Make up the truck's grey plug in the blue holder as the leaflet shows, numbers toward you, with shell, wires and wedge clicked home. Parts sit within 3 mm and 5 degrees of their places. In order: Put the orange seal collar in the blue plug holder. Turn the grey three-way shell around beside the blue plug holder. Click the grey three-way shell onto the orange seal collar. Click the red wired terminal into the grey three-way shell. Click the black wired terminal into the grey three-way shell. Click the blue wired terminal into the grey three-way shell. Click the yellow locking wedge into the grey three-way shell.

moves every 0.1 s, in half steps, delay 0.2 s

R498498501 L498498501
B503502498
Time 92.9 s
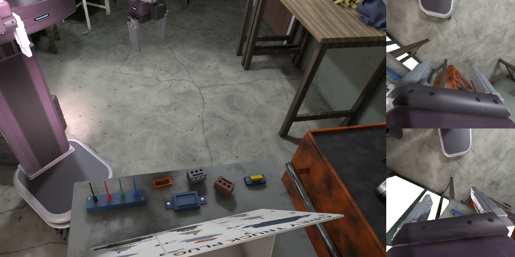C547 R397600387500600499562500579094e353492407 L473612440500600500562500579094e431504466

B509506493
B519512487
B528518481
B537523474
B544527469
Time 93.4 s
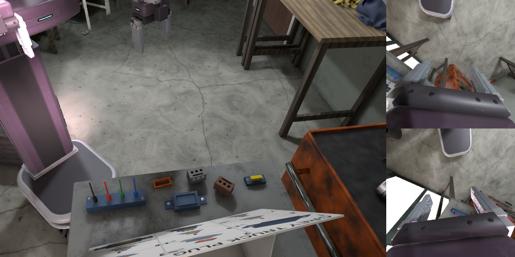C547 R402599385501600499565500576094e360492406 L479611435501600500565500576094e440504462

B550530465
B555533462
B558534460
B558534460
B556534460
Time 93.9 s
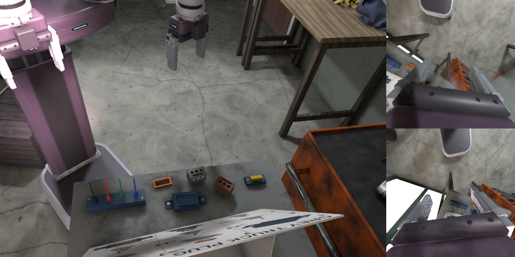C547 R424599374500600499574500567094e384492401 L507612413500600500574500567094e470504445

B554533462
B551531465
B545527469
B537523474
B529518479
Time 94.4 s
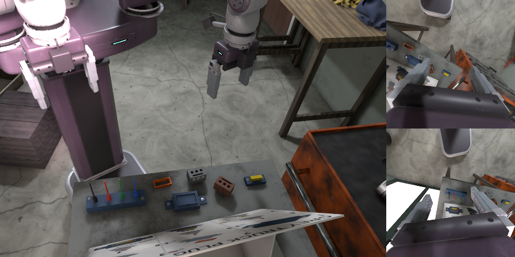C547 R444600359500600500582500557094e407492392 L532612387500600500582500557094e499504424

B520513486
B510506493
hold
hold
hold
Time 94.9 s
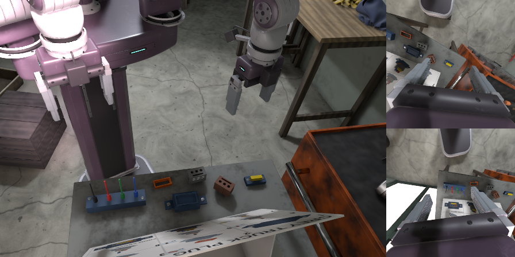C547 R449599354500600499585500553094e414492388 L539612378500600500585500553094e507504417

hold
hold
hold
hold
hold
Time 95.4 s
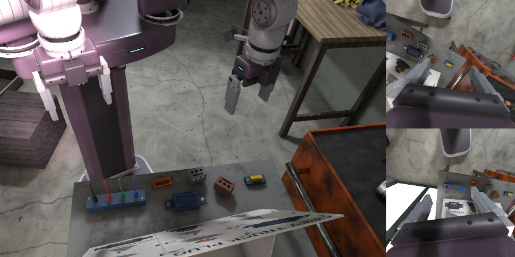C547 R449600354500600500585500553094e414492388 L538612378500600500585500553094e508504416

R501504502500496500500 L499504498500502500500
R508514502500490500500 L504516495500506500500
R519528501500482500500 L511534487500510500500
R528540500500474500500 L517550481500512500486
R538556501500462500500 L521566476500516500500
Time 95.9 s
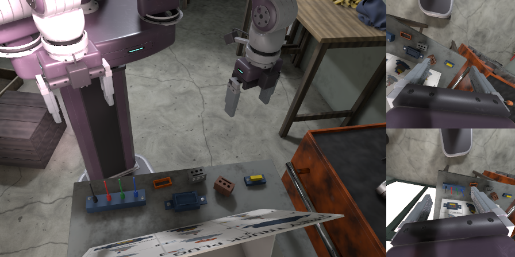C547 R451603354500600500581500559094e418494386 L539616376500600500587500549094e510507414

R545568501499452498479 L525578471499520498479
R554578501501446497500 L526586469499520498500
R557584502501442497479 L527588468497520499495
R558588500499438498500 L527588468497520499500
R558588500499438498491 L527584468497518499500
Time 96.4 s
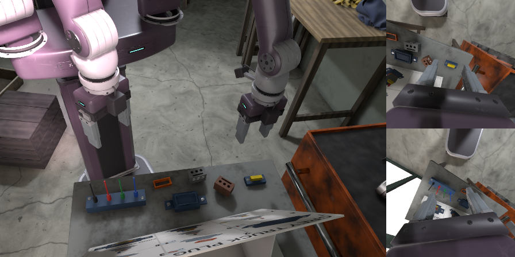C547 R466624353499600500543500590053e436505375 L547639367500600500595500532054e519524402

R561588501501438497500 L523574472499516498500
R561586501501440497500 L519558477499512498500
R556582500499442498500 L510538485499508498500
R549574501499448498500 L503524494
R542560501500458496500 L501510497
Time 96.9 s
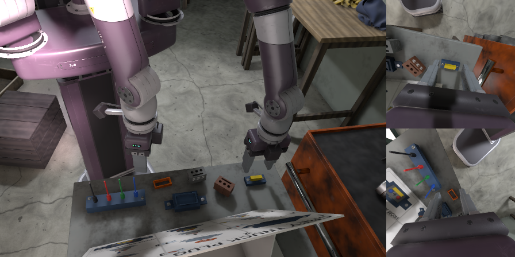C547 R480646353499600500494499600044e455526369 L552655361500600501598500522054e525542394

R532548500500468496500
R521534499499478498500
R512520500499488498500 L497498502
R504508500
R500502500499498498500
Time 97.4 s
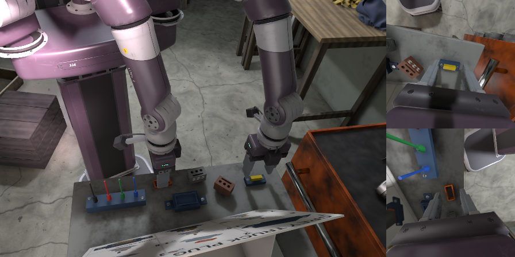C547 R488658353499600500468500595044e462538368 L552657361500600500598500521054e526543394

hold
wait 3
R497496502 L497496502
hold
R496496500
hold
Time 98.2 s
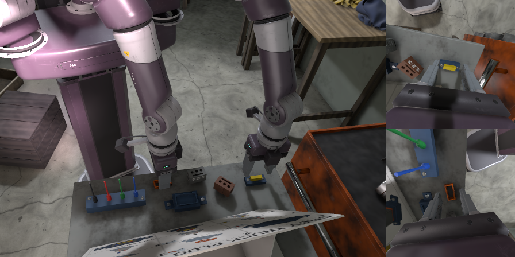C547 R489658353500600500467500595044e462538368 L552656361500600500598500521054e525543394

hold
hold
R500504500
R501510502
R503518501
R502524499502500499500
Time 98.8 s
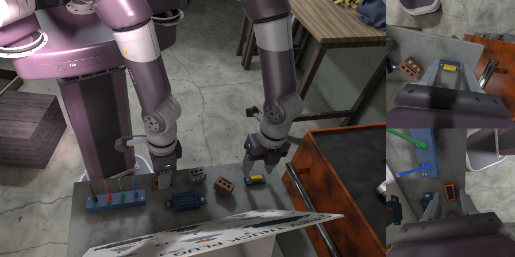C547 R489659353500600500467500595044e462539368 L552656361500600500598500521054e525543394

R500522500
R498512501
R498504501
hold
hold
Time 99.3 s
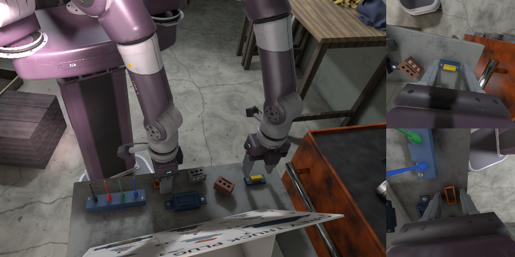C547 R489664353500600501467499595044e463543367 L552656361500600500598500521054e525543394

R496500500500500500460
R496500500500500500460
R498498501500500500464
hold
hold
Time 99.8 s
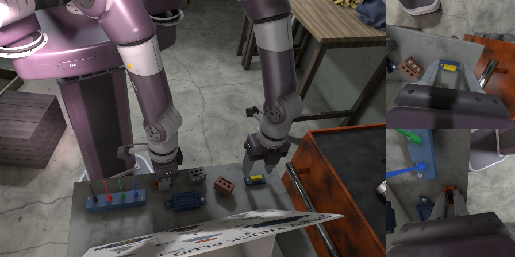C547 R489664353500600501467499595021e463543367 L552656361500600500598500521054e525543394

hold
R497490499
R499480498
R509468492499502498500
R525460483500504500500
R543464467498508501500
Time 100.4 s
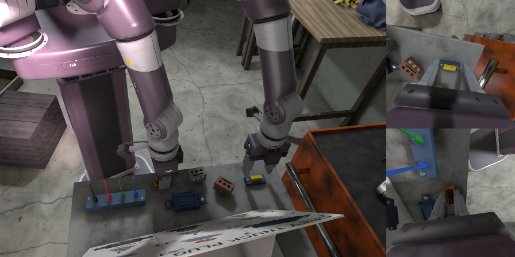C547 R490660352501600500468500595021e462540368 L552656361500600500598500521054e525543394

R555476456498512501500
R554490454499514498500
R545500462499512498500
R527508475
R512510486499504498500
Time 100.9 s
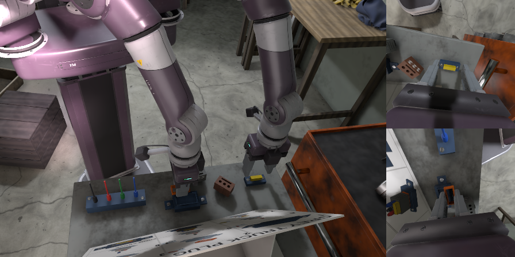C547 R503655342500600500478500597021e464545365 L552656361500600500598500521054e525543394

R502508496
hold
hold
hold
R497500499501498502500
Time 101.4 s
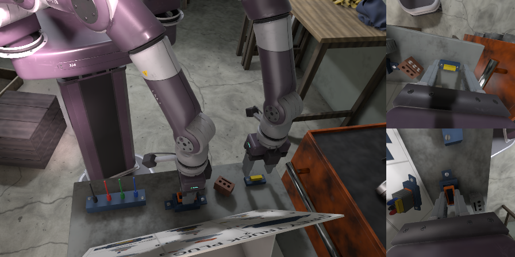C547 R505657340500600500479500598021e465548364 L552656361500600500598500521054e525543394

R497504499503498501500
R497506499
R496508500
R496508500
R497508502
R498506501
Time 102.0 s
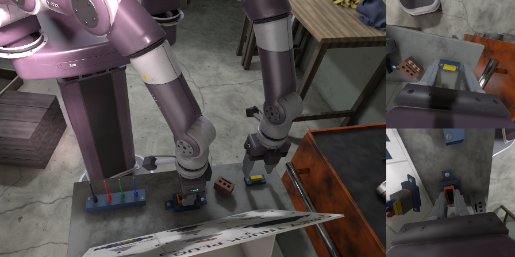C547 R505659340500600501478499598021e465550363 L552656361500600500598500521054e525543394

hold
L497498499
hold
R498502501501500502516
R497500502
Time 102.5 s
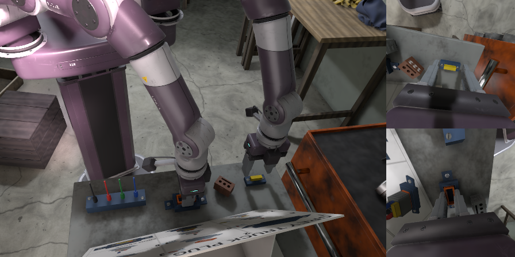C547 R505659340500600501479499598021e465550363 L552656361500600500598500521054e525543394

R498500501500500500500
hold
hold
R497496502500500500491
hold
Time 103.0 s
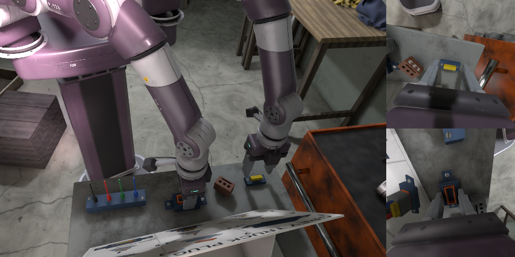C547 R505659340500600501478499598037e465550364 L552656361500600500598500521054e525543394

R497498499
R497498499500500500540
R498494501500496500500
R498490504500492500500
R497488506500480500500
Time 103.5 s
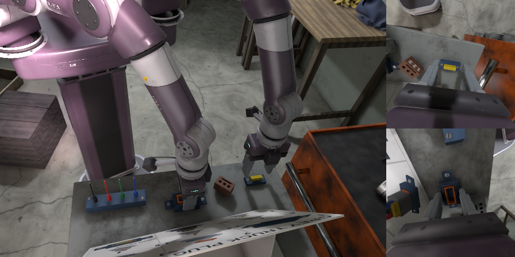C547 R505659340500600501477499597068e465550364 L552656361500600500598500521054e525543394

R498486508499468498500
R499486510499456498500
R499488514502446499500
R502488520502442499500
R503488521500442500500
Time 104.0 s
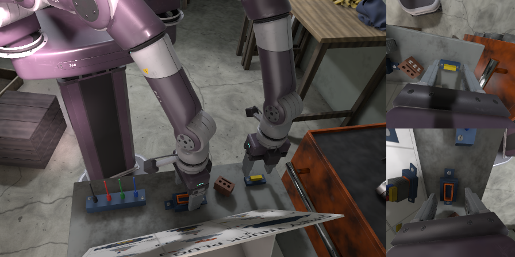C547 R505656342500600501447499585068e465547365 L552656361500600500598500521054e525543394

R503488521500442500500
R504488523499440498500
R507486524499440498500
R507486524500442500500
R506490526502442499500
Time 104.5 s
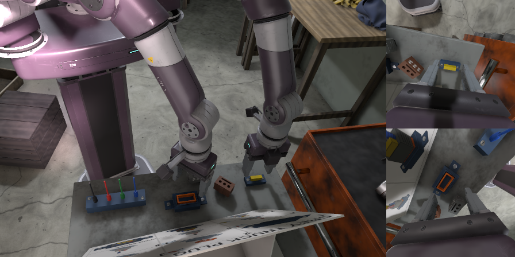C547 R507653348500600500410500544068e466544369 L552656361500600500598500521054e525543394

R506490526502440499500
R508490525500442500500
R508492525500442500500
R505496525499448498500
R502500520501458497500
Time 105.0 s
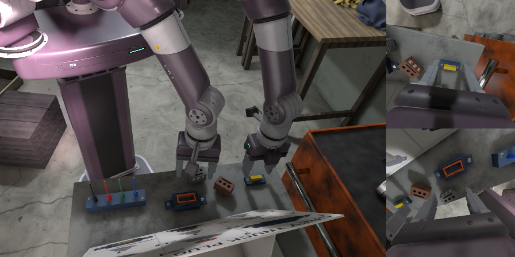C547 R510651355500600500400500491068e467542374 L552656361500600500598500521054e525543394

R501502513502470499500
R500506507500482500500
R498504504500492500500
hold
hold
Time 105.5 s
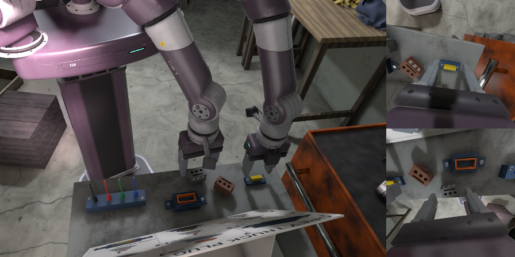C547 R511652358500600500406500466068e468542375 L552656361500600500598500521054e525543394

R498504501
R498514501
R498526501
R498534501
R498530501497500499500
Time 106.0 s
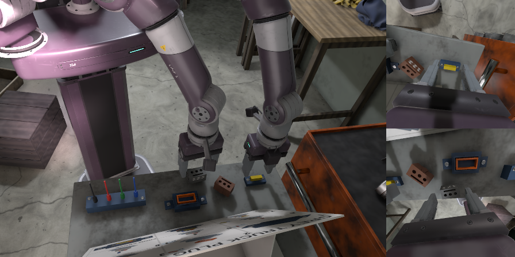C547 R511656358500600501406500466068e469545375 L552656361500600500598500521054e525543394

R498518501
hold
hold
hold
R497500499502500499460
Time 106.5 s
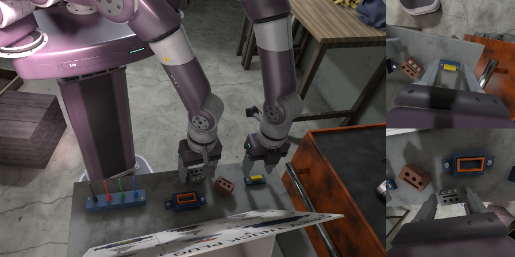C547 R511660358500600499406500466068e470549375 L552656361500600500598500521054e525543394

R497500499500500500460
R498498501500500500460
R497498502500500500490
R497498502500500500490
R498498501500500500490
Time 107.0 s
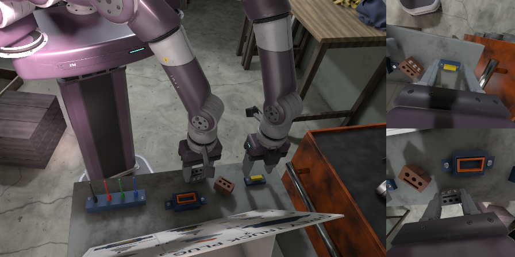C547 R511660358500600500406500466045e470549375 L552656361500600500598500521054e525543394

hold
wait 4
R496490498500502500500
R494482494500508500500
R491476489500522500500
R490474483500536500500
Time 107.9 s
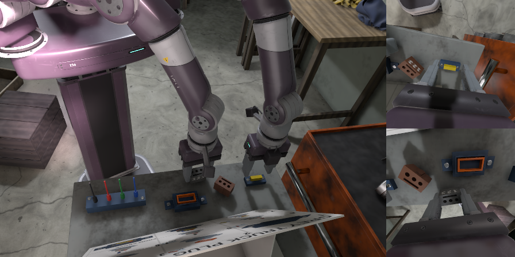C547 R511659357500600500405500468045e469548375 L552656361500600500598500521054e525543394

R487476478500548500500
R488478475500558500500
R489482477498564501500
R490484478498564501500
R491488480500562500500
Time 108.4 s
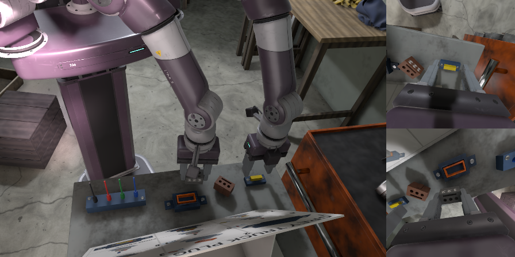C547 R509653352500600500400500509045e467543372 L552656361500600500598500521054e525543394

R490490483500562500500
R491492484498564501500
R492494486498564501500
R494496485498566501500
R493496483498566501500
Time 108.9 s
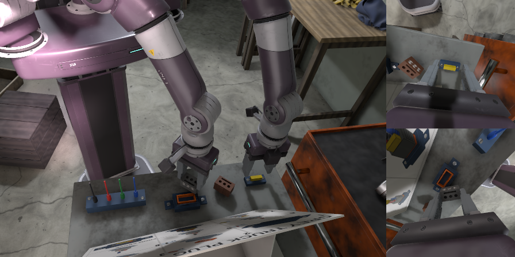C547 R507651347500600500426500567046e465542369 L552656361500600500598500521054e525543394

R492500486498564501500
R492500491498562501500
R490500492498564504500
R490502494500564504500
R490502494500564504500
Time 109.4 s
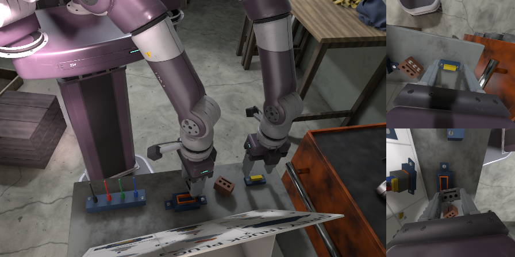C547 R508650344501600500471501596045e464542368 L552656361500600500598500521054e525543394

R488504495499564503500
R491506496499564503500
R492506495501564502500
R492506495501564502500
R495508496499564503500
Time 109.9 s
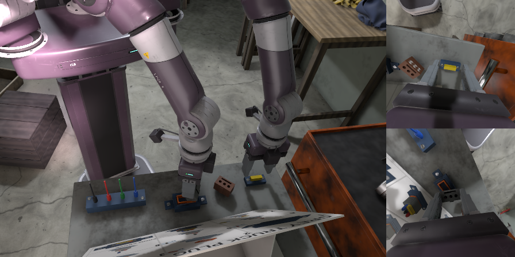C547 R507650343500600499530500596045e464543367 L552656361500600500598500521054e525543394

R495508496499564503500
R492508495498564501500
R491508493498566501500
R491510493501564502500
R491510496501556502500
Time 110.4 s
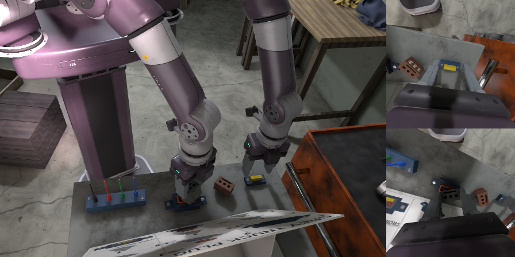C547 R506650341500600500578500562045e464543366 L552656361500600500598500521054e525543394

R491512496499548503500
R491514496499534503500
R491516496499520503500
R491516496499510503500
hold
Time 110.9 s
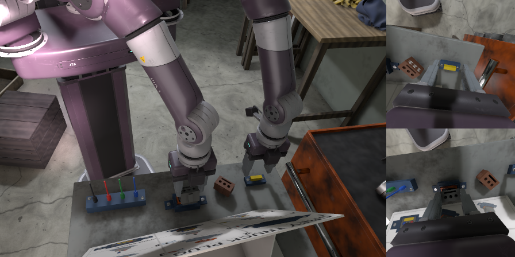C547 R506650340501600501597499524045e463543365 L552656361500600500598500521054e525543394

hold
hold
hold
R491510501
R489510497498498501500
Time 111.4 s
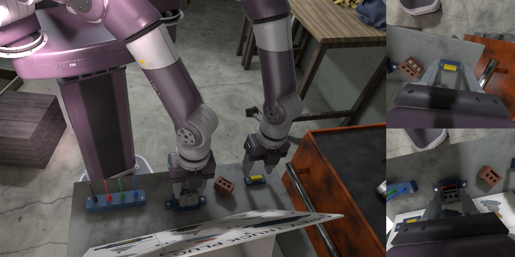C547 R506651339500600500598500521045e463544365 L552656361500600500598500521054e525543394

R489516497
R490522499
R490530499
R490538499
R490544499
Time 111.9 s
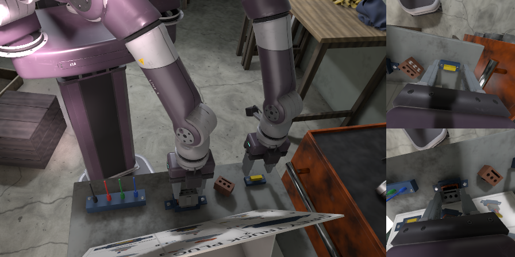C547 R505651339501600499598500521045e463544364 L552656362500600500598500521054e525543394

R490550499
hold
R503498494501500502500
hold
R504484495497500499500
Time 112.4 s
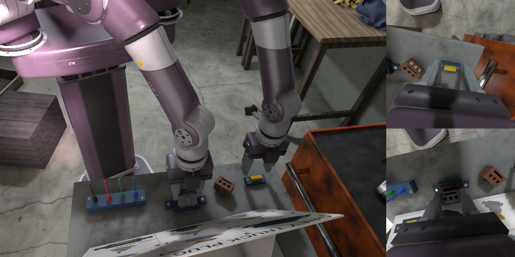C547 R505653339500600499598500521046e463546364 L552656361500600500598500521054e525543394

hold
hold
R498490504
R496478505
R494476506502502499500
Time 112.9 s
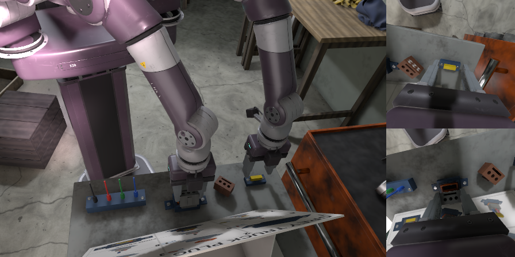C547 R506651338501600498598500521045e463544365 L552656361500600500598500521054e525543394

R493482509506504499500
R490490515512510497500
R484500524519518496500
R479506531523524496500
R478506534527528495500
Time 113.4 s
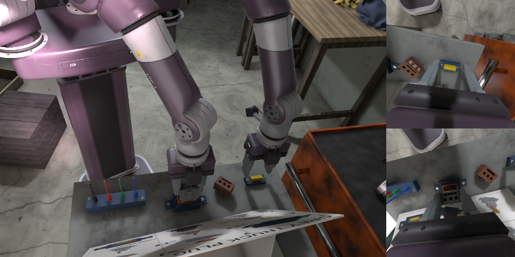C547 R504647341502600504599497515045e461540364 L552656361500600500598500521054e525543394

R477506537532528495500
R479508535533530497500
R479510535534530499500
R479510535533528501500
R480512533529524502500
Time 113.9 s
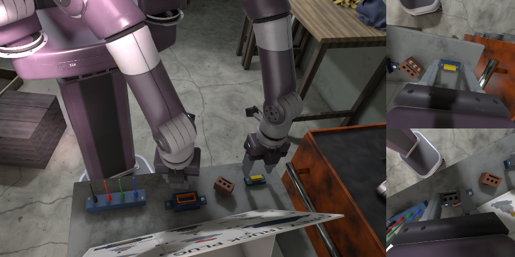C547 R499650350509595528599494488045e458542359 L552656361500600500598500521054e525543394

R482514529522518501500
R487514522514512501500
R492512514508508502500
hold
hold
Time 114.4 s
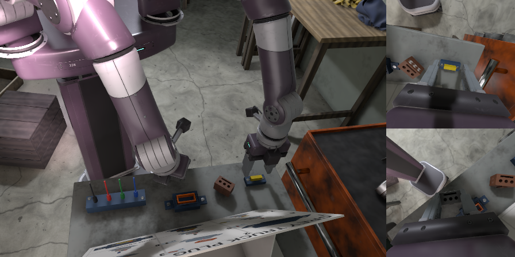C547 R496654357515588545595499470045e456546356 L552656361500600500598500521054e525543394

hold
R497500502497500499500
R497504502494500501500
R498506501492500502500
R498508501492500502500
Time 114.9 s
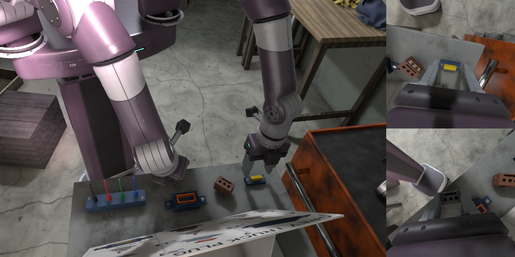C547 R495655357514589544595500469045e457546356 L552656361500600500598500521054e525543394

R498508501494500501500
R497508499
R497508499
R496508500
R497508502
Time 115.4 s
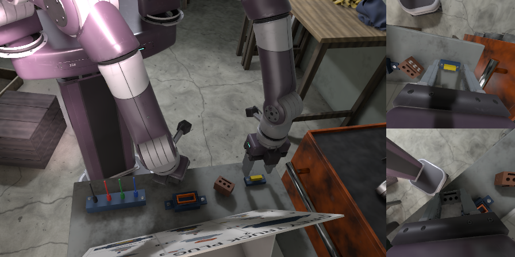C547 R496657357513591540595500469045e458547357 L552656361500600500598500521054e525543394

R498508501
R498498501
hold
hold
hold
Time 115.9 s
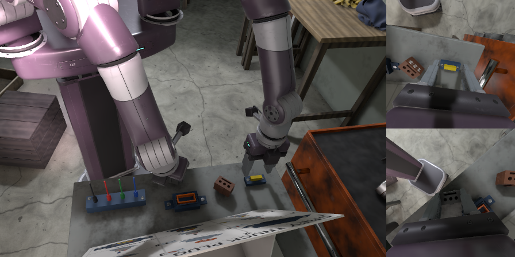C547 R495658357513591540595500469045e458547357 L552656361500600500598500521054e525543394

hold
hold
R498498501500500500516
R498498501
hold
hold
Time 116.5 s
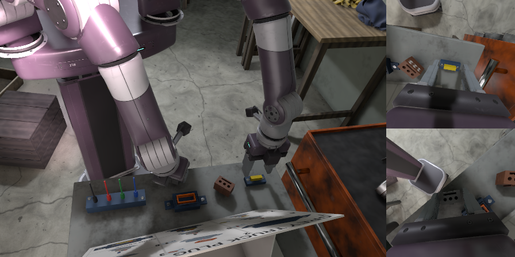C547 R496658357513591540595500469061e458547357 L552656361500600500598500521054e525543394

R498496501
R497492499496500500500
R496492498490500503500
R495498496481500507500
R495500496473500509500
R494494497465500511500
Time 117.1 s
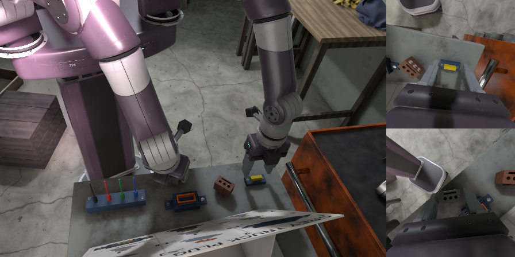C547 R495657356511594533595500469061e458545359 L552656361500600500598500521054e525543394

R496490498461500513507
R497490499465500511500
R498494501472500507500
R501500502481498504500
R501504502490498503500
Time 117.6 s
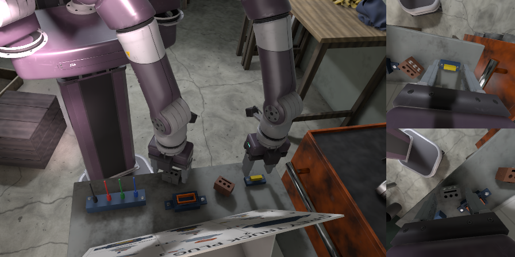C547 R495656356502600504595500469068e462538370 L552656361500600500598500521054e525543394

hold
R496500500
hold
hold
hold
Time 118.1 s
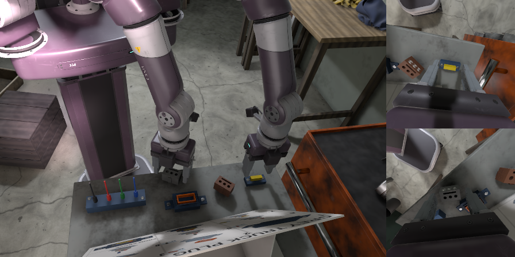C547 R495657356500600500595500469068e464539371 L552656361500600500598500521054e525543394

hold
R497500502
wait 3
R497504499
R497510499
R497514499499502498500
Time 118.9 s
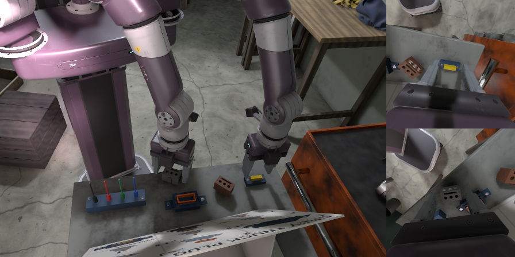C547 R495657356500600500595500469068e464539371 L552656361500600500598500521054e525543394

R500514500
hold
R498500501
hold
R496498500500500500460
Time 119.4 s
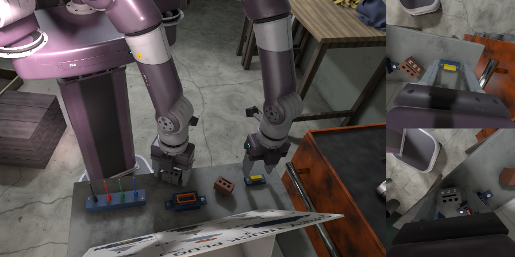C547 R495660356500600500595499469068e464542371 L552656361500600500598500521054e525543394

R497498499500500500460
R498498501500500500460
R498498501500500500490
R497498502500500500490
R497498499500500500490
hold
R498498501
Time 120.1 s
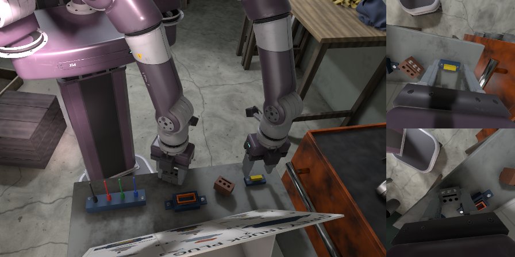C547 R495660356500600500595500469045e464542371 L552656361500600500598500521054e525543394

hold
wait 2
R499490498500496500500
R502480496500492500500
R510472489500482500500
R517468478500468500500
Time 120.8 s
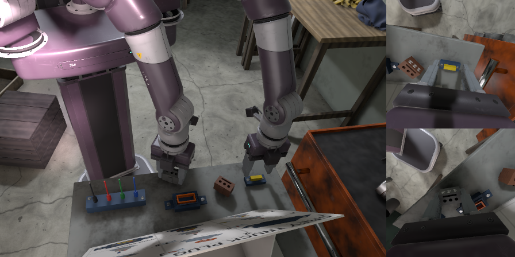C547 R496658355500600500596500471045e464540371 L552656361500600500598500521054e525543394

R523464461502458499500
R526466445502452499500
R525478444500456500500
R523494452499464498500
R517504469499476498500
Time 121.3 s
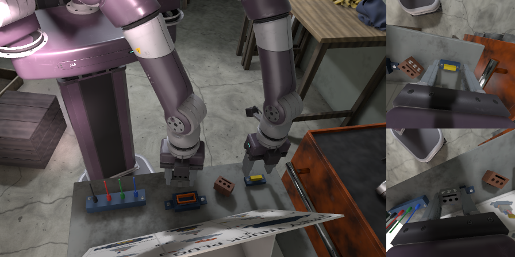C547 R502650344500600501600500508045e463540367 L552656361500600500598500521054e525543394

R510508485499486498500
R504506495
hold
hold
hold
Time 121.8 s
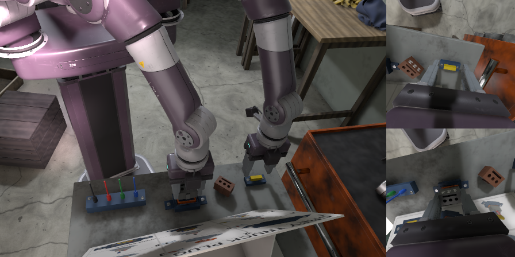C547 R505652339501600500598499520045e463544364 L552656361500600500598500521054e525543394

R496502500498500501500
R497508502
R498512501
R498512501
R498512501
R497514502
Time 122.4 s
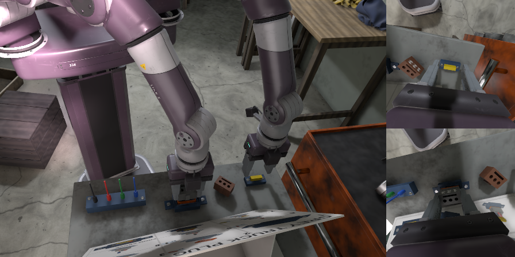C547 R505654339500600500598500520045e464546364 L552656361500600500598500521054e525543394

R496514500
R496518500
hold
hold
hold
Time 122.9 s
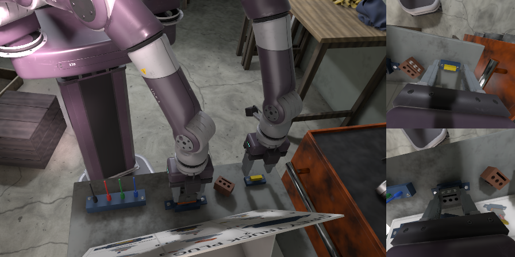C547 R505656339500600500598500520045e464548364 L552656361500600500598500521054e525543394

hold
R496510500
R496504500
R497500502
R497498502
hold
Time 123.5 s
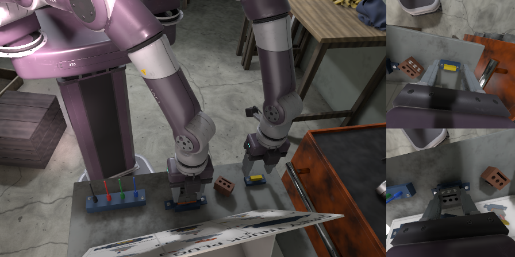C547 R505656339500600500598500520045e464547364 L552656361500600500598500521054e525543394

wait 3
R497496502
hold
hold
R498498501500500500516
R498496501
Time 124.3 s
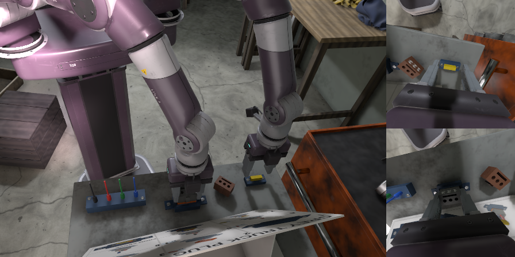C547 R505656340500600500598500520045e464547364 L552656361500600500598500521054e525543394

R497488499
R496474500
R494452501500504500500
R493428500500506500500
R483408498501512502500
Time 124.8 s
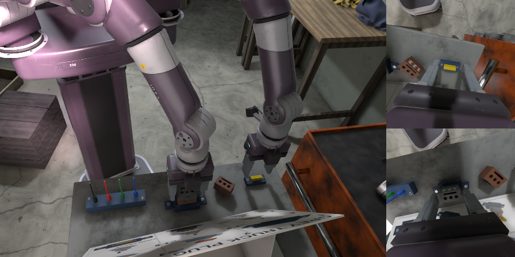C547 R505650340500600500598500519061e463543365 L552656361500600500598500521054e525543394

R472398500501520502494
R458404499500534500500
R446418499500546500496
R437448500501556502500
R433476500501560502496
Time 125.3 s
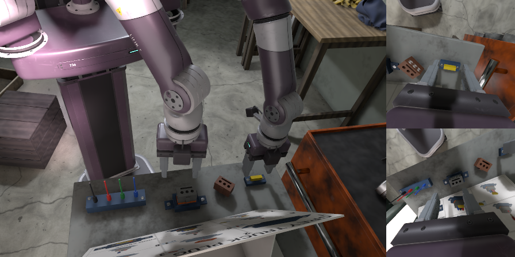C547 R497627339501600499600499495051e453523368 L552656361500600500598500521054e525543394

R431504501501562502500
R431524501501564502496
R433540500501564502500
R434552499501564502500
R433558497500562500500
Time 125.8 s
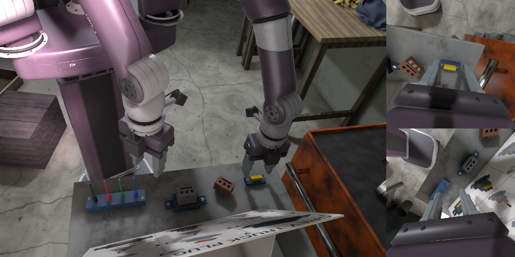C547 R479629339500600500581500441043e445517366 L552656361500600500598500521054e525543394

R432560496498560501500
R431560494498558501500
R435558492500554500500
R446552490500546500500
R460544491498534501500
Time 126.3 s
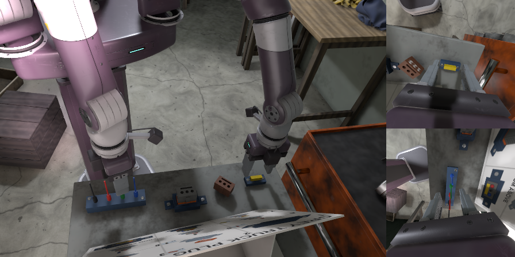C547 R462646337500600501537501407043e442525358 L552656361500600500598500521054e525543394

R474534495498520501500
R487522498498508501500
R494512501
R497502502500500500500
hold
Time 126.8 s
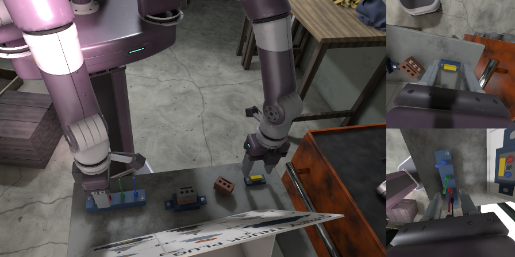C547 R456654336500600501520501402043e442531353 L552656361500600500598500521054e525543394

R498498501
hold
hold
R501500502
hold
hold
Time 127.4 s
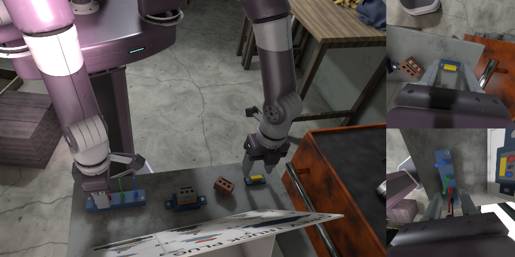C547 R456654336500600501520501402043e442531353 L552656361500600500598500521054e525543394

hold
R498504501499500498500
R498510501497500499500
R498512501
R498512501
hold
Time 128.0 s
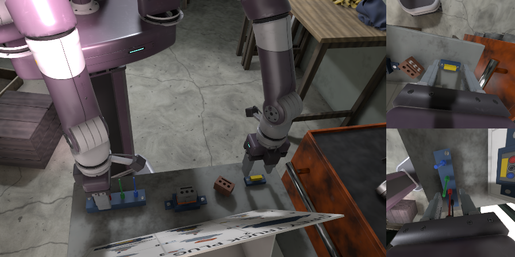C547 R456657336500600500520500402043e442532352 L552656361500600500598500521054e525543394

hold
R498498501499500498460
R498500501499500498460
R498500501500500500460
hold
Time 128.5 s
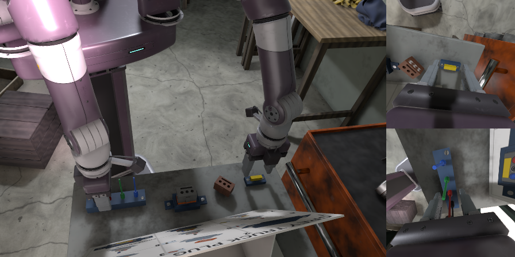C547 R456657336501600499520499402043e442533352 L552656361500600500598500521054e525543394

hold
hold
R498498501500500500477
hold
hold
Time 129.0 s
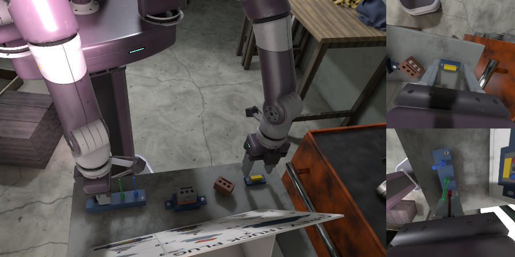C547 R456657336500600500520500402008e443533352 L552656361500600500598500521054e525543394

hold
R499498503
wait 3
R498488501
R498474501
R500464500
R502462496
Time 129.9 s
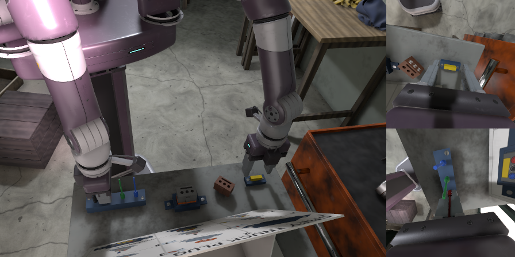C547 R456655336500600499520499402008e442531353 L552656361500600500598500521054e525543394

R515470477
R527480456
R547484438
R563484430
R577476450
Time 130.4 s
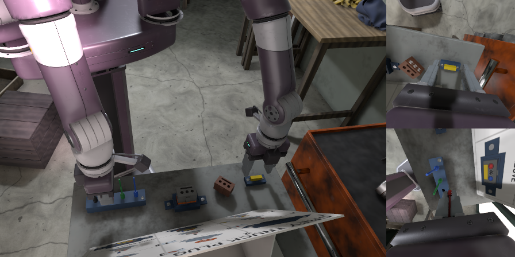C547 R462648327500600500520500402008e441529352 L552656361500600500598500521054e525543394

R586468480499502498500
R590466514
R593472543
R591482560
R588492567
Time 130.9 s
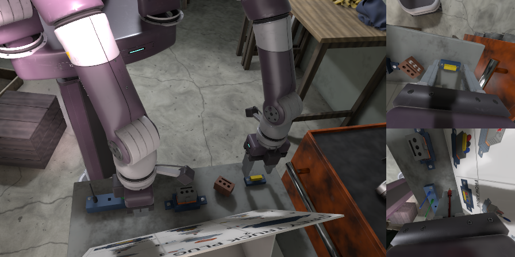C547 R485641324500600500519500402008e450532356 L552656361500600500598500521054e525543394

R576506562501498497500
R564512553
R542514536
R522512522
R508508509
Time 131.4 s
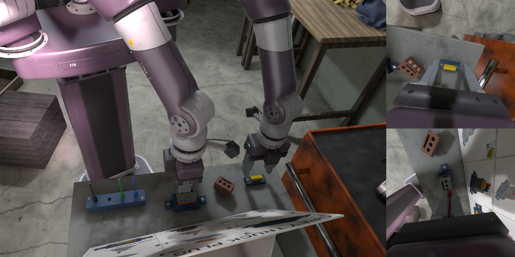C547 R505642339500600500520500402008e461537365 L552656361500600500598500521054e525543394

R499502503
hold
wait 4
R496498500
hold
hold
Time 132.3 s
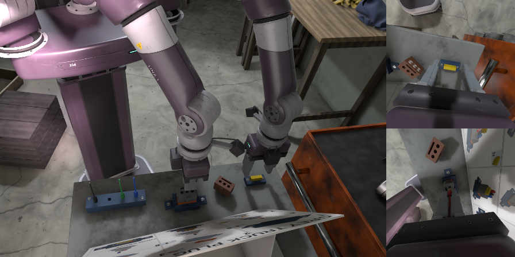C547 R506643340501600500520500402008e462538366 L552656361500600500598500521054e525543394

hold
R498502501
R498506501498500501500
R498510501
R498512501
R497516502
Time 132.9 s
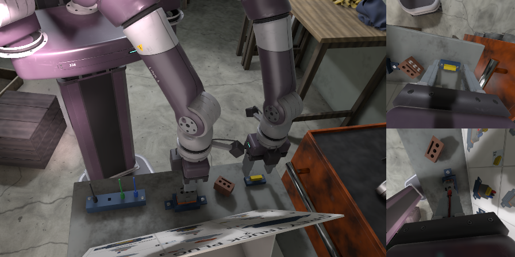C547 R506645340500600499520499402008e462539366 L552656361500600500598500521054e525543394

R497516502
R497516502
R497516499
R497516499
R497514502
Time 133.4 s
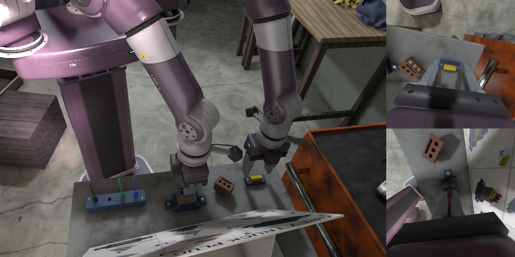C547 R506649340500600499520499402008e463543365 L552656361500600500598500521054e525543394

hold
R496512500
hold
hold
hold
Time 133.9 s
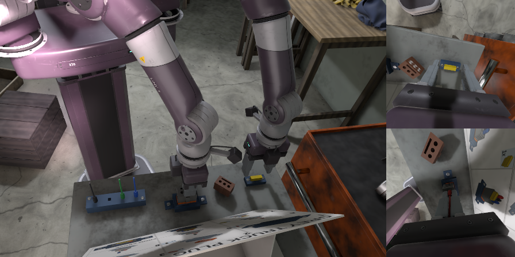C547 R506650340501600499520499402008e463544365 L552656361500600500598500521054e525543394

R496506500
R496502500
R496500500
R496498500
hold
hold
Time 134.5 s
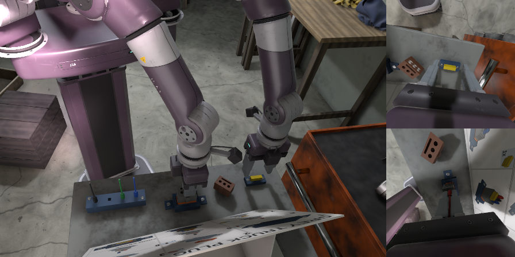C547 R506650340500600499520499402008e463543365 L552656361500600500598500521054e525543394

hold
hold
R498496501
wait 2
R496498500500500500535
hold
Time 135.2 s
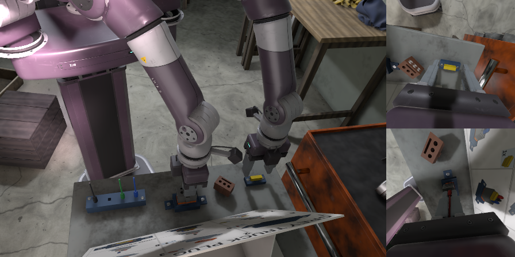C547 R506650340500600499520499402008e463543366 L552656361500600500598500521054e525543394

hold
R498498501
R497494502
R492486502
R479484503
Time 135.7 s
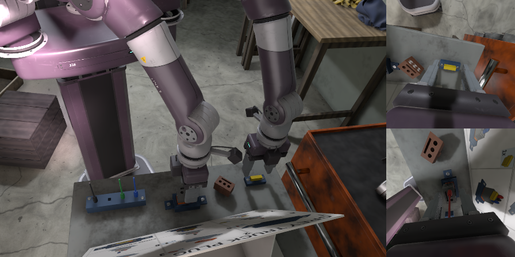C547 R506650340500600499520499402043e463543366 L552656361500600500598500521054e525543394

R458488504500498500500
R435496504
R415506501500498500500
R404514499500496500500
R399514494
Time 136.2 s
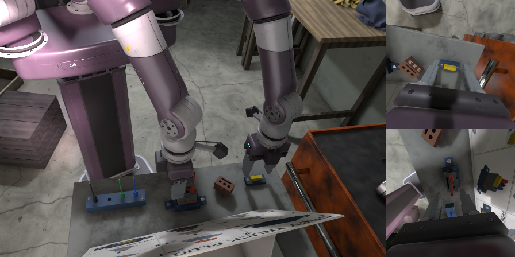C547 R493648340500600499521499402043e458535364 L552656361500600500598500521054e525543394

R399512490501498502500
R399510485
R400508484
R400504484501502502500e456488461 Le498502501
R408504485
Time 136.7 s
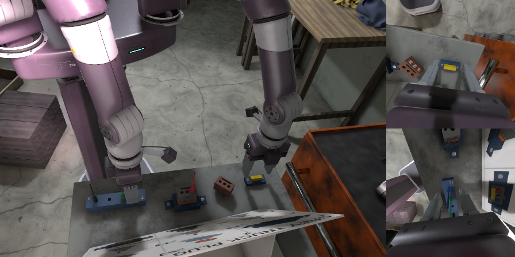C547 R467652337500600500523500403043e446531357 L552656361500600500598500521054e525543394

R422506486500502500500
R443508490500502500500
R465506495
R480504498499502503500
hold
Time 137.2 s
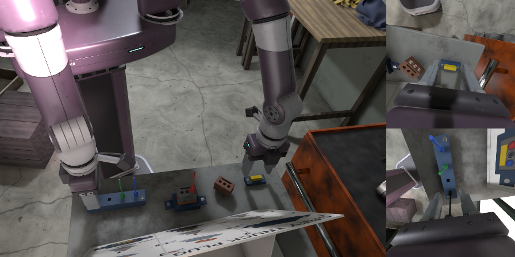C547 R449654334501600500522500402043e437529350 L552656361500600500598500521054e525543394

hold
hold
hold
R498506501
R498512501499502498500
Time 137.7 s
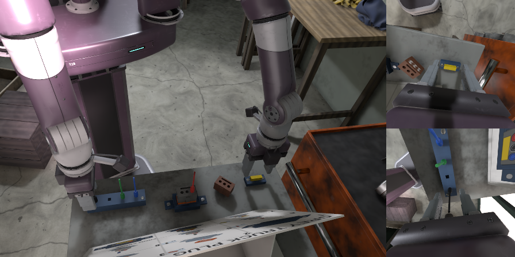C547 R448654334500600500521500402043e437530350 L552656361500600500598500521054e525543394

R500514500
R500512500
R499508503
hold
hold
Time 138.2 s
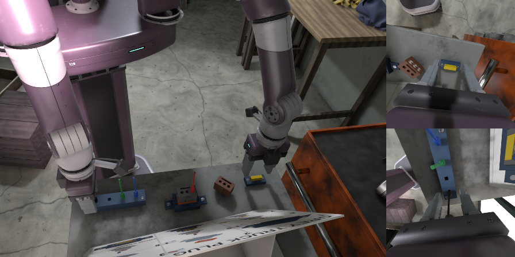C547 R448657334500600500520500402043e438533349 L552656361500600500598500521054e525543394

R497498502500500500460
R498498501500500500460
R498498501500500500474
hold
hold
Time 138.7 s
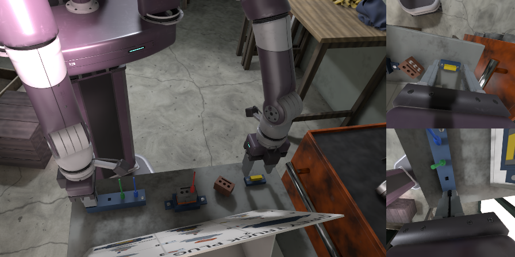C547 R448657334500600500520500402008e438533349 L552656361500600500598500521054e525543394

hold
R498490501
R498478501
R500466500
R502460499
R518458492
R537458483
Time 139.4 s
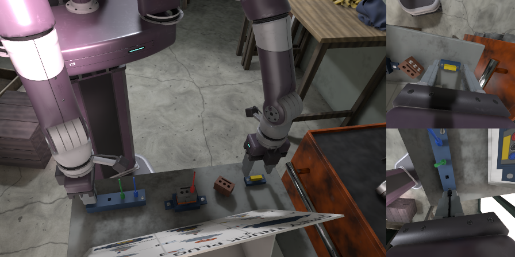C547 R448651334500600500520499402008e436527351 L552656361500600500598500521054e525543394

R561462478
R583466475
R594474482
R600480492
R601488506
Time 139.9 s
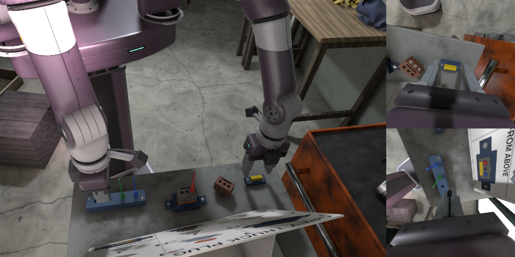C547 R466642328499600500520500402008e442525355 L552656361500600500598500521054e525543394

R599494518501498497500
R596498529
R591502537
R577506540
R560510539
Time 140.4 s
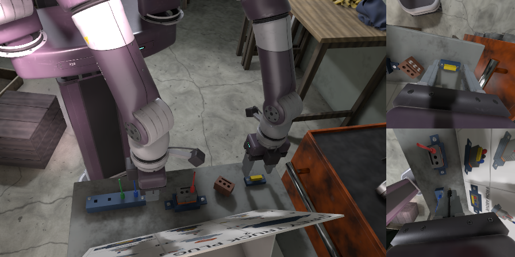C547 R492640333500600500521500402008e455532361 L552656361500600500598500521054e525543394

R540512528
R519512517
R506506506
hold
hold
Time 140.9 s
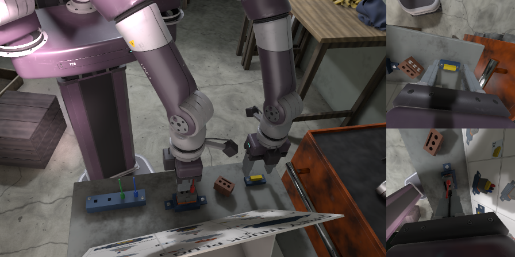C547 R503643339500600500521500402008e460537365 L552656361500600500598500521054e525543394

hold
R497502502498500501500
R497508502
R498512501
R498514501
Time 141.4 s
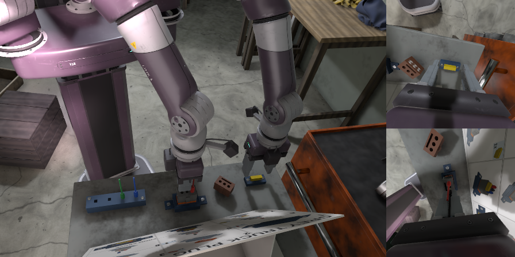C547 R503644339500600500521500402008e461537365 L552656361500600500598500521054e525543394

R497514502499500498500
R497516502
R497516502
R498516501
R498514501
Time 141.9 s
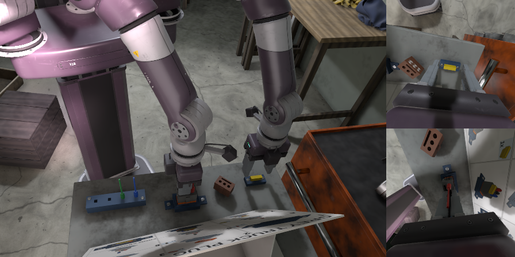C547 R503649339500600499521499402008e462540365 L552656361500600500598500521054e525543394

R498512501
R496514500
hold
hold
R497506502
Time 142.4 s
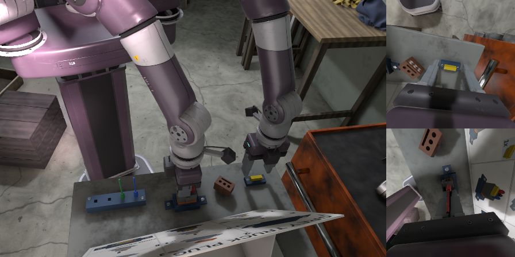C547 R503650339501600499521499402008e462542364 L552656361500600500598500521054e525543394

R498502501
R498498501
hold
R498496501
hold
hold
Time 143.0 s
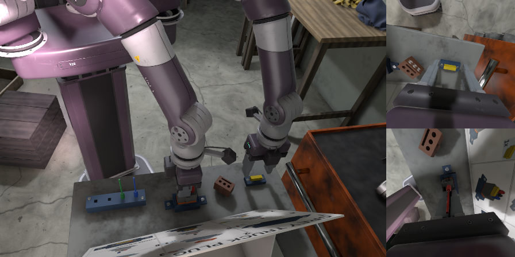C547 R503650339500600499521499402008e462541365 L552656361500600500598500521054e525543394

R498496501500500500535
hold
R497498502
hold
R493494500
R488486500
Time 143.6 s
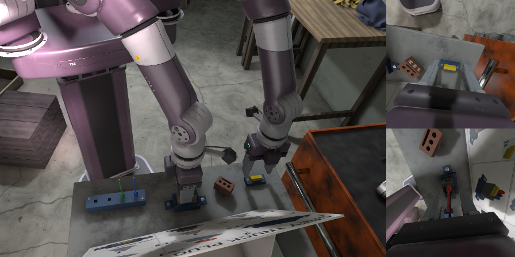C547 R503650339500600499521499402043e462541365 L552656361500600500598500521054e525543394

R470484501
R444490503
R419502501
R403516497
R403522497
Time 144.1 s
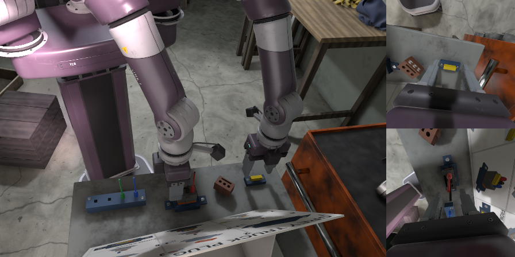C547 R492648339501600499521499402043e457535363 L552656361500600500598500521054e525543394

R411522499501502502500
R431516501
R455512503501500502500
R476508503
hold
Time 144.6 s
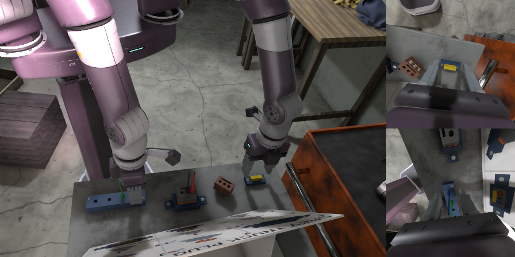C547 R472654339500600500521500402043e450533358 L552656361500600500598500521054e525543394

hold
hold
hold
R498504501
R501512502
R501514502
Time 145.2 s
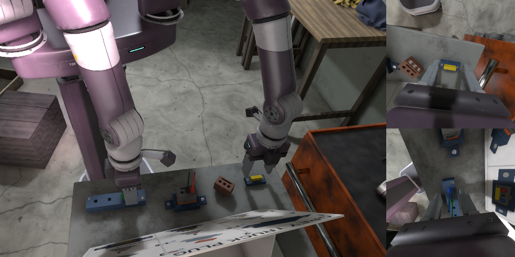C547 R472654339500600500521500402043e450533358 L552656361500600500598500521054e525543394

R498512501499500498500
R498508501
hold
hold
R498498501500500500460
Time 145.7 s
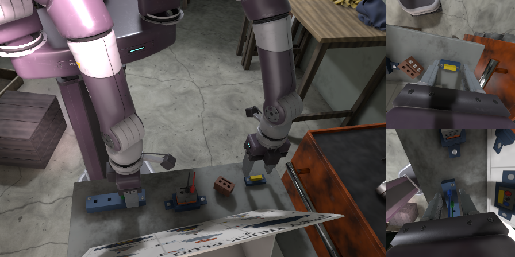C547 R472657339500600500521500402043e451536357 L552656361500600500598500521054e525543394

R498498501500500500460
R498498501500500500474
hold
hold
hold
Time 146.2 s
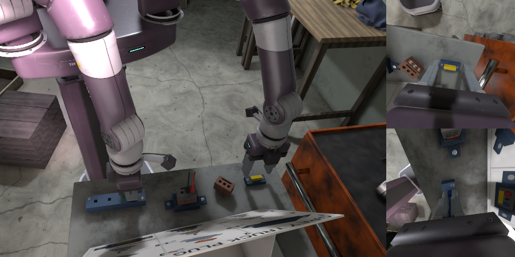C547 R472657339500600500521500402008e451536357 L552656361500600500598500521054e525543394

R497488502
R497476502
R498464501
R504460500
R525466499
R548474499
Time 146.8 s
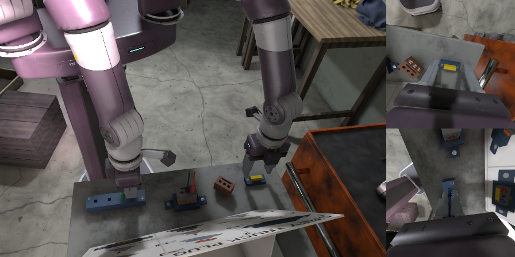C547 R472652339500600500521500402008e449531359 L552656361500600500598500521054e525543394

R572472500
R587466498
R586470500
R575480502
R554494501
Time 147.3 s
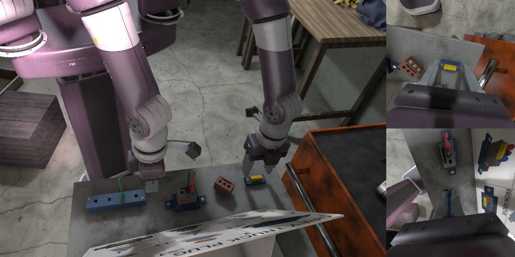C547 R491643338499600500520500402008e456531364 L552656361500600500598500521054e525543394

R531504501
R513504502
hold
hold
hold
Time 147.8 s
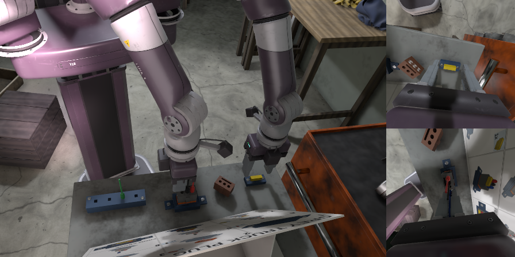C547 R500643339500600500521500402008e459535365 L552656361500600500598500521054e525543394

R497504499
R499508498
R500510500
R498512501
R497516502
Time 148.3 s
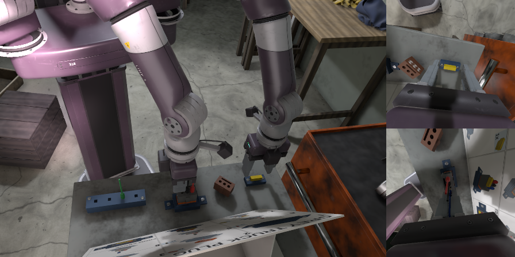C547 R500644338500600500520500402008e460537364 L552656361500600500598500521054e525543394

R497516502499500498500
R497516502
R498516501
R497514499
R497512499
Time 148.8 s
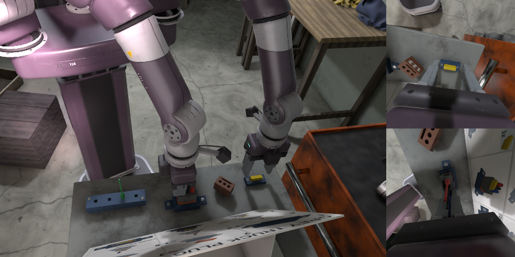C547 R500649339501600500520499402008e461540364 L552656361500600500598500521054e525543394

R496512500
hold
hold
R497506499
R497502499
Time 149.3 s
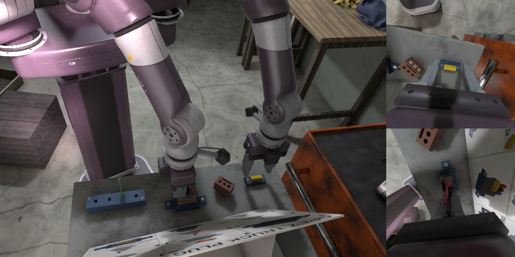C547 R500650339501600499521499402008e461540364 L552656361500600500598500521054e525543394

R497498499
hold
R497496499
hold
hold
R497498499500500500535 L497502499
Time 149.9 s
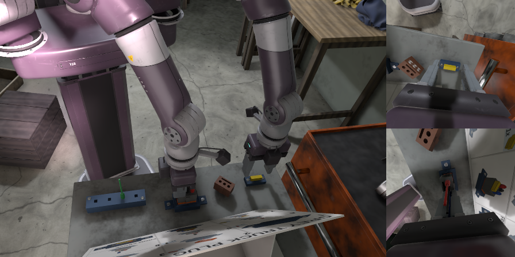C547 R500650339501600500521500402008e461540364 L552656361500600500598500521054e525543394

R496496500 L497506499
R489492502 L497514499
R478486502 L498518501
R456480500 L498516501
R432474498 L498508501499502498460
R411470499 L496502500499502498460
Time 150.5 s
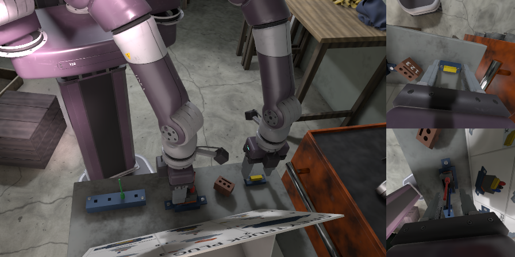C547 R497648338501600499521499402043e458536363 L552660361500600500598500521054e526546393

R398468497 L496500500500500500467
R393464496
R396462496
R406464497
R421472500
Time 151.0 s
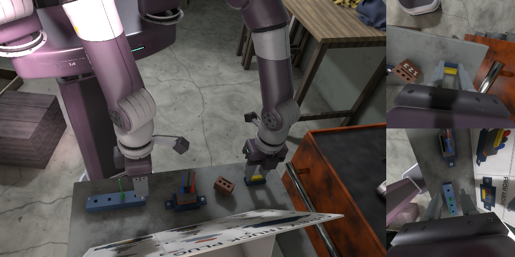C547 R473640337502600499521499402043e444521362 L552661361500600500598500521031e526547393

R444482500502500503500
R465488500
R484494500
R494498501
hold
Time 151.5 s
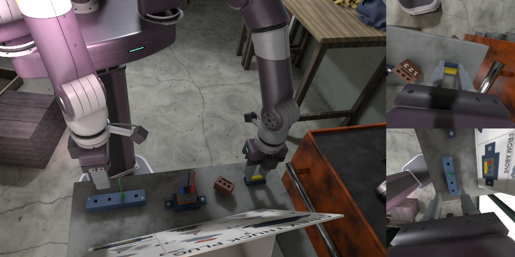C547 R457634337501600500520500402043e435515361 L552661361500600500598500521031e526547393

R498498501
L498498501
L498490501
L497480502
L492466502
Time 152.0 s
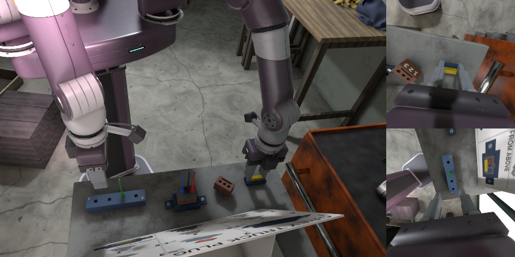C547 R457635337500600500521500402043e436515361 L552660361500600500598500521031e526547393

L481458499
L456456496
L432460491
L416466487
L407472480
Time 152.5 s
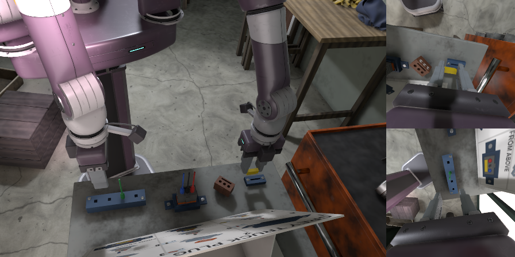C547 R457634337500600500521500402043e436515362 L544651360501600500598499521031e520536394

L404478475
L406482470
L408486466
L410490462
L423494464
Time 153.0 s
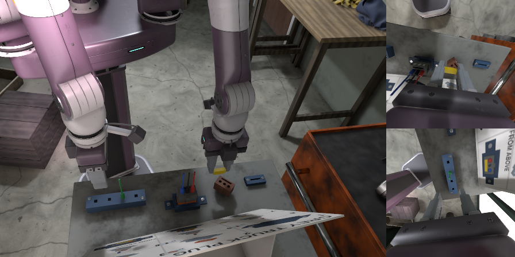C547 R457635337500600500521500402043e436515361 L519645352501600500598499521031e504530389

L438500469
L457504481
L473508490
hold
hold
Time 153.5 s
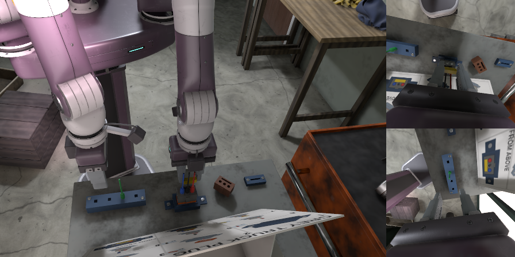C547 R457635337500600500520500402043e436515361 L504646345500600500598500521031e495532385

hold
hold
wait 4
L501500502
L499502498499500498500
L496506498
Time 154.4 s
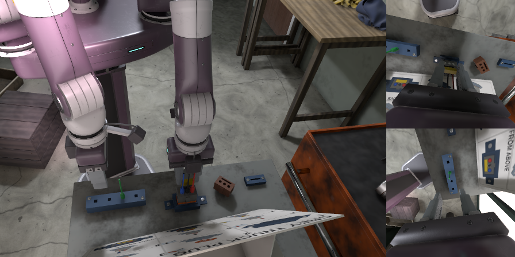C547 R457635337500600500520500402043e436515361 L505646345500600500598500521031e495532385

L497508499
L498508501
L499508503
L499506503
L500506500
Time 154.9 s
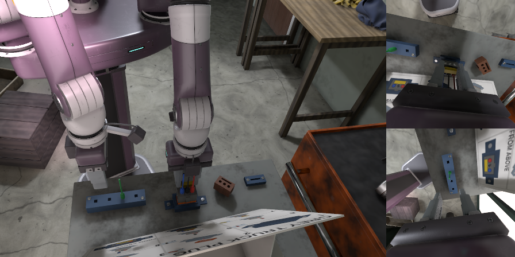C547 R457635337500600500520500402043e436515361 L504648345501600500598499521031e495534384

L499506503
hold
hold
hold
L501502502
L501508502
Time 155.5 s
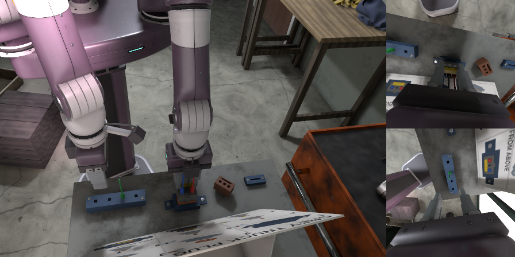C547 R457635337500600500520500402043e436515361 L504650344501600500598499521031e495535384

L499510503
L499516503
hold
hold
hold
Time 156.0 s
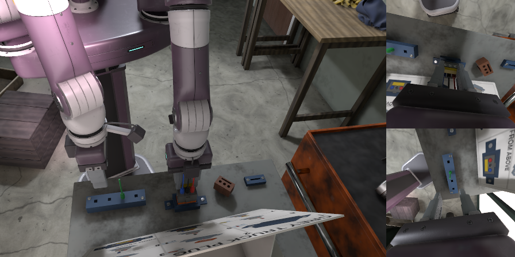C547 R457634337500600500521500402043e436516361 L504650344501600499598499521031e495536384

L500508504
L500502504
L499500503
L499496503
hold
hold
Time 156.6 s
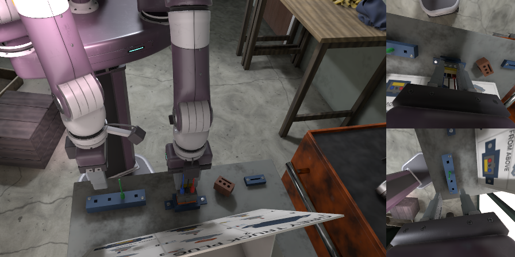C547 R457635337500600500520500402043e436516361 L504650344501600500598499521031e495535384

L499498503500498500516
hold
L500490504
L499480510
L497466523
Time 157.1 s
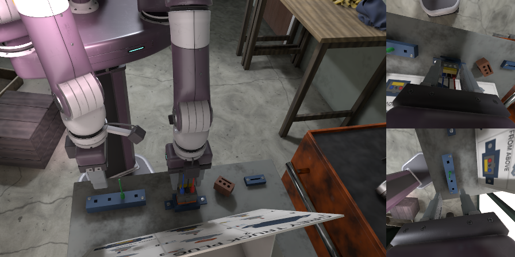C547 R457635337500600500521500402043e436515362 L504649345501600500598500522047e495535384

L499454538500500500512
L507442556
L517436569502500499518
L533436569503502501500
L550442561503502501503
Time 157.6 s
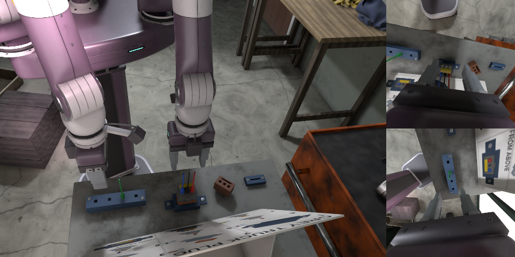C547 R457635337500600500520500402043e436515361 L506637355501600499598499522077e495521393

L569450546
L578458531
L576468518
L566476505
L547486500
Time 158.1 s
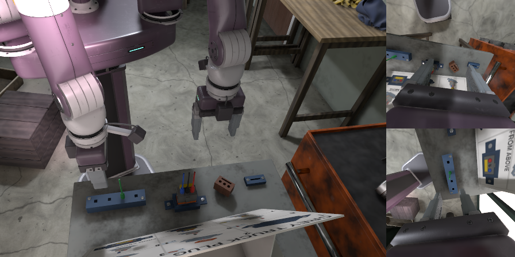C547 R457635337500600500520500402043e436516361 L523625366500600500598500521080e503512404

L528492500500498500500
L512496500
hold
hold
hold
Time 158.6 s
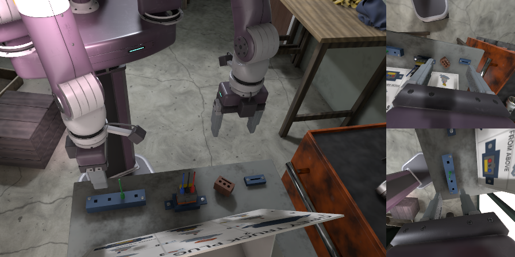C547 R457635337500600500521500402043e436515361 L530623365500600500598500521080e507513405

hold
hold
hold
L499498503
hold
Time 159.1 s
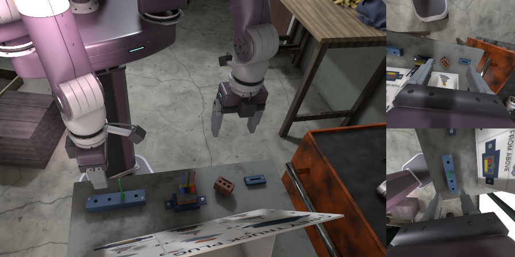C547 R457635337500600500521500402043e436515361 L530623365500600500598500522080e507513405

hold
hold
hold
hold
hold
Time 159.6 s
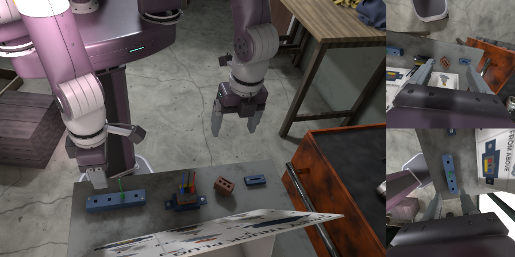C547 R457635337500600500521500402043e436515361 L530623365500600500598500522080e507513405

done
